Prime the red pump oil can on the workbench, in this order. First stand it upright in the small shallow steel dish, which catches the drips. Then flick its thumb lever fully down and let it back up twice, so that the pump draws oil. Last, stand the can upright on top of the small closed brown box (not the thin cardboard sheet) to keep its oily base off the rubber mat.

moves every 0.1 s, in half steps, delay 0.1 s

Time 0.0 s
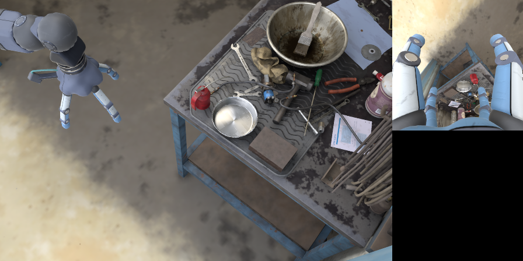C565 R438706371500600500562500579150t500414647i586500647m500586647r414500647e377662393

hold
Ri503500499r497500499
Ri511500495r489500495
Ri517500491r483500491
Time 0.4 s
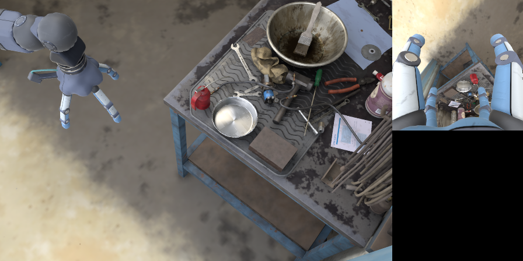C565 R438706371500600500562500579150t500414647i587500646m500586647r413500646e377662393

Ri519500489r481500489
Ri514500491r486500491
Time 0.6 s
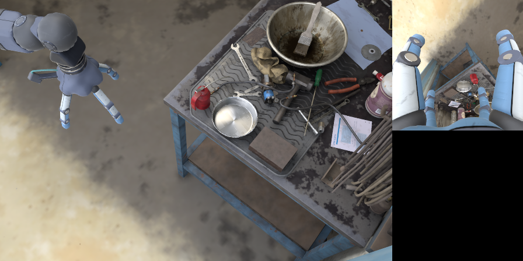C565 R438706371500600500562500579150t500414647i597500641m500586647r403500641e377662393

Ri512500491r488500491
Ri509500493r491500493
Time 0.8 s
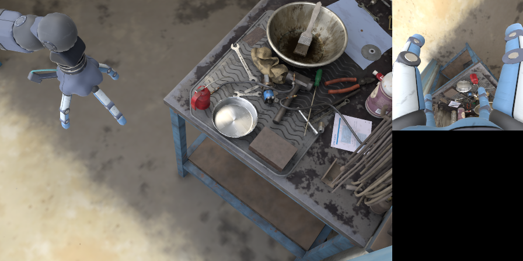C565 R438706371500600500562500579150t500414647i606500636m500586647r394500636e377662393

hold
Ri504500497r496500497
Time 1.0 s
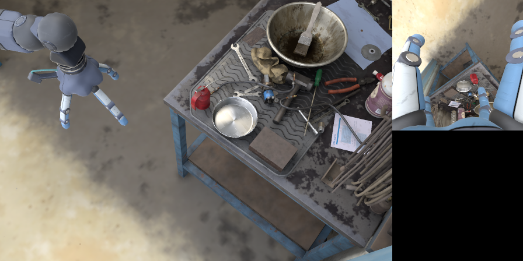C565 R438706371500600500562500579150t500414647i612500631m500586647r388500631e377662393

B504502500
B515505500
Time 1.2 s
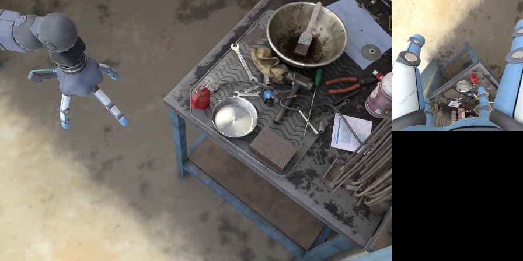C565 R438706371500600500562500579150t500414647i614500629m500586647r386500629e377662393

B530510500
B543515500
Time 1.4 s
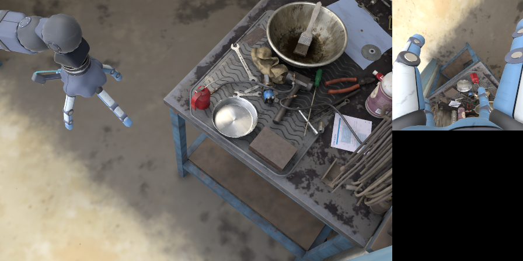C565 R442707369500600500562500579150t500414647i615500629m500586647r385500629e380662392

B551518500
B554519501
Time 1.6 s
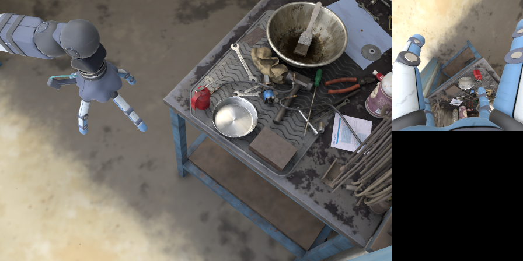C565 R452706366500600500562500579150t500414647i615500629m500586647r385500629e388662389

B552519501
B545517500
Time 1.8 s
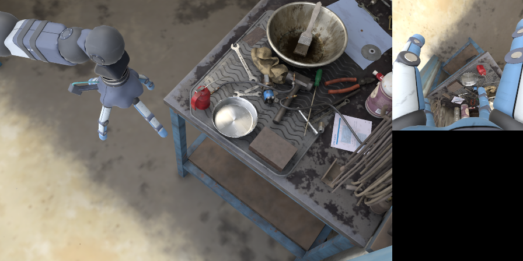C565 R464706362500600500562500579150t500414647i615500629m500586647r385500629e400662385

B534512500
B520507500
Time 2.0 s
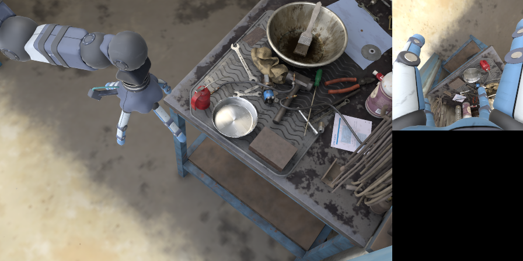C565 R474706359500600500562500579150t500414647i615500629m500586647r385500629e411662382

hold
hold
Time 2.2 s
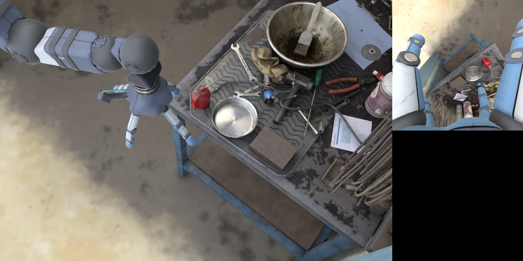C565 R477706358500600500562500579150t500414647i615500629m500586647r385500629e416662380

hold
hold
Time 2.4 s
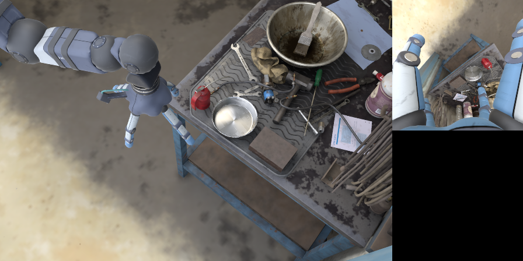C565 R476706358500600500562500579150t500414647i615500629m500586647r385500629e416662380

hold
R528498502495506486500t500501500m500499500
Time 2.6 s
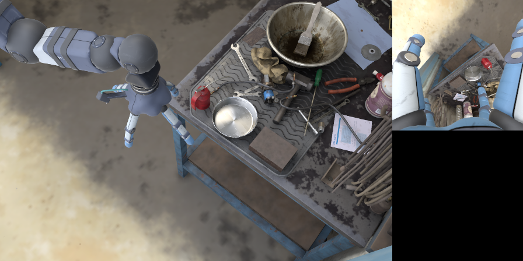C565 R476706358500600500562500579150t500414647i615500629m500586647r385500629e416662380

R560494507490512470500t500505500m500496500
R589484515490516456500t500508500m500492500
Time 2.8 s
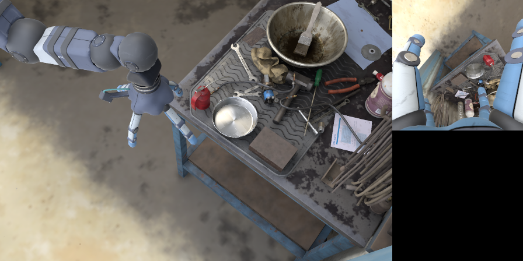C565 R481706358507600498564497577150t500415647i615500629m500585647r385500629e416662381

R603472518491518446500t500510500m500490500
R608458526493518442500t500510500m500490500
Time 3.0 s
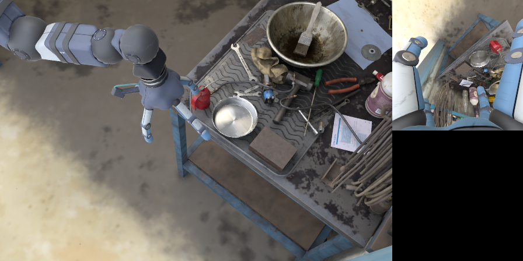C565 R491704360523597493567489573143t500420647i615500629m500579647r385500629e416663383

R602450531495516442500t500508500m500490500
R589448545495500448500t500507500m500489500
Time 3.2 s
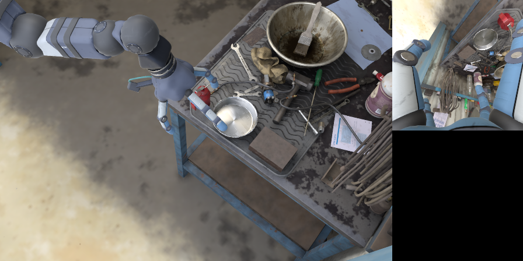C565 R503699363542590489568476569130t500427647i615500629m500573647r385500629e416664385

R569454562492482458500t500505500m500489500
R546470578485462475500t500506500m500489500
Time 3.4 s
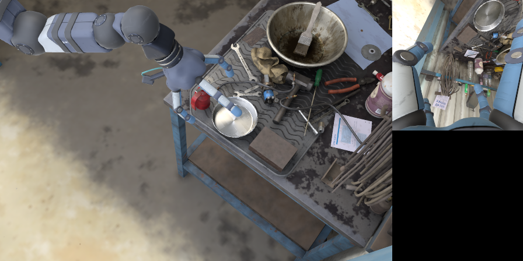C565 R513693368557581488562467571119t500431647i615500629m500567647r385500629e415665388

R523486585477448487500t500506500m500489500
R507498590476442493500t500507500m500489500
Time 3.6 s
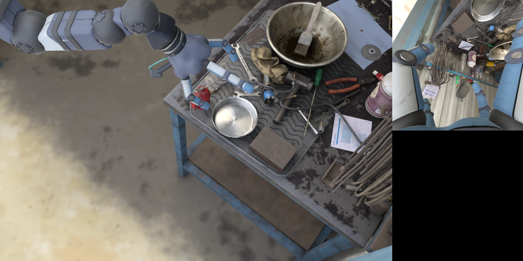C565 R517690376565576492548468582110t500434647i615500629m500561647r385500629e415666389

R497506588476442497500t500508500m500489500
R487512587476442497500t500508500m500489500
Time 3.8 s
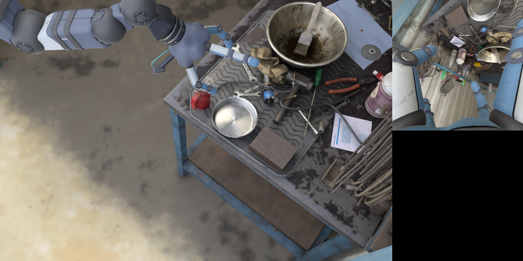C565 R517690386567574499529475593099t500439647i615500629m500554647r385500629e414666390

R477516585478442499500t500508500m500488500
R464522582478442501500t500507500m500488500
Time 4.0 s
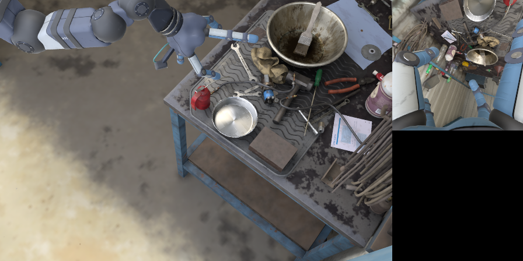C565 R515691395567574506508484598088t500444647i615500629m500548647r385500629e414667391

R460522576478442501500t500507500m500488500
R459524564482450501500t500509500m500494500
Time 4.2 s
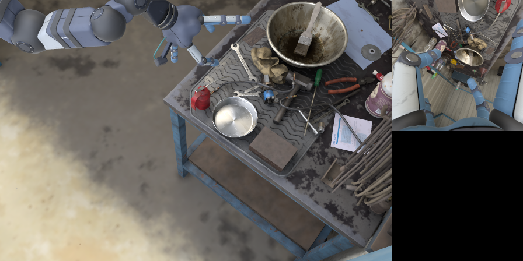C565 R511694404565575514487493599076t500448647i615500629m500541647r385500629e413667391

R466518546488460501500t500510500m500494500
R477512525494476502500t500511500m500495500
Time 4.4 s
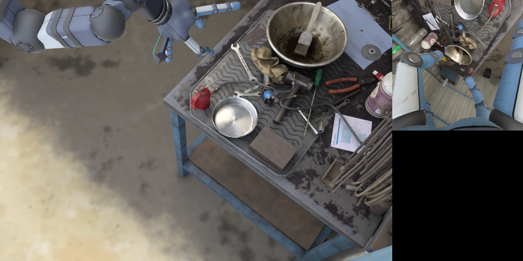C565 R507696411562576520471499596067t500453647i615500629m500536647r385500629e413667391

Rt500511500
Rt500503499m500494498
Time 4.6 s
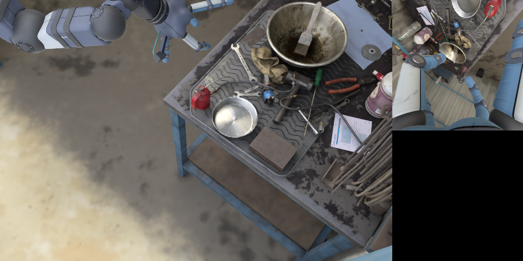C565 R505697413560576523464500593057t500460647i615500629m500533647r385500629e413667391

Rt500510497i497500502m500485495r503500502
Rt500503500i499500500m500501500r501500500
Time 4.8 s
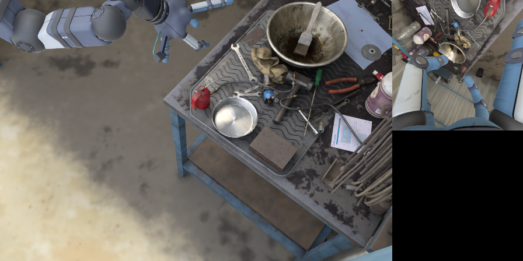C565 R505697413560577523464500593051t500464647i615500629m500530646r385500629e414667391

R500506500t500503500m500498500
R500514500t500500501i502500498m500508502r498500498e500514500
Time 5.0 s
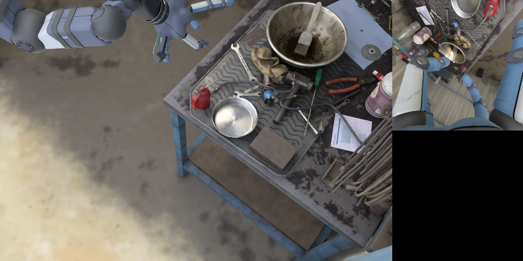C565 R505697413560577523464500593042t500468646i612500631m500526645r388500630e414667391

R500526500i501500499r499500499e502526500
R502534500m500504501e502536500
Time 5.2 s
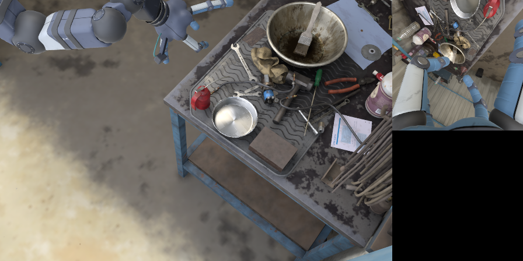C565 R505699413560577523464500593045t500468646i614500629m500529646r386500629e413668391

R500540500e498542500
R500550500e494548502
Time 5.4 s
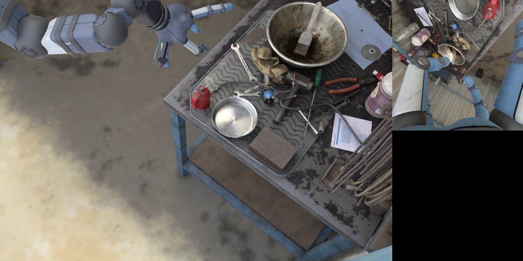C565 R505703413560577523464500593047t500468646i614500629m500532646r386500629e414672391

R500552500r500500501e492548502
R500546500i500500501e496544502
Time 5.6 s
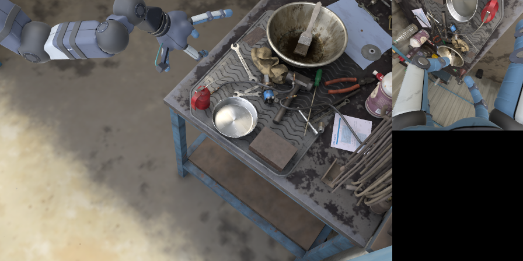C565 R505709413560577523464500593047t500468646i614500629m500532647r386500629e413677391

R500540500r499500500e498542500
R500540500i501500500e500542500
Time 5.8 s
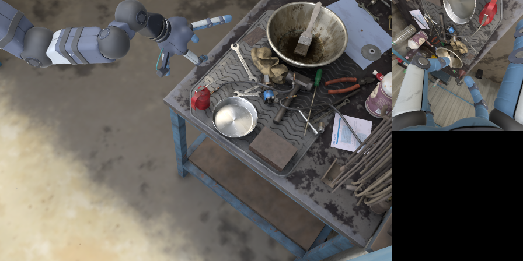C565 R505713413560577523464500593047t500468646i615500629m500532647r385500629e413682391

R500542500e500542500
R500540500e502540500
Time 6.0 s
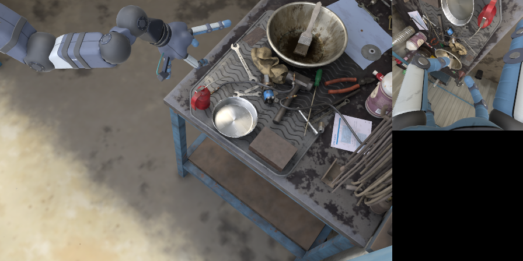C565 R505718413560577523464500593047t500468646i615500629m500532647r386500630e412686391

R500540500e500542500
R502538500e500540500
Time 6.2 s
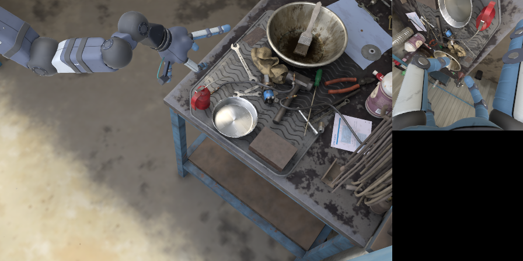C565 R505722413560577523464500593047t500468646i614500630m500532647r386500630e413691391

R500538500e500540500
R500540500e500542500
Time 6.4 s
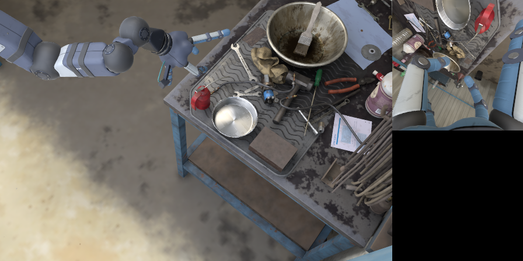C565 R505727413560577523464500593047t500468646i614500630m500532647r386500630e413695391

R500544500e498544500
R500542500e500542500
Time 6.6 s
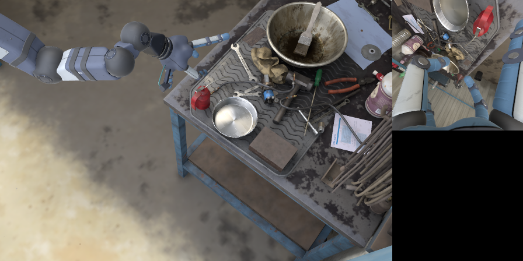C565 R505731413560577523464500593047t500468646i614500630m500532647r386500630e413699391

R500540500e500540500
R500536500e502538500
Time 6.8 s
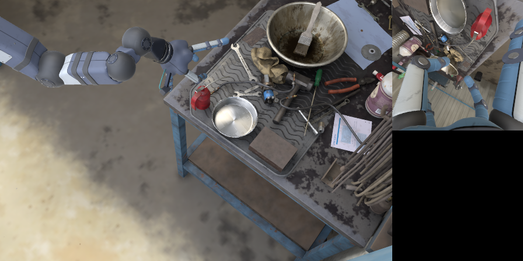C565 R505736413560577523464500593047t500468646i614500630m500532647r386500630e412704391

R500540500e500540500
R500540500e500542500
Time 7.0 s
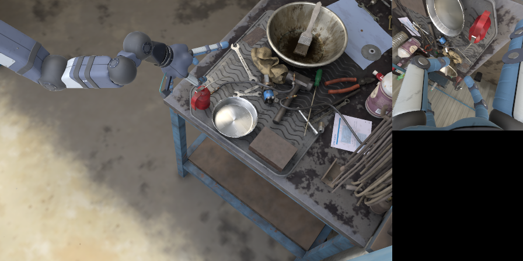C565 R505740413560577523464500593047t500468646i614500630m500532647r386500630e413708391

R500540500e500542500
R500540500e500540500
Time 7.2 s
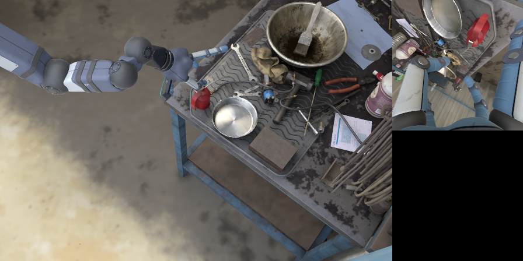C565 R505744413560577523464500593047t500468646i614500630m500532647r386500630e413713391

R500540500e500540500
R500540500e500540500
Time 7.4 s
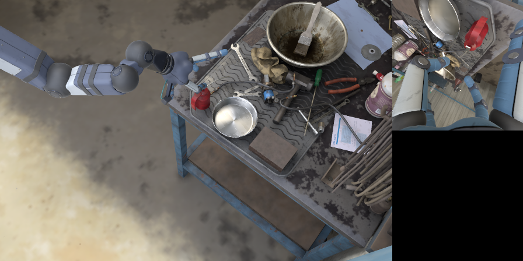C565 R505749413560577523464500593047t500468646i614500630m500532647r386500630e413717391

R500534500e504536500
R500524500e508530498
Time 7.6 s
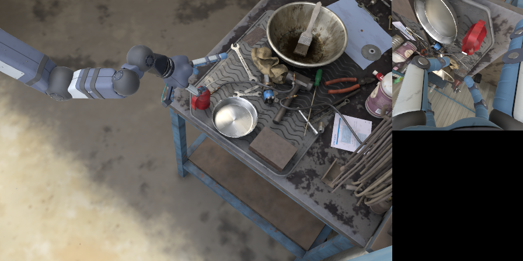C565 R505753413560577523464500593047t500468646i614500630m500532647r386500630e413721391

R500514500e506518498
hold
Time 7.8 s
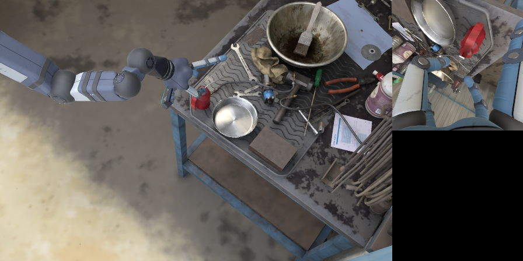C565 R505755413560577523464500593047t500468646i614500630m500532647r386500630e413725391

hold
R504518502498500502500
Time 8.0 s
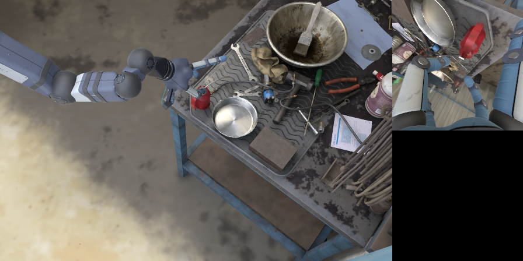C565 R505755413560577523464500593047t500468646i614500630m500532647r386500630e414725391

R506538504498500504500
R508552506498500506500
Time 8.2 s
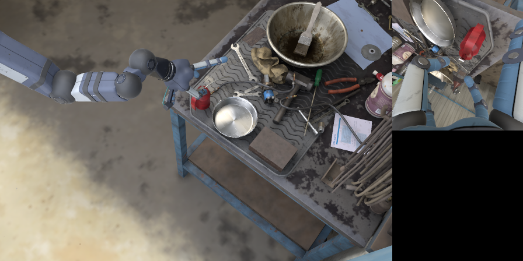C565 R506758413559577523464500593047t500468646i614500630m500532647r386500630e413726391

R510556503496500506500
R508548504496500506500
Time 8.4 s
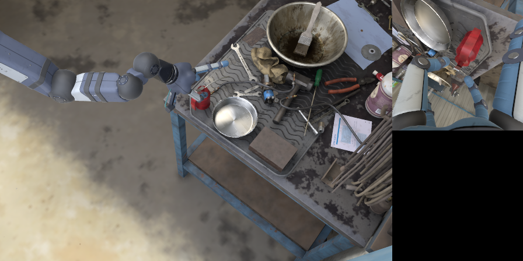C565 R507763414557579522464500593047t500468646i614500630m500532647r386500630e412727393

R504536502
R502520500
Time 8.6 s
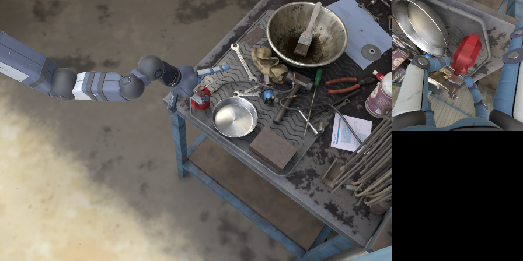C565 R507768414555581522464500593047t500468646i614500630m500532647r386500630e412728394

R500512500498500500500
hold
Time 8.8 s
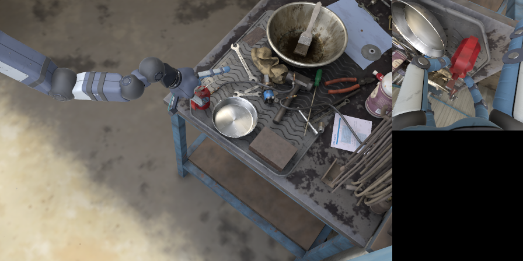C565 R508770414555581521464500593047t500468646i614500630m500532647r386500630e411728395

hold
hold
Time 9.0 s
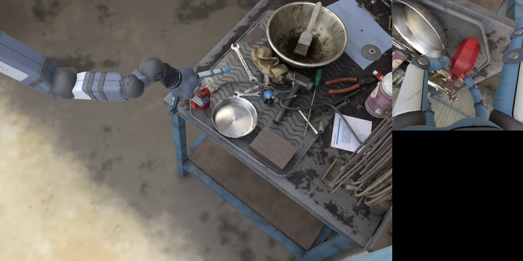C565 R508771414555581521464501593047t500468646i614500630m500532647r386500630e411728395

R500498502t500501500m500498500
R500498504t500504500m500495500
Rm500495500
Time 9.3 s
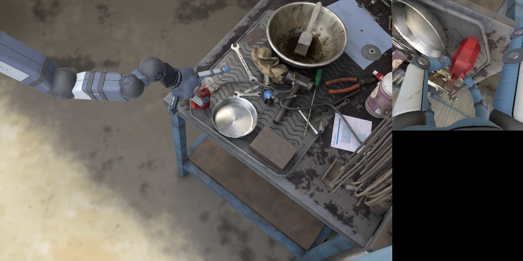C565 R508770414555581521464501593046t500469646i614500630m500531647r386500630e411728395

Rt500504500m500495500
Rt500504500m500495500
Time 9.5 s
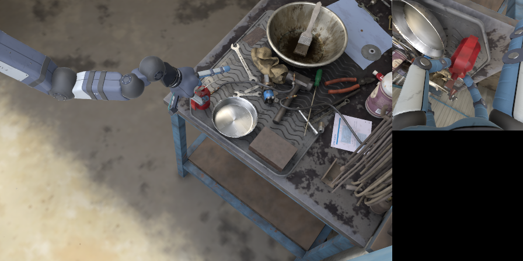C565 R508770414555581521464501593040t500472646i614500630m500528647r386500630e411728395

Rt500504500m500495500
Rt500504500m500495500
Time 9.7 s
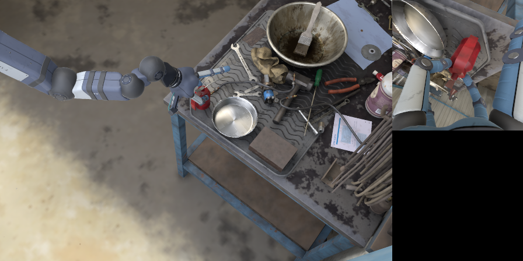C565 R508770414555581521464501593035t500474646i614500630m500525647r386500630e411728395

Rt500499500m500495500
Rt500507497i499500500m500489495r501500500
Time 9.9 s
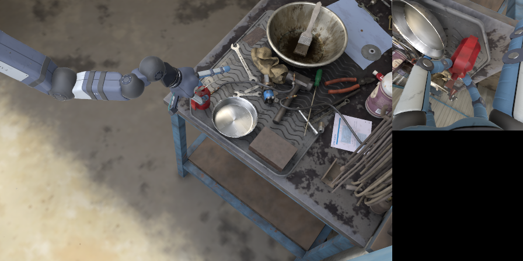C565 R508770414555581521464501593033t500474647i614500630m500524647r386500630e411728395

R500498500500502502500t500516492i497500503m500478488r503500503
R500480500500508500500t500523489i494500505m500470482r506500505
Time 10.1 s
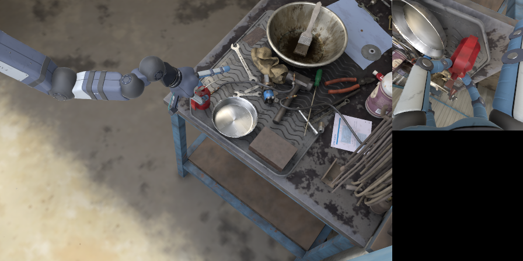C565 R508770414555581521464501593032t500474646i612500631m500522647r388500631e411728395

R502458500500512500500i493500505m500472483r507500505
R506438500500520500500i493500505m499471483r507500505
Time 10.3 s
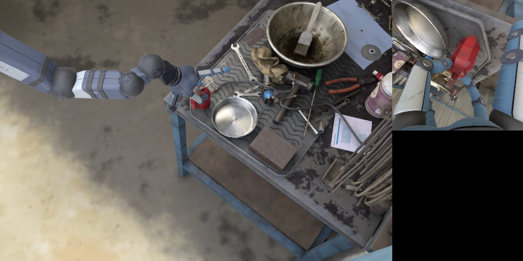C565 R507768414556581519467501595030t500476646i609500634m501522646r391500634e411728396

R514428497500526500500i493500505r507500505
R520452495502524500500i493500504m498471483r507500504
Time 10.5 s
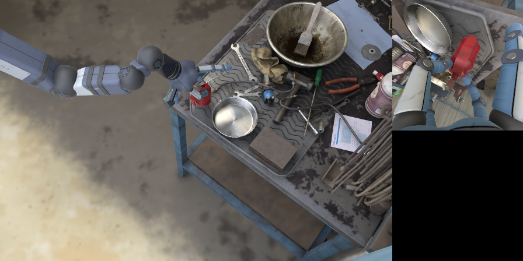C565 R508761414557581514475501597030t500476646i605500637m501522646r395500637e412727396

R528478491502520500500i493500504r507500504
R527494487500518500500i494500503r506500503
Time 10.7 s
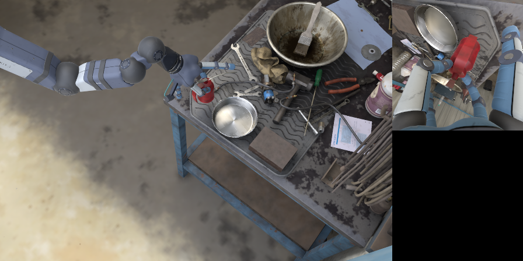C565 R511756413558581510484500599030t500476646i600500640m501522646r400500640e414725398

R529496486498518500500i493500503r507500503
R531498484498520500500
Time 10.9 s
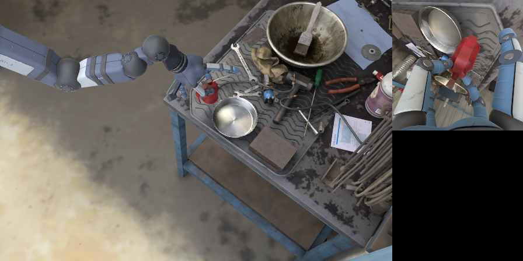C565 R514756412558581506490499600030t500476646i597500642m500522646r403500642e415725401

R533500480498522498500i494500503r506500503
R539502476498526498500
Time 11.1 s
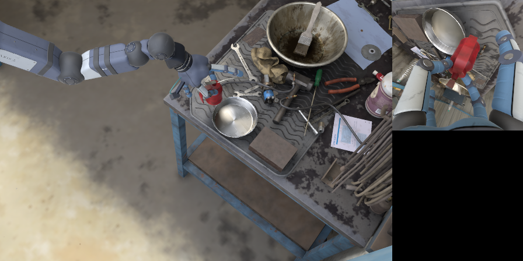C565 R518756411558581502497499600030t500476646i593500643m500522646r407500643e416724405

R549502473498530500500
R553504475498528500500
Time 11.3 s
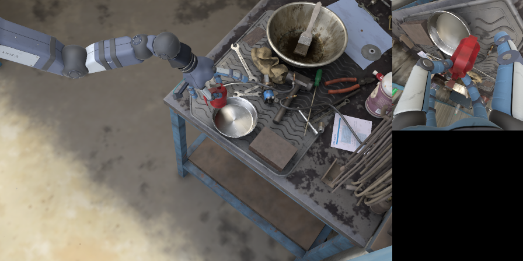C565 R522756408558581496507499600030t500476646i591500645m500522646r409500645e419720408

R549510475498522498500
R535516478498512498500
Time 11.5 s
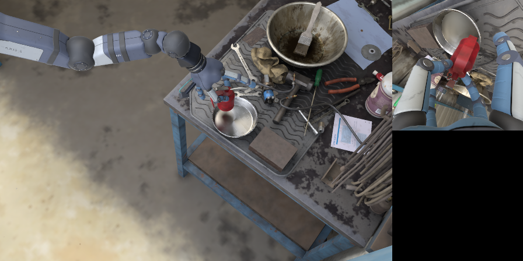C565 R527757405557581490517500599030t500476646i590500645m500522646r410500645e425714410

R523514485
R514508491500502500500
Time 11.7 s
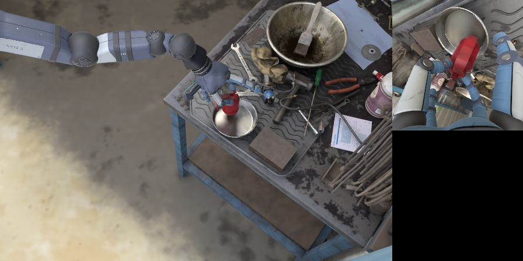C565 R531759403557581488520500598030t500476646i590500645m500522646r410500645e428709410

R506502498
hold
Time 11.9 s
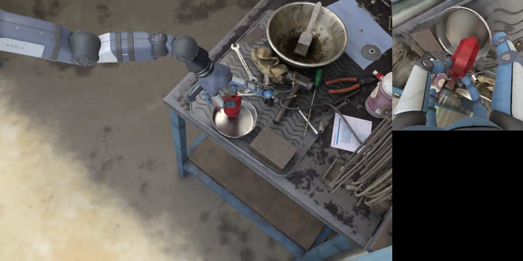C565 R532760402557581488521500598030t500476646i590500645m500522646r410500645e430707409

hold
R500512500
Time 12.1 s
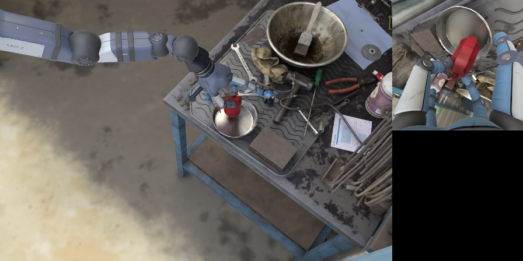C565 R532760402557581488521500598030t500476646i590500645m500522646r410500645e430706409

R502524500
R500528500
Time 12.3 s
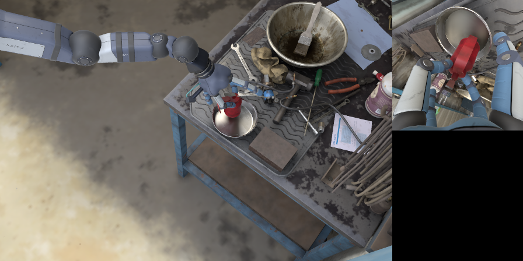C565 R532762402557581488521500598030t500476646i590500645m500522646r410500645e430706409

R502524500
R500520500
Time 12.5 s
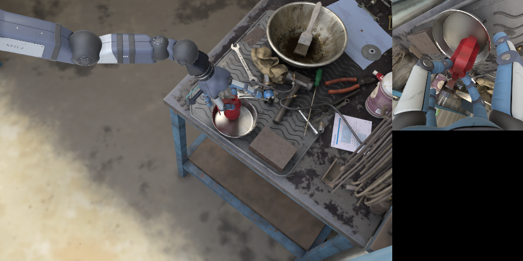C565 R532765402557581488521500598030t500476646i590500645m500522646r410500645e430706409

R500514500
hold
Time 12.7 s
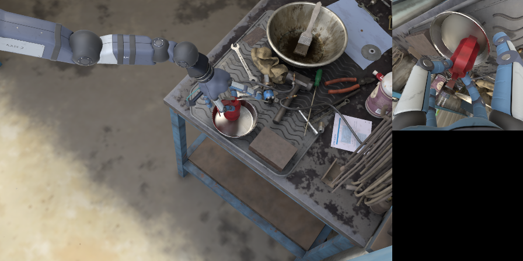C565 R532767402557581488521500598030t500476646i590500645m500522646r410500645e430706409

hold
hold
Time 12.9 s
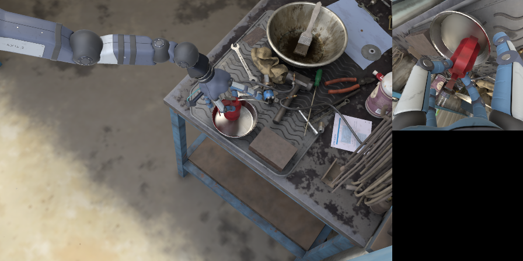C565 R532767402558581488521500598030t500476646i590500645m499522646r410500645e430705409

hold
R498506498t500516492m501477488
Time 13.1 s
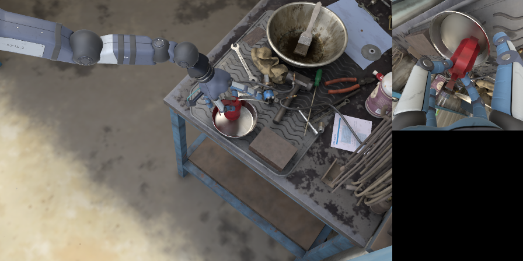C565 R532767402558581488521500598030t500476646i590500645m498522646r410500645e430705409

Rt500505498m501492497
R496506498t500499500m501500500
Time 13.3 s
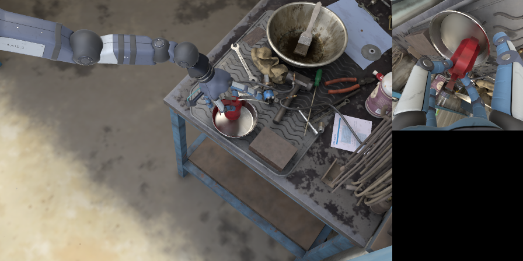C565 R532767402558581488521500598030t500476646i590500645m498522646r410500645e431705409

Rm501500500
Rt500498500m501500499
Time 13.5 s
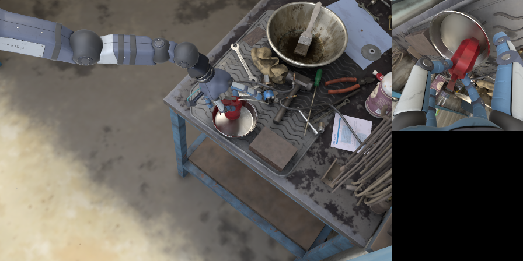C565 R532767403558581488521500598033t500475646i590500645m497524647r410500645e431705409

R498500498
R498488500t500497500m501501499
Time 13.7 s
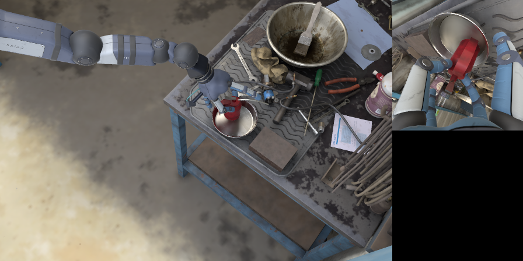C565 R532768402557581488521500598035t500474646i590500645m497525647r410500645e430706409

R496474500t500493500i508500496m502507499r492500496
R492452502i514500492m502509500r486500492
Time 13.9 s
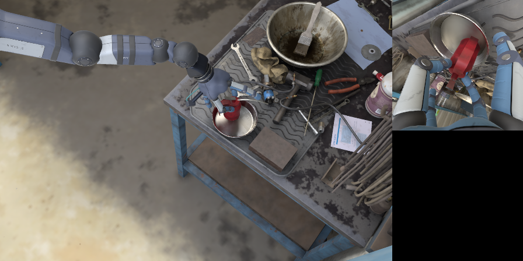C565 R531766402557581488521500598036t500473646i590500645m498525646r410500645e430706409

R488438503t500496500i514500492m501506500r486500492
R488446505t500500501i513500491r487500491
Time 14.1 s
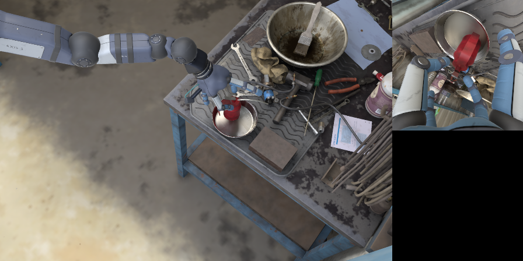C565 R530760402557581488521500598047t500468646i599500641m500531646r401500641e429708409

R492462502i511500492r489500492
R496478500i509500493r491500493
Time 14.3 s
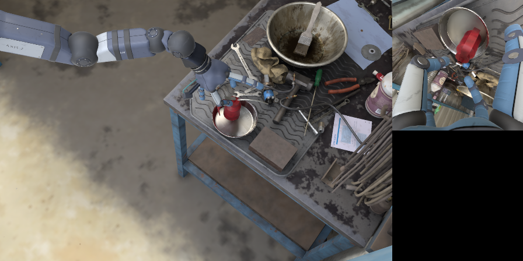C565 R529755403557581488521500598048t500468647i606500636m500532646r394500636e428709410

R498488500
Ri504500497r496500497
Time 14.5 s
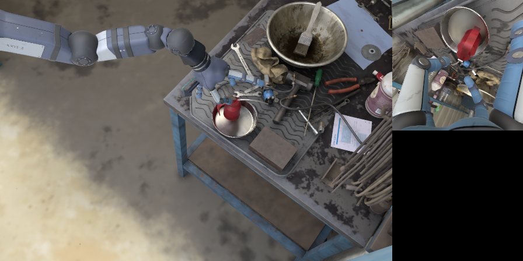C565 R529753403557581488521500598048t500468647i611500632m500532646r389500632e428709411

hold
Rt500499500
hold
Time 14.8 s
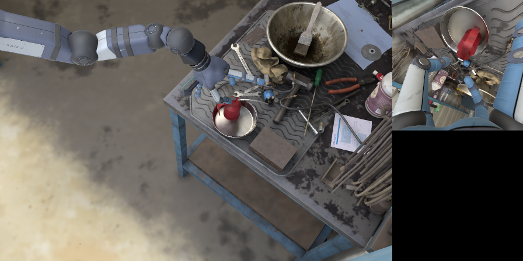C565 R529752403557581488521500598047t500469647i614500629m500532646r386500629e428709411

R502500500502502498500t500503500m500499501
R504494500512510493500t500507500m500496501
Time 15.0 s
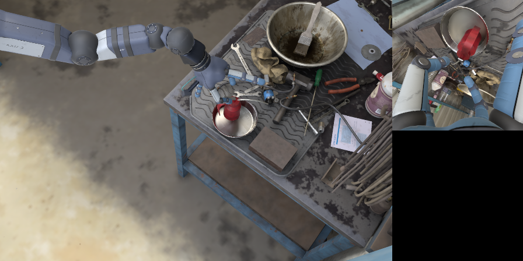C565 R529752403557581488521500598048t500468647i614500629m500532646r386500629e428709411

R506488498523522487500t500510499m500492500
R508482498537530480500t500511500m500489500
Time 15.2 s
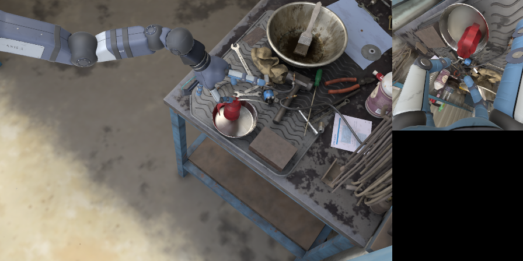C565 R530751403559580489526494596042t500472647i614500629m500531647r386500629e428710411

R508478498547536477500t500511500m500488500
R508480498553538479500t500510500m500488500
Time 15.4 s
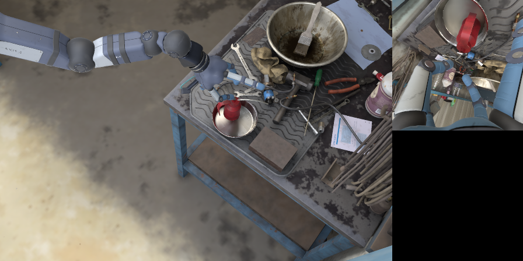C565 R531749403564576493536477590029t500479647i614500629m500524647r386500629e426713408

R512482499555536479500t500505500m500494500
R512488497559532481500t500504499m500494499
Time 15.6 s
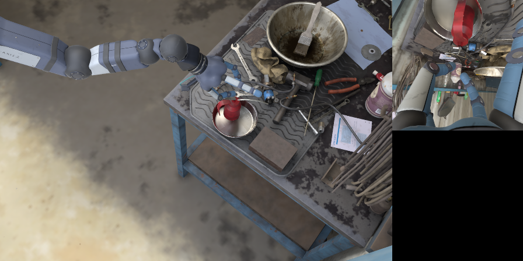C565 R532747403570572498546457578016t500485647i614500629m500518647r386500629e423716405

R510496497561530485500t500503499m500496498
R510500497563528489500t500507497i497500503m500490495r503500503
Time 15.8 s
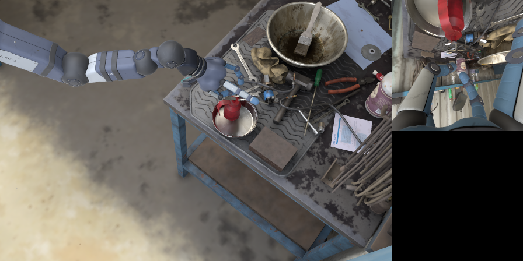C565 R533746403574567504551439561012t500487647i614500629m500515647r386500629e422718401

R510502499564524491500t500501500i501500500m500497500r499500500
R508500498556520493500t500502499i499500500m500496499r501500500
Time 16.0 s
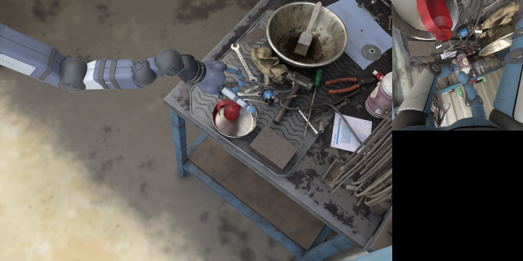C565 R534746403578562511554425539004t500491645i614500630m500511644r386500630e421719397

R506504498544514498500t500497502i501500499m500504503r499500499
R504512500524508499500t500498501i502500498m500502501r498500498
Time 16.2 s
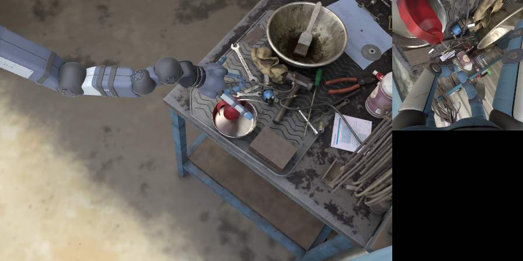C565 R535746403580558517554419521004t500490645i612500631m500510645r388500631e420719393

R502522498i503500497r497500497
R500524500i504500497r496500497
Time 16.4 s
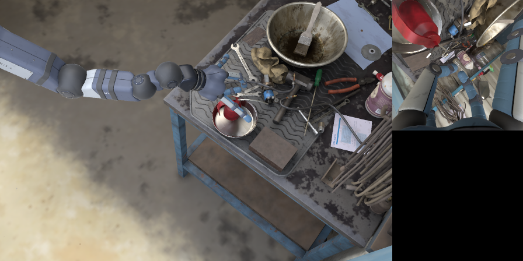C565 R536747403581556519554417514007t500489646i612500631m500512646r388500631e420719392

R502520500
R500514500
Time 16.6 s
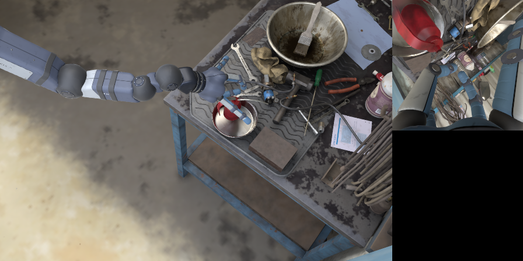C565 R536750403581556519554417514008t500488646i613500630m500512646r387500630e420720392

R498510500i501500499r499500499
hold
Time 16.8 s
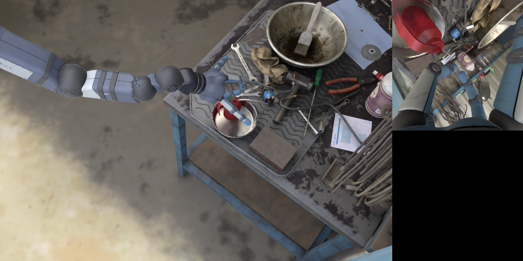C565 R536751403581556519554417514007t500489646i615500629m500512646r385500629e420720392

R500506500
Rt500498501
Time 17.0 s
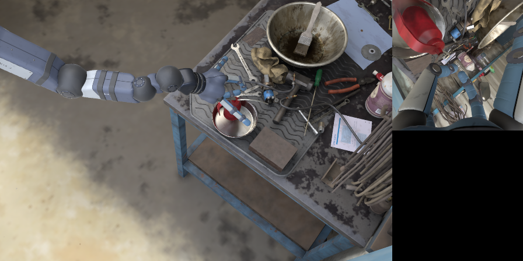C565 R536751403580556519554417514006t500490646i615500629m500512646r385500629e420720392

hold
Rt500497501
R496510500
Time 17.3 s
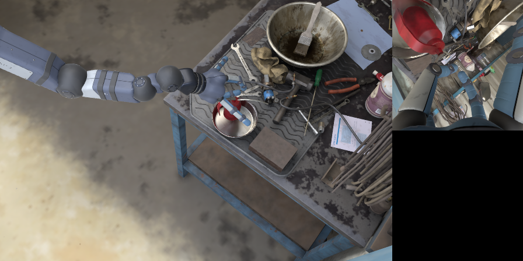C565 R536751403580556519555417514007t500489646i615500629m500512646r385500629e420720392

R494518498t500497501
R490530499
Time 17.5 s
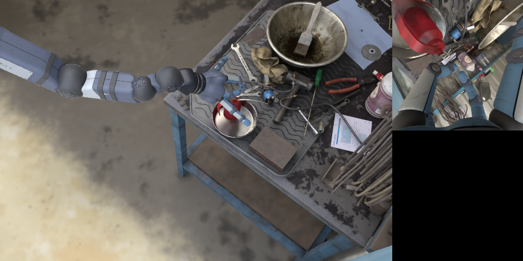C565 R535751403580556519554417514007t500489646i615500629m500512646r385500629e419720392

R488536497
R490536499
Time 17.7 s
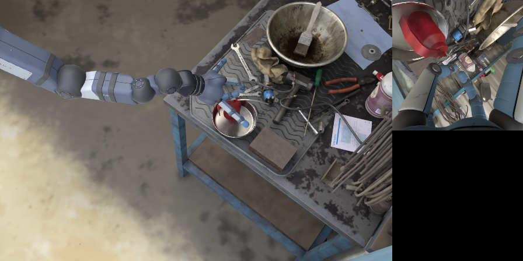C565 R534754402580556519555417514006t500490646i615500629m500512646r385500629e419721392

R492534498t500495502
Rt500493503
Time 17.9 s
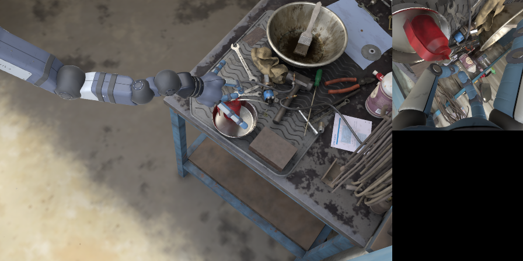C565 R534755402580556519554417514004t500492645i615500629m500512646r385500629e418722392

Rt500491504
R496524500t500489504
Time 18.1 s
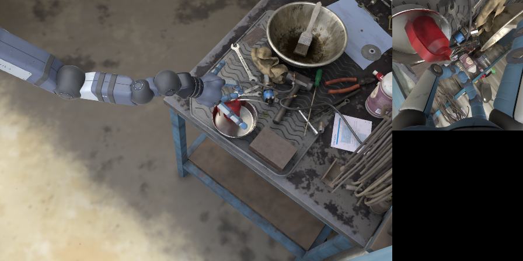C565 R534756402580557519555418514003t500493644i615500629m500512646r385500629e418722392

Rt500488505
Rt500487505
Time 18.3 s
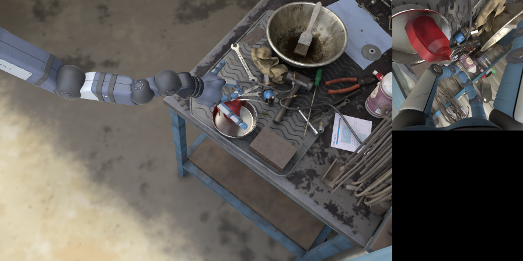C565 R534756402580557519555418514003t500493644i615500629m500512646r385500629e418722392

R496522500t500486505
R496514500t500486505
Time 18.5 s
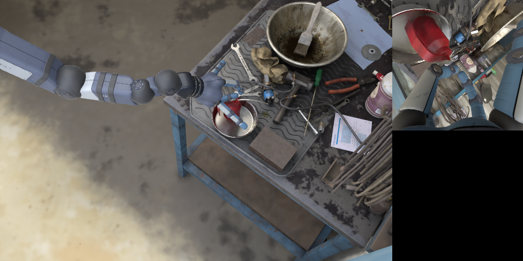C565 R534756402580557519555418514004t500492645i615500629m500512646r385500629e418722392

R498504500t500486505
R502490502t500488504
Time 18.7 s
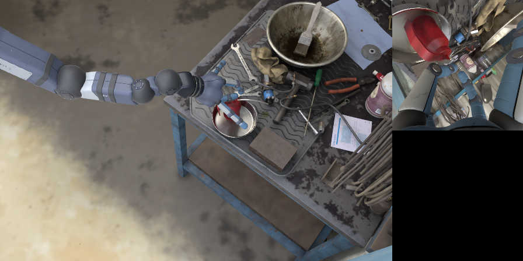C565 R534755402580557519556418514008t500488647i615500629m500512646r385500629e418721392

R506476502
R506468504
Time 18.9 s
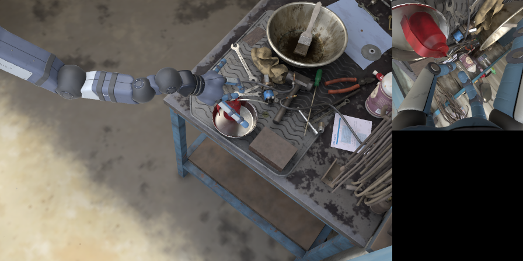C565 R535752402580557519555418514013t500483649i615500629m500512646r385500629e419721392

R504466502t500496501
R502472502t500502499
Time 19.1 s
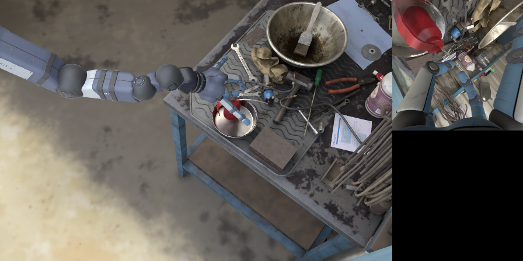C565 R535749403580557519555418514017t500479650i615500629m500512646r385500629e420720392

R502482500502500498500t500508497
R500506500t500509497
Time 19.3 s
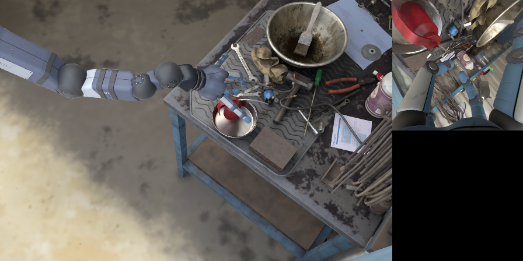C565 R536746403580556519555417514016t500480649i615500629m500512646r385500629e420719392

R500524500
R498534498
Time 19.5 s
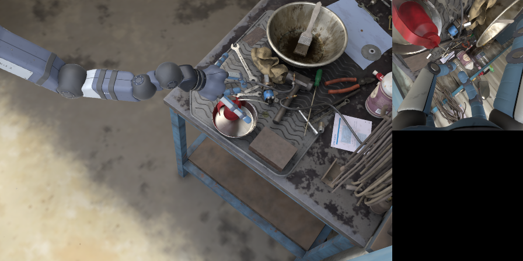C565 R536747403580556520554417513010t500486647i615500629m500512646r385500629e420719392

R494536498
R490536497
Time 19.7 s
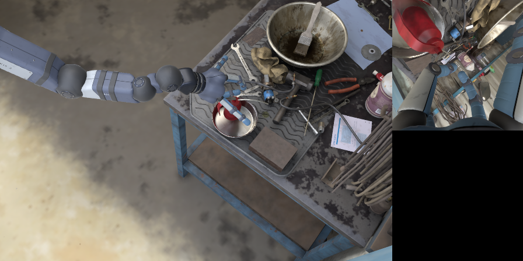C565 R535751403581556520554417513008t500488647i615500629m500512646r385500629e420720392

R488540499
R492538498
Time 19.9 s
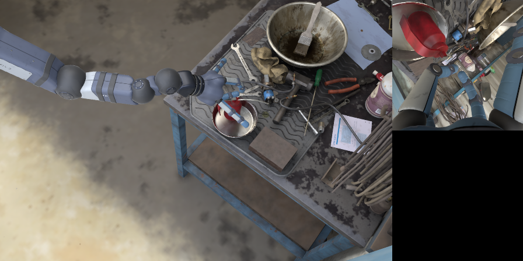C565 R534754402581556520554417514005t500491645i615500629m500512646r385500629e418721392

R494532500t500495502
R496526500t500493503
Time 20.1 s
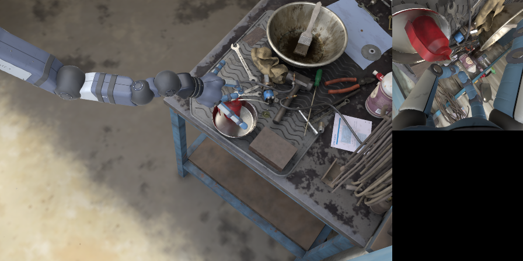C565 R534756402580556519555417514003t500494644i615500629m500512646r385500629e418722392

Rt500491504
Rt500489504
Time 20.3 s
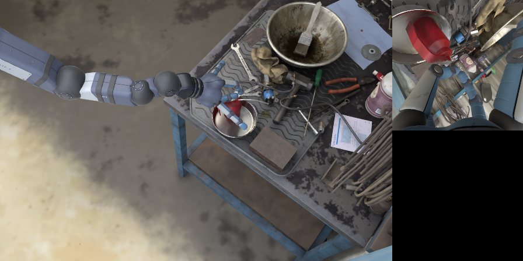C565 R534756402580557519555418514001t500495644i615500629m500512646r385500629e418722392

Rt500488505
R496520500t500486505
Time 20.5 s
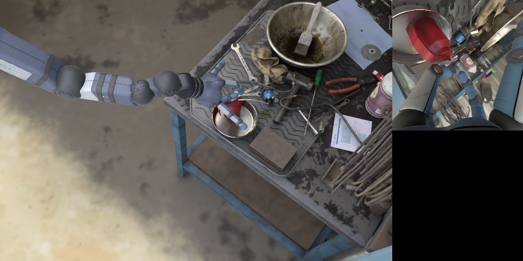C565 R534756402580557519555418514002t500494644i615500629m500512646r385500629e418722392

R496514500t500486505
R498504502t500485505
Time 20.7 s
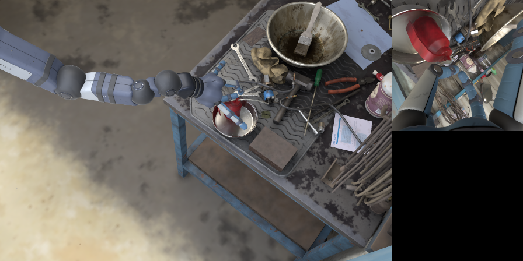C565 R534756402580557519555418514004t500492645i615500629m500512646r385500629e418722392

R502488502t500487505
R506474504t500489504
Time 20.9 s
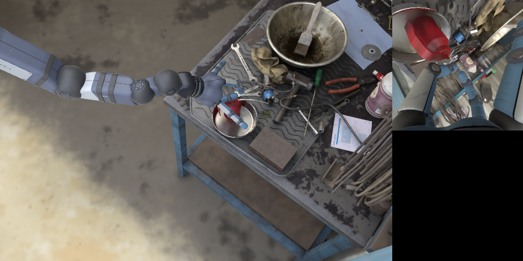C565 R534754402580557519555418514009t500487647i615500629m500512646r385500629e418721392

R506468504
R506466504t500495501
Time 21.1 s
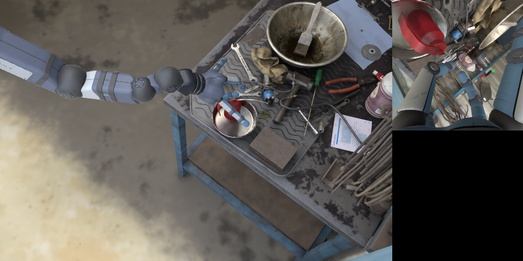C565 R535751402580557519555418514014t500482649i615500629m500512646r385500629e419720392

R504470502t500501499
R502478500t500508497
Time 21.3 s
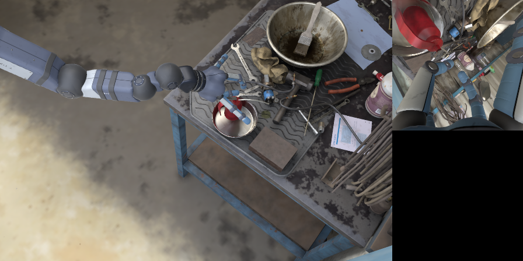C565 R536747403580557519555418514018t500478650i615500629m500512646r385500629e420719392

Rt500509497
R500498500t500507498
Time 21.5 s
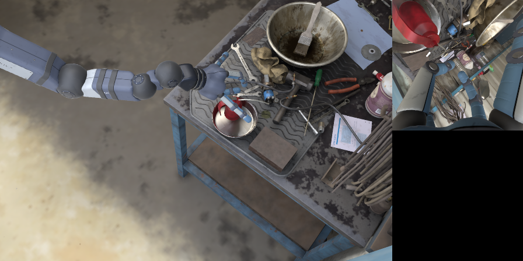C565 R536745403580556519555417514013t500483648i615500629m500512646r385500629e420719392

hold
hold
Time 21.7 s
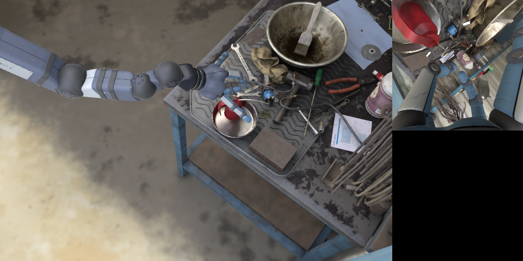C565 R536745403580556520554417513009t500487647i615500629m500512646r385500629e420719392

R496500502484488497500t500498500m500502500
R492500504468476494500t500494500m500506500
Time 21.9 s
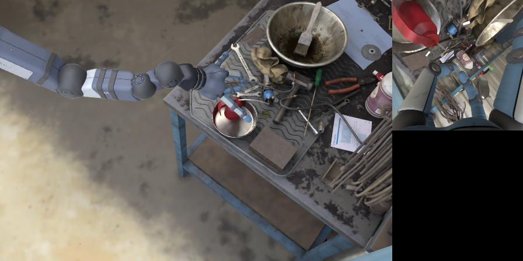C565 R536745403580556520554417515008t500488647i615500629m500512646r385500629e420719392

R490498505456468492500t500491500m500509500
R488498505449464491500t500489500m500511500
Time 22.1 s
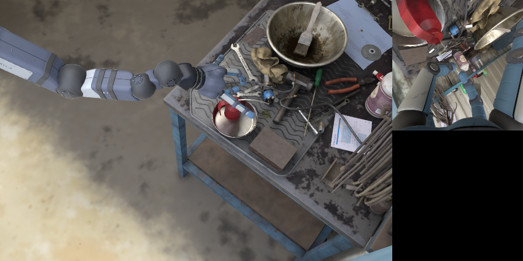C565 R535745403580557520549419532015t500484647i615500629m500515646r385500629e420719392

R488496507447460491500t500489500m500512500
R488498507447460491500t500489500m500512501
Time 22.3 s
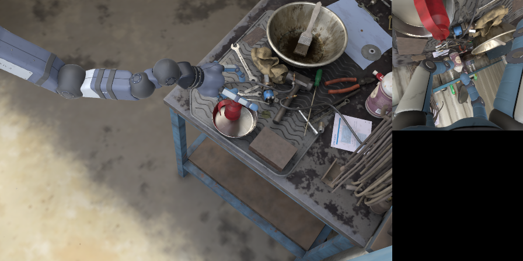C565 R533745404579558520540426554028t500477647i615500629m500521646r385500629e420720392

R490502505447460491500t500491500m500510501
R488510507447460491500
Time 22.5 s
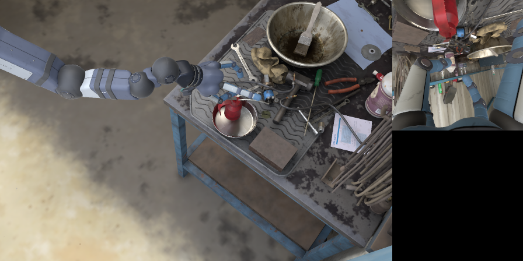C565 R532744405578559520528438573041t500471647i615500629m500528646r385500629e419720392

R488518505447460491500
R488522505449458491500
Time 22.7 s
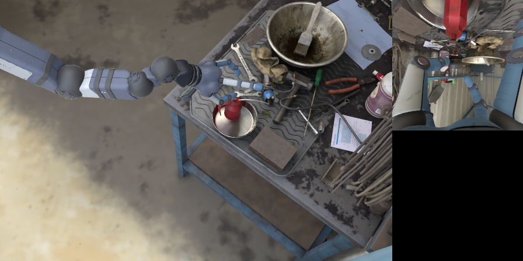C565 R531746405577560520514453587049t500467647i615500629m500532647r385500629e419720392

R488522507449458491500
R490524507449460491500
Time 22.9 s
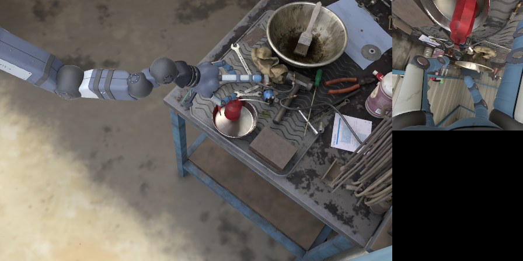C565 R530748406576562521498470595050t500467647i615500629m500533647r385500629e418721392

R490536507456464492500
R494546504466470494500
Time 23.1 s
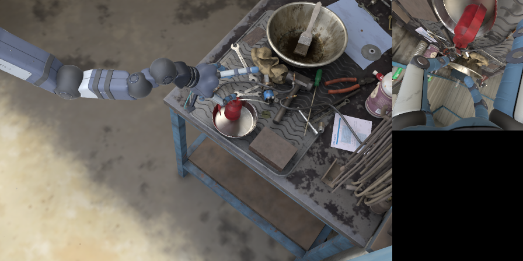C565 R528751406575563520484488598050t500467647i615500629m500533647r385500629e417722393

R500554504482482495500
R504556502494494498500
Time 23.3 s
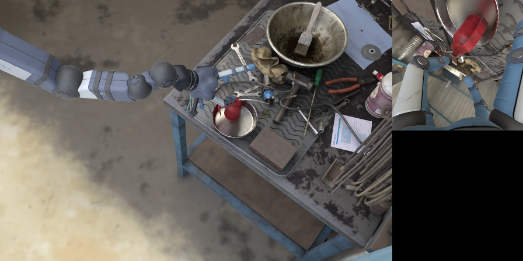C565 R528757407574564521474499596050t500467647i615500629m500533647r385500629e417723393

R504550502
R502536502
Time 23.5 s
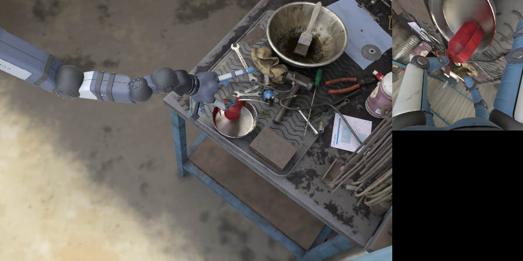C565 R529763407574564521472500596050t500466647i615500629m500533647r385500629e416723394

R500528502
R494530502
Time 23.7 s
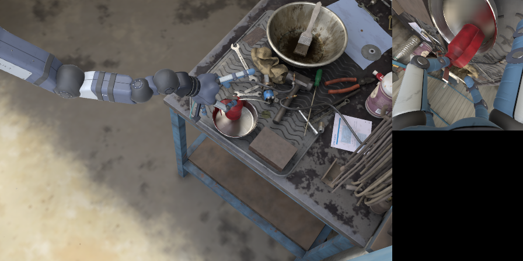C565 R530763407576562520473502596048t500469645i615500629m500533647r385500629e416723394

Rt500497502
R490528505
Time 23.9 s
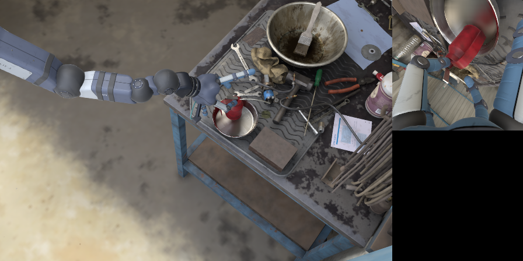C565 R530764406576562520473503596047t500470645i615500629m500533647r385500629e416723395

Rt500495503
hold
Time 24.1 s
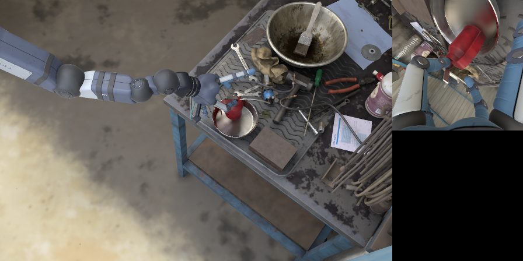C565 R530764406576562519473503596046t500470645i615500629m500533647r385500629e416724395

R490526505t500494504
R490516505
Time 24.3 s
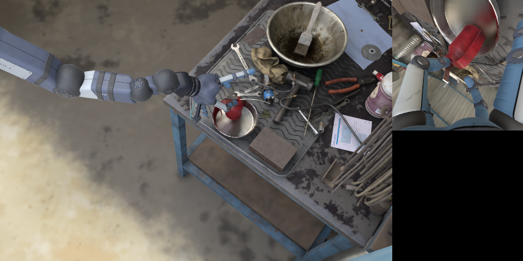C565 R530763407576562519473503596047t500470645i615500629m500533647r385500629e416724395

R492504504t500493503
R494492502504502506500
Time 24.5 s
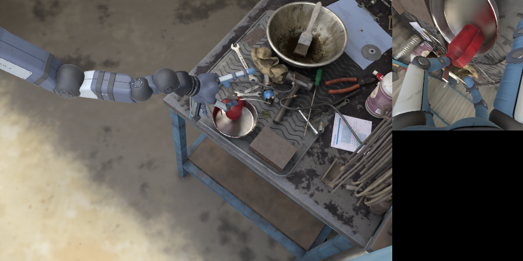C565 R530763407576562520473503596049t500468647i615500629m500533647r385500629e416724395

R500484498504508504500
R508482494504518502500t500501500
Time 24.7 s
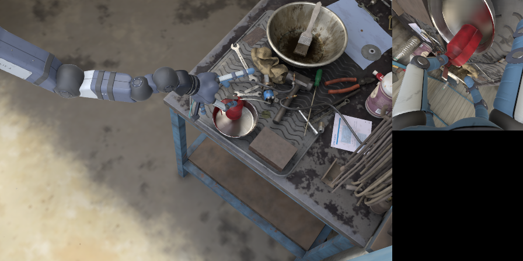C565 R529762407575564519474502597053t500463648i615500629m500533647r385500629e416724395

R511488489502530500500t500503499
R511496489500536500500t500504498
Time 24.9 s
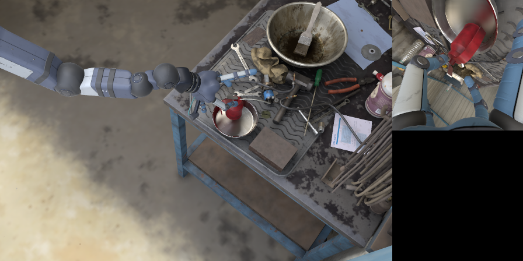C565 R530761406576564514482500598053t500464648i615500629m500533647r385500629e416724396

R509500489500538500500
R510504491500538500500
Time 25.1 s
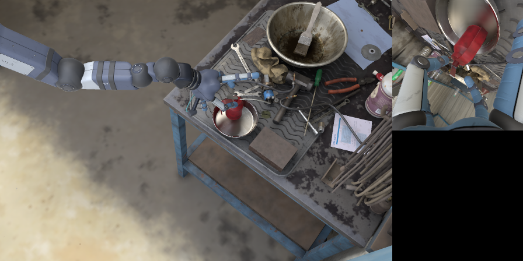C565 R531760404577564504495500600050t500466647i615500629m500533647r385500629e416724400

R508514494500538500500
R504518498498528500500
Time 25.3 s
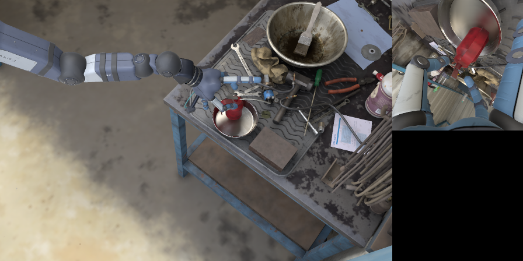C565 R532761403577564493509500600049t500467646i615500629m500533647r385500629e417723405

R502522498498516500500
R500522498498508500500
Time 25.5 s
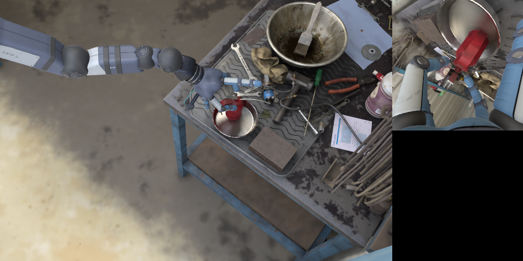C565 R533763403576564486518500598049t500467646i615500629m500533647r385500629e419721409

R500518500
R500512502
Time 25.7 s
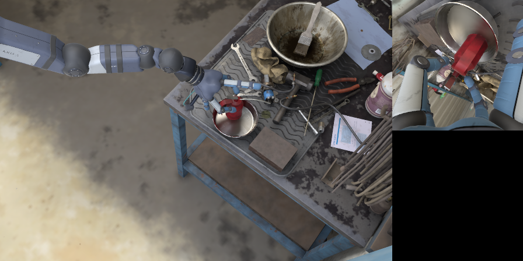C565 R533766403576564484520501598049t500467646i615500629m500533647r385500629e419720410

R500508500
hold
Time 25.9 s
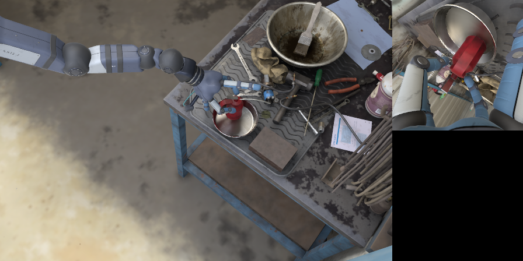C565 R533767403576564484520501598049t500467646i615500629m500533647r385500629e420720410

hold
hold
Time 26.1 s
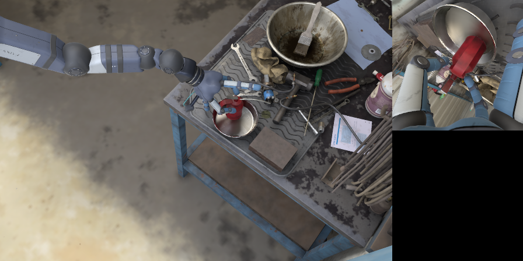C565 R533767403576564484520501598049t500467646i615500629m500533647r385500629e420720410

R502500502t500503500m500495499
R506500502t500504500m500494499
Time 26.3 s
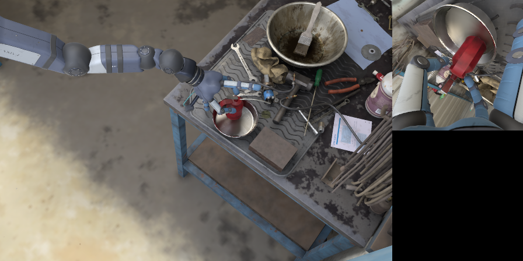C565 R533767403576564484520501598049t500467646i615500629m500533647r385500629e420720410

R506500502t500504500
Rt500504500m500495500
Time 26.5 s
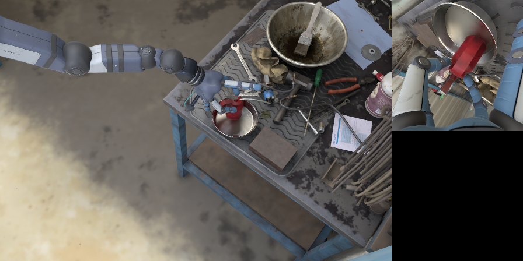C565 R534767403575564484520501598043t500470646i615500629m500529646r385500629e420719410

Rt500504500m500496500
Rt500504500m500496500
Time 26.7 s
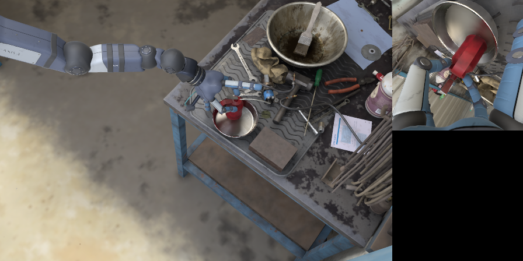C565 R534767403575564484520501598038t500472646i615500629m500526646r385500629e421719410

Rt500504500m500495500
Rt500499500
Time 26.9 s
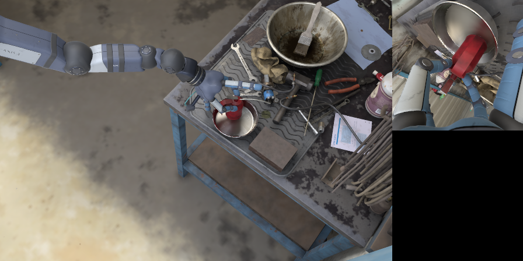C565 R534767403576564484520501598034t500474647i615500629m500525646r385500629e421719410

Rt500504498i499500501m500494497r501500501
R498500500t500512494i495500504m500483491r505500504
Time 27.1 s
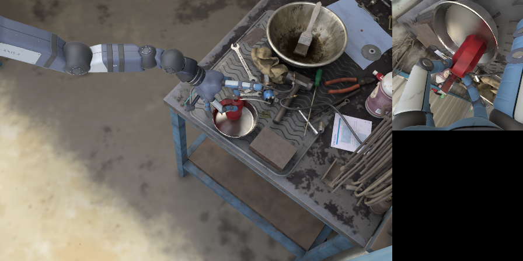C565 R534767403576564484520501598034t500474647i615500629m500524647r385500629e421719410

R492492500502500500500t500521490i494500505m500474485r506500505
R486480503t500521489i494500505m500472484r506500505
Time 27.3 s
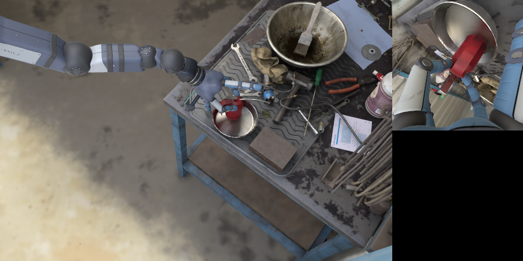C565 R533767403575564484520501598031t500475646i612500631m500522646r388500631e421719410

R490460503i494500505r506500505
R500440500t500520490i494500505r506500505
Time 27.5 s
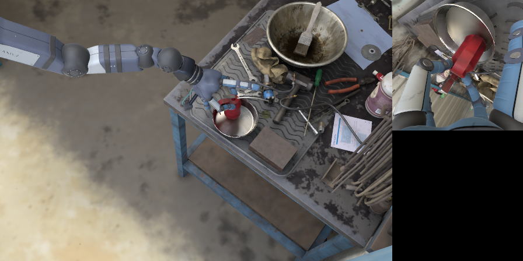C565 R531765403575564485520500598030t500476646i609500634m501522645r391500634e419721410

R515420487500500498500i493500505r507500505
R526412471i493500505r507500505
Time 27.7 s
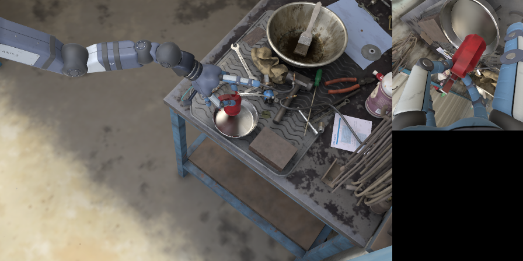C565 R532757403576564485520500598030t500476646i606500636m501522645r394500636e418721410

R539416450500498496500
R547426437498496494500i495500503r505500503
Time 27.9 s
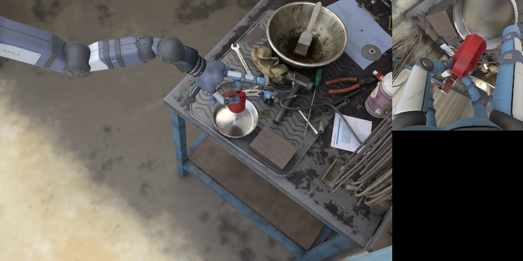C565 R535748399576563485520500598030t500476646i602500639m501522645r398500639e421718409

R550434431498496494500
R552434433
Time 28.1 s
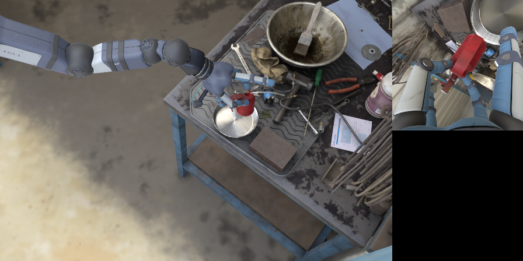C565 R540741392578561486518500598030t500476646i599500641m501522645r401500641e425714405

R552434433500496496500i498500501m498472484r502500501
R551434435500496494500i497500501r503500501
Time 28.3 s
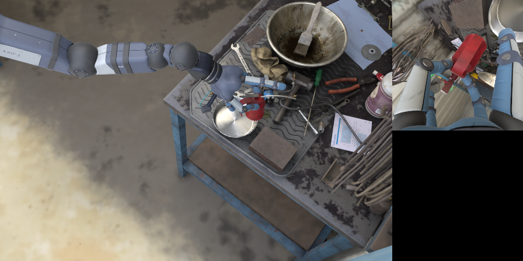C565 R546734385579560486517500599030t500476646i597500642m501522645r403500642e430707400

R541446444
R534456458500498496500i497500501r503500501
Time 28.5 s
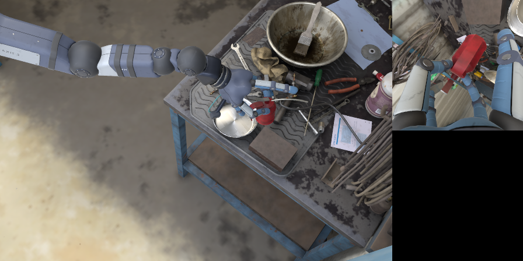C565 R551727378580559487516500599030t500476646i595500643m500522645r405500643e434699395

R522470471i496500502r504500502
R515478479500498498500
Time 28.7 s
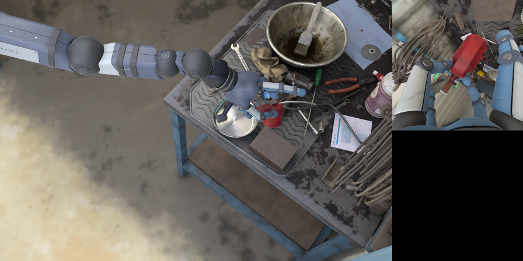C565 R555723374581558488515500599030t500476646i594500643m500522645r406500643e437691392

R507488490
hold
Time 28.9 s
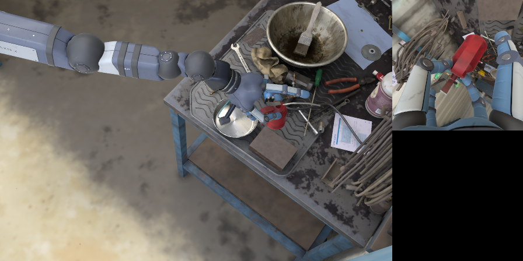C565 R556721372581557488514500599030t500476646i591500645m500522645r409500645e439685390

hold
hold
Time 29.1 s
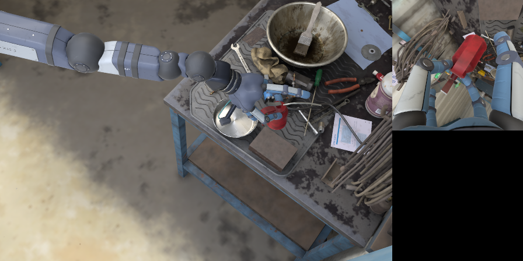C565 R556721372581557488514500599030t500476646i591500645m500522645r409500645e439684389

hold
R500506500e500506500
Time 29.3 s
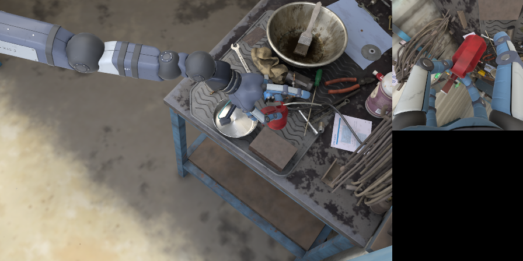C565 R556721372581557488514500599030t500476646i591500645m500522645r409500645e439684389

R500516500e500518500
R500530500e500530500
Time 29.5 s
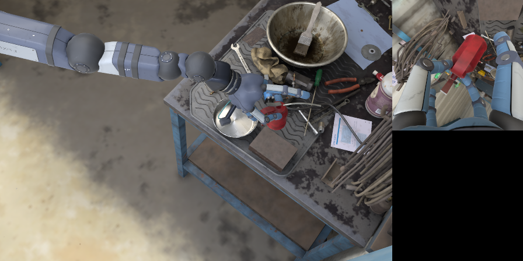C565 R556722372581557488514500599030t500476646i591500645m500522645r409500645e439685389

R502540500e500536500
R502548500e502540500
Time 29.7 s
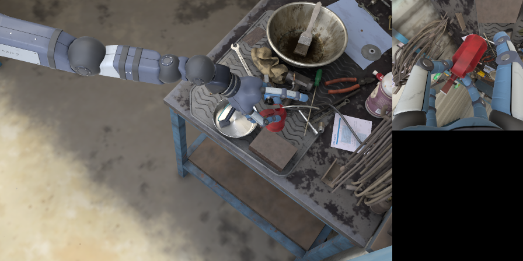C565 R556726372581557488514500599030t500476646i591500645m500522645r409500645e439688389

R502548500e500544500
R500546500e500546500
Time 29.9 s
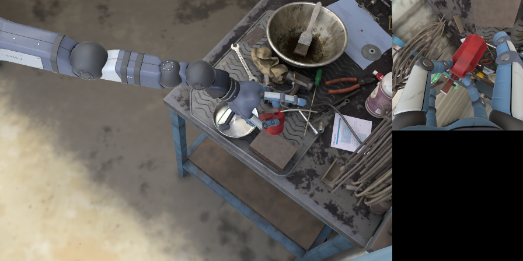C565 R556732372581557488514500599030t500476646i591500645m500522645r409500645e439692389

R500542500e500544500
R500540500e500540500
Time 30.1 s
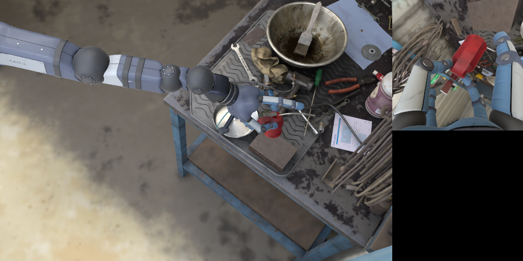C565 R556737372581557488514500599030t500476646i591500645m500522645r409500645e439697389

R502538500e500538500
R502538500e500540500
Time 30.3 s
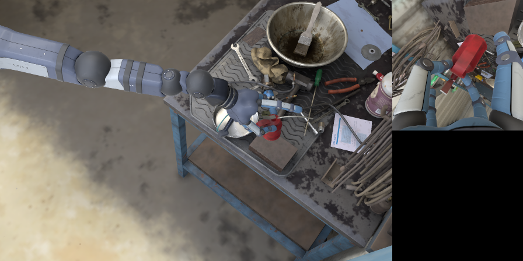C565 R556741372581557488514500599030t500476646i591500645m500522645r409500645e439701389

R500538500e500544500
R500536500e500542500
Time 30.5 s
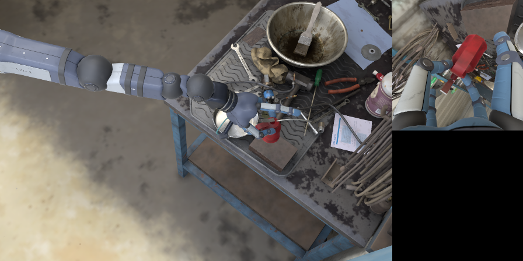C565 R556746372581557488514500599030t500476646i591500645m500522645r409500645e439706389

R500540500e500538500
R502536500e500536500
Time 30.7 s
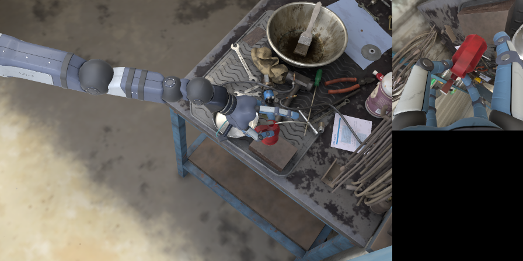C565 R556750372581557488514500599030t500476646i591500645m500522645r409500645e439710389

R502536500e500540500
R502540500e500546500
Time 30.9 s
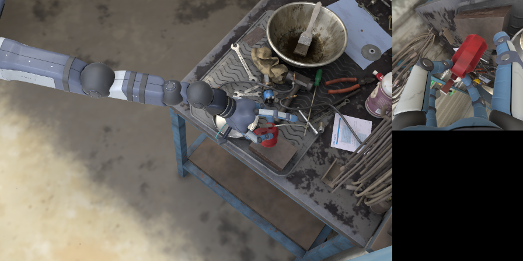C565 R556754372581557488514500599030t500476646i591500645m500522645r409500645e439714389

R500540500e500548500
R500534500e500546500
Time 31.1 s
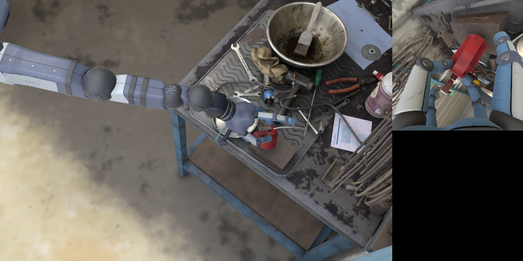C565 R556759372581557488514500599030t500476646i591500645m500522645r409500645e439719389

R500522500e500536500
R500510500e502518500
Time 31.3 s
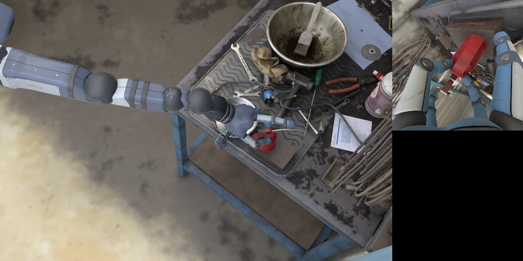C565 R556762372581557488514500599030t500476646i591500645m499522645r409500645e439724389

hold
R498506500
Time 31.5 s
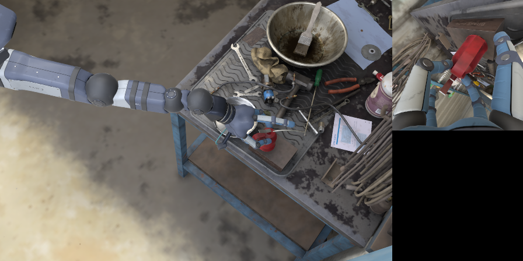C565 R556762372581557488514500599030t500476646i591500645m499522645r409500645e439726389

hold
hold
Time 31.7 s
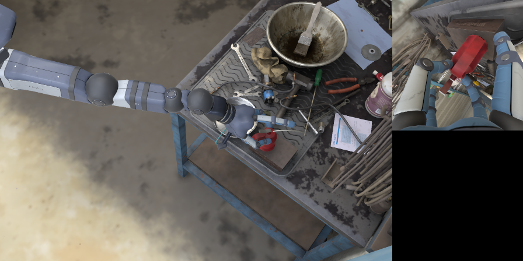C565 R556762372581557488514500599030t500476646i591500645m498522645r409500645e439726389

R498508500t500512495i499500500m500483492r501500500
Rt500502499i499500500m500497499r501500500
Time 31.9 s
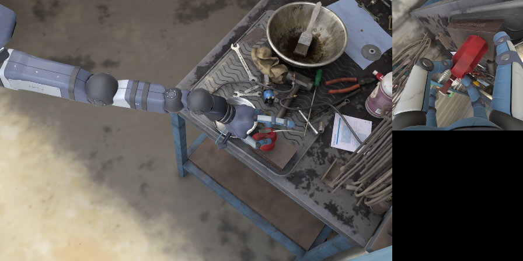C565 R556762372581557488514500599030t500476646i591500645m498522645r409500645e439726389

Rt500499500i501500500m501500500r499500500
Ri501500500m501500500r499500500
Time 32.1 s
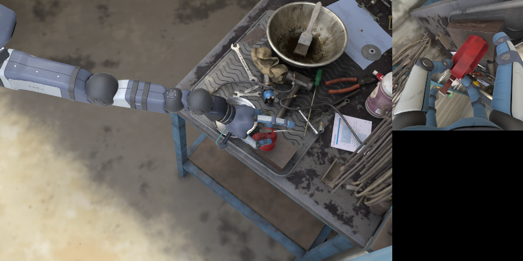C565 R556762372581557488514500599032t500476646i590500645m497523646r410500645e439726389

R496504500t500499500m501500500
R498498500t500499500
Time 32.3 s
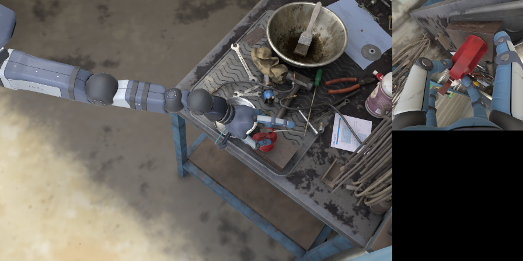C565 R556763372581557488514500599034t500474646i591500645m497525646r409500645e439726389

R498488500t500496500m501503499
R496474500t500492500i510500494m502509499r490500494
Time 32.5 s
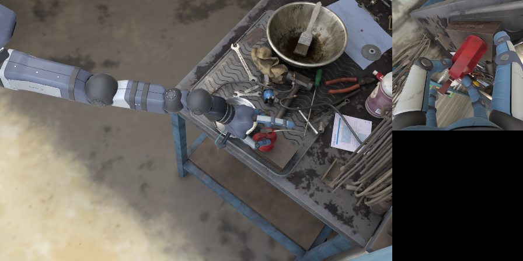C565 R556762372581557488514500599035t500474646i591500645m498525646r409500645e439727389

R486452501t500489500i517500490m502515499r486500492
R474436503t500487501i517500489m501515501r486500492
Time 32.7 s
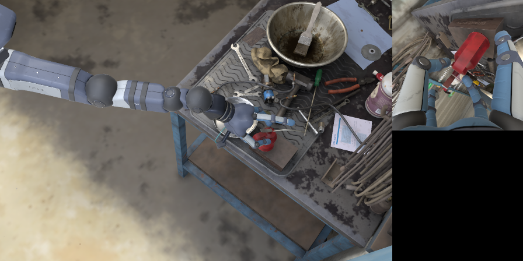C565 R555759372581557488515500599044t500469646i595500643m499529645r405500643e438728389

R456438506t500487501i513500491m501513501r487500491
R440448509t500492500r490500492
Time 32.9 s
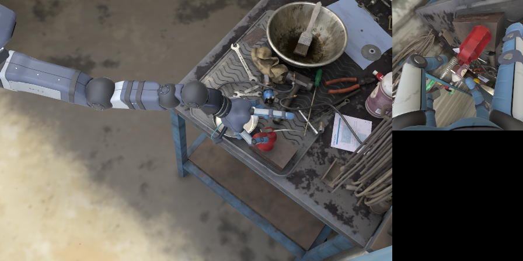C565 R552751373581557488515500599062t500461646i607500635m500539646r395500637e437732389

R430458510r495500496
R432462510i504500497
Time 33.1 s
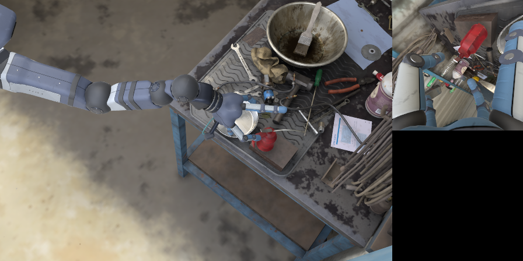C565 R545746374581557488515500599072t500455647i610500633m500544646r391500634e435738390

R446472509i504500496r496500497
R464482506i503500497r496500496
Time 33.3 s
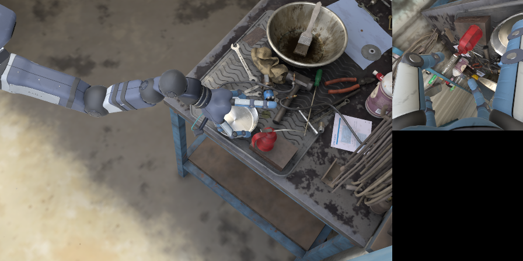C565 R538742375581557488515500599073t500455646i612500632m500544646r389500633e432743390

R482490503
R492494500r496500497
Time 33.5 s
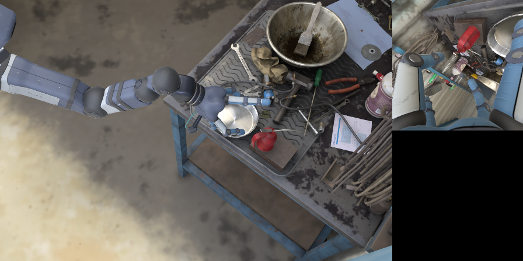C565 R534741375581557488515500599073t500455646i614500630m500544646r389500632e431746390

Rr497500498
Rr496500496
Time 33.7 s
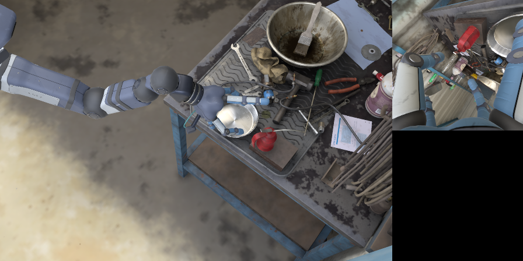C565 R534740375581557488515500599073t500455646i614500629m500544646r388500631e431746390

Rr499500499
Rr498500498
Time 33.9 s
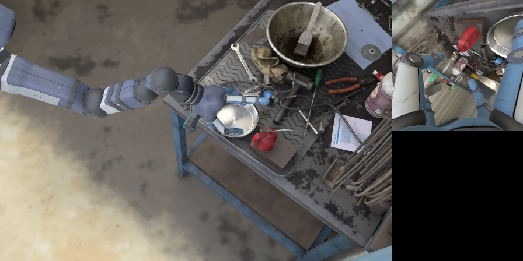C565 R534740375581557488515500599073t500455646i614500629m500544646r387500631e431746390

hold
hold
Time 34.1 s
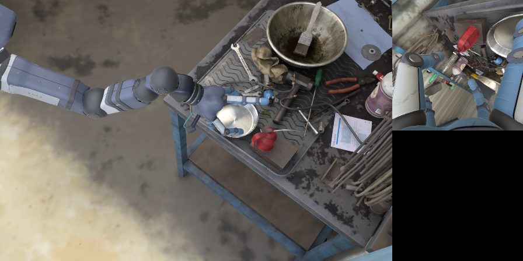C565 R534740375581557488515500599073t500455646i614500629m500544646r387500631e431746390

hold
hold
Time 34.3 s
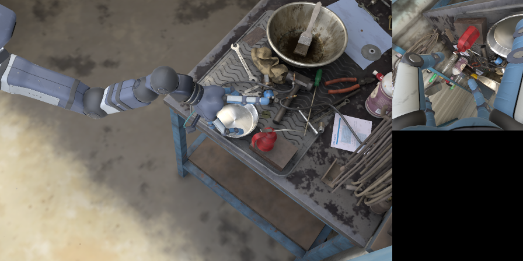C565 R534740375581557488515500599073t500455646i614500629m500544646r387500631e431746390

hold
hold
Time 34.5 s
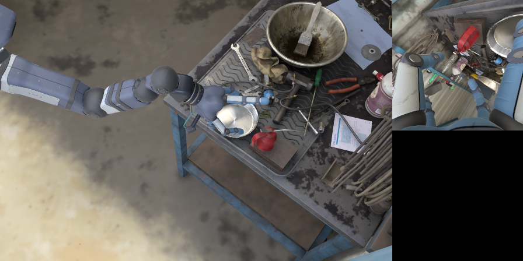C565 R534740375581557488515500599073t500455646i614500629m500544646r387500631e431746390

hold
hold
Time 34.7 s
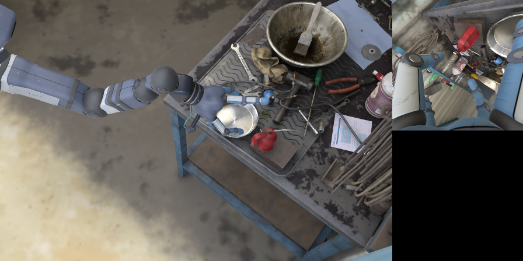C565 R534740375581557488515500599073t500455646i614500629m500544646r387500631e431746390

hold
hold
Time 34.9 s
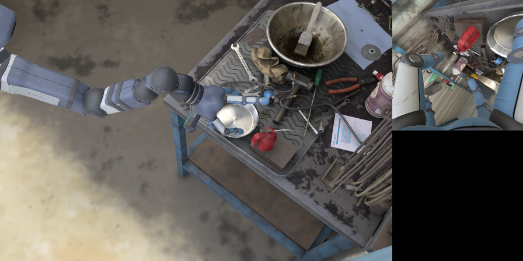C565 R534740375581557488515500599073t500455646i614500629m500544646r387500631e431746390

hold
hold
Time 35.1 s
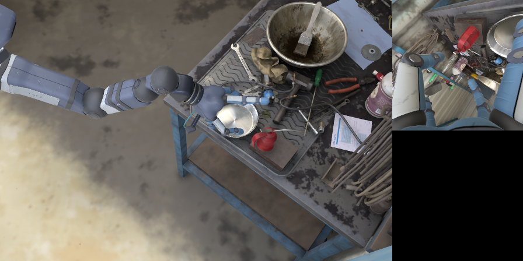C565 R534740375581557488515500599073t500455646i614500629m500544646r387500631e431746390

done
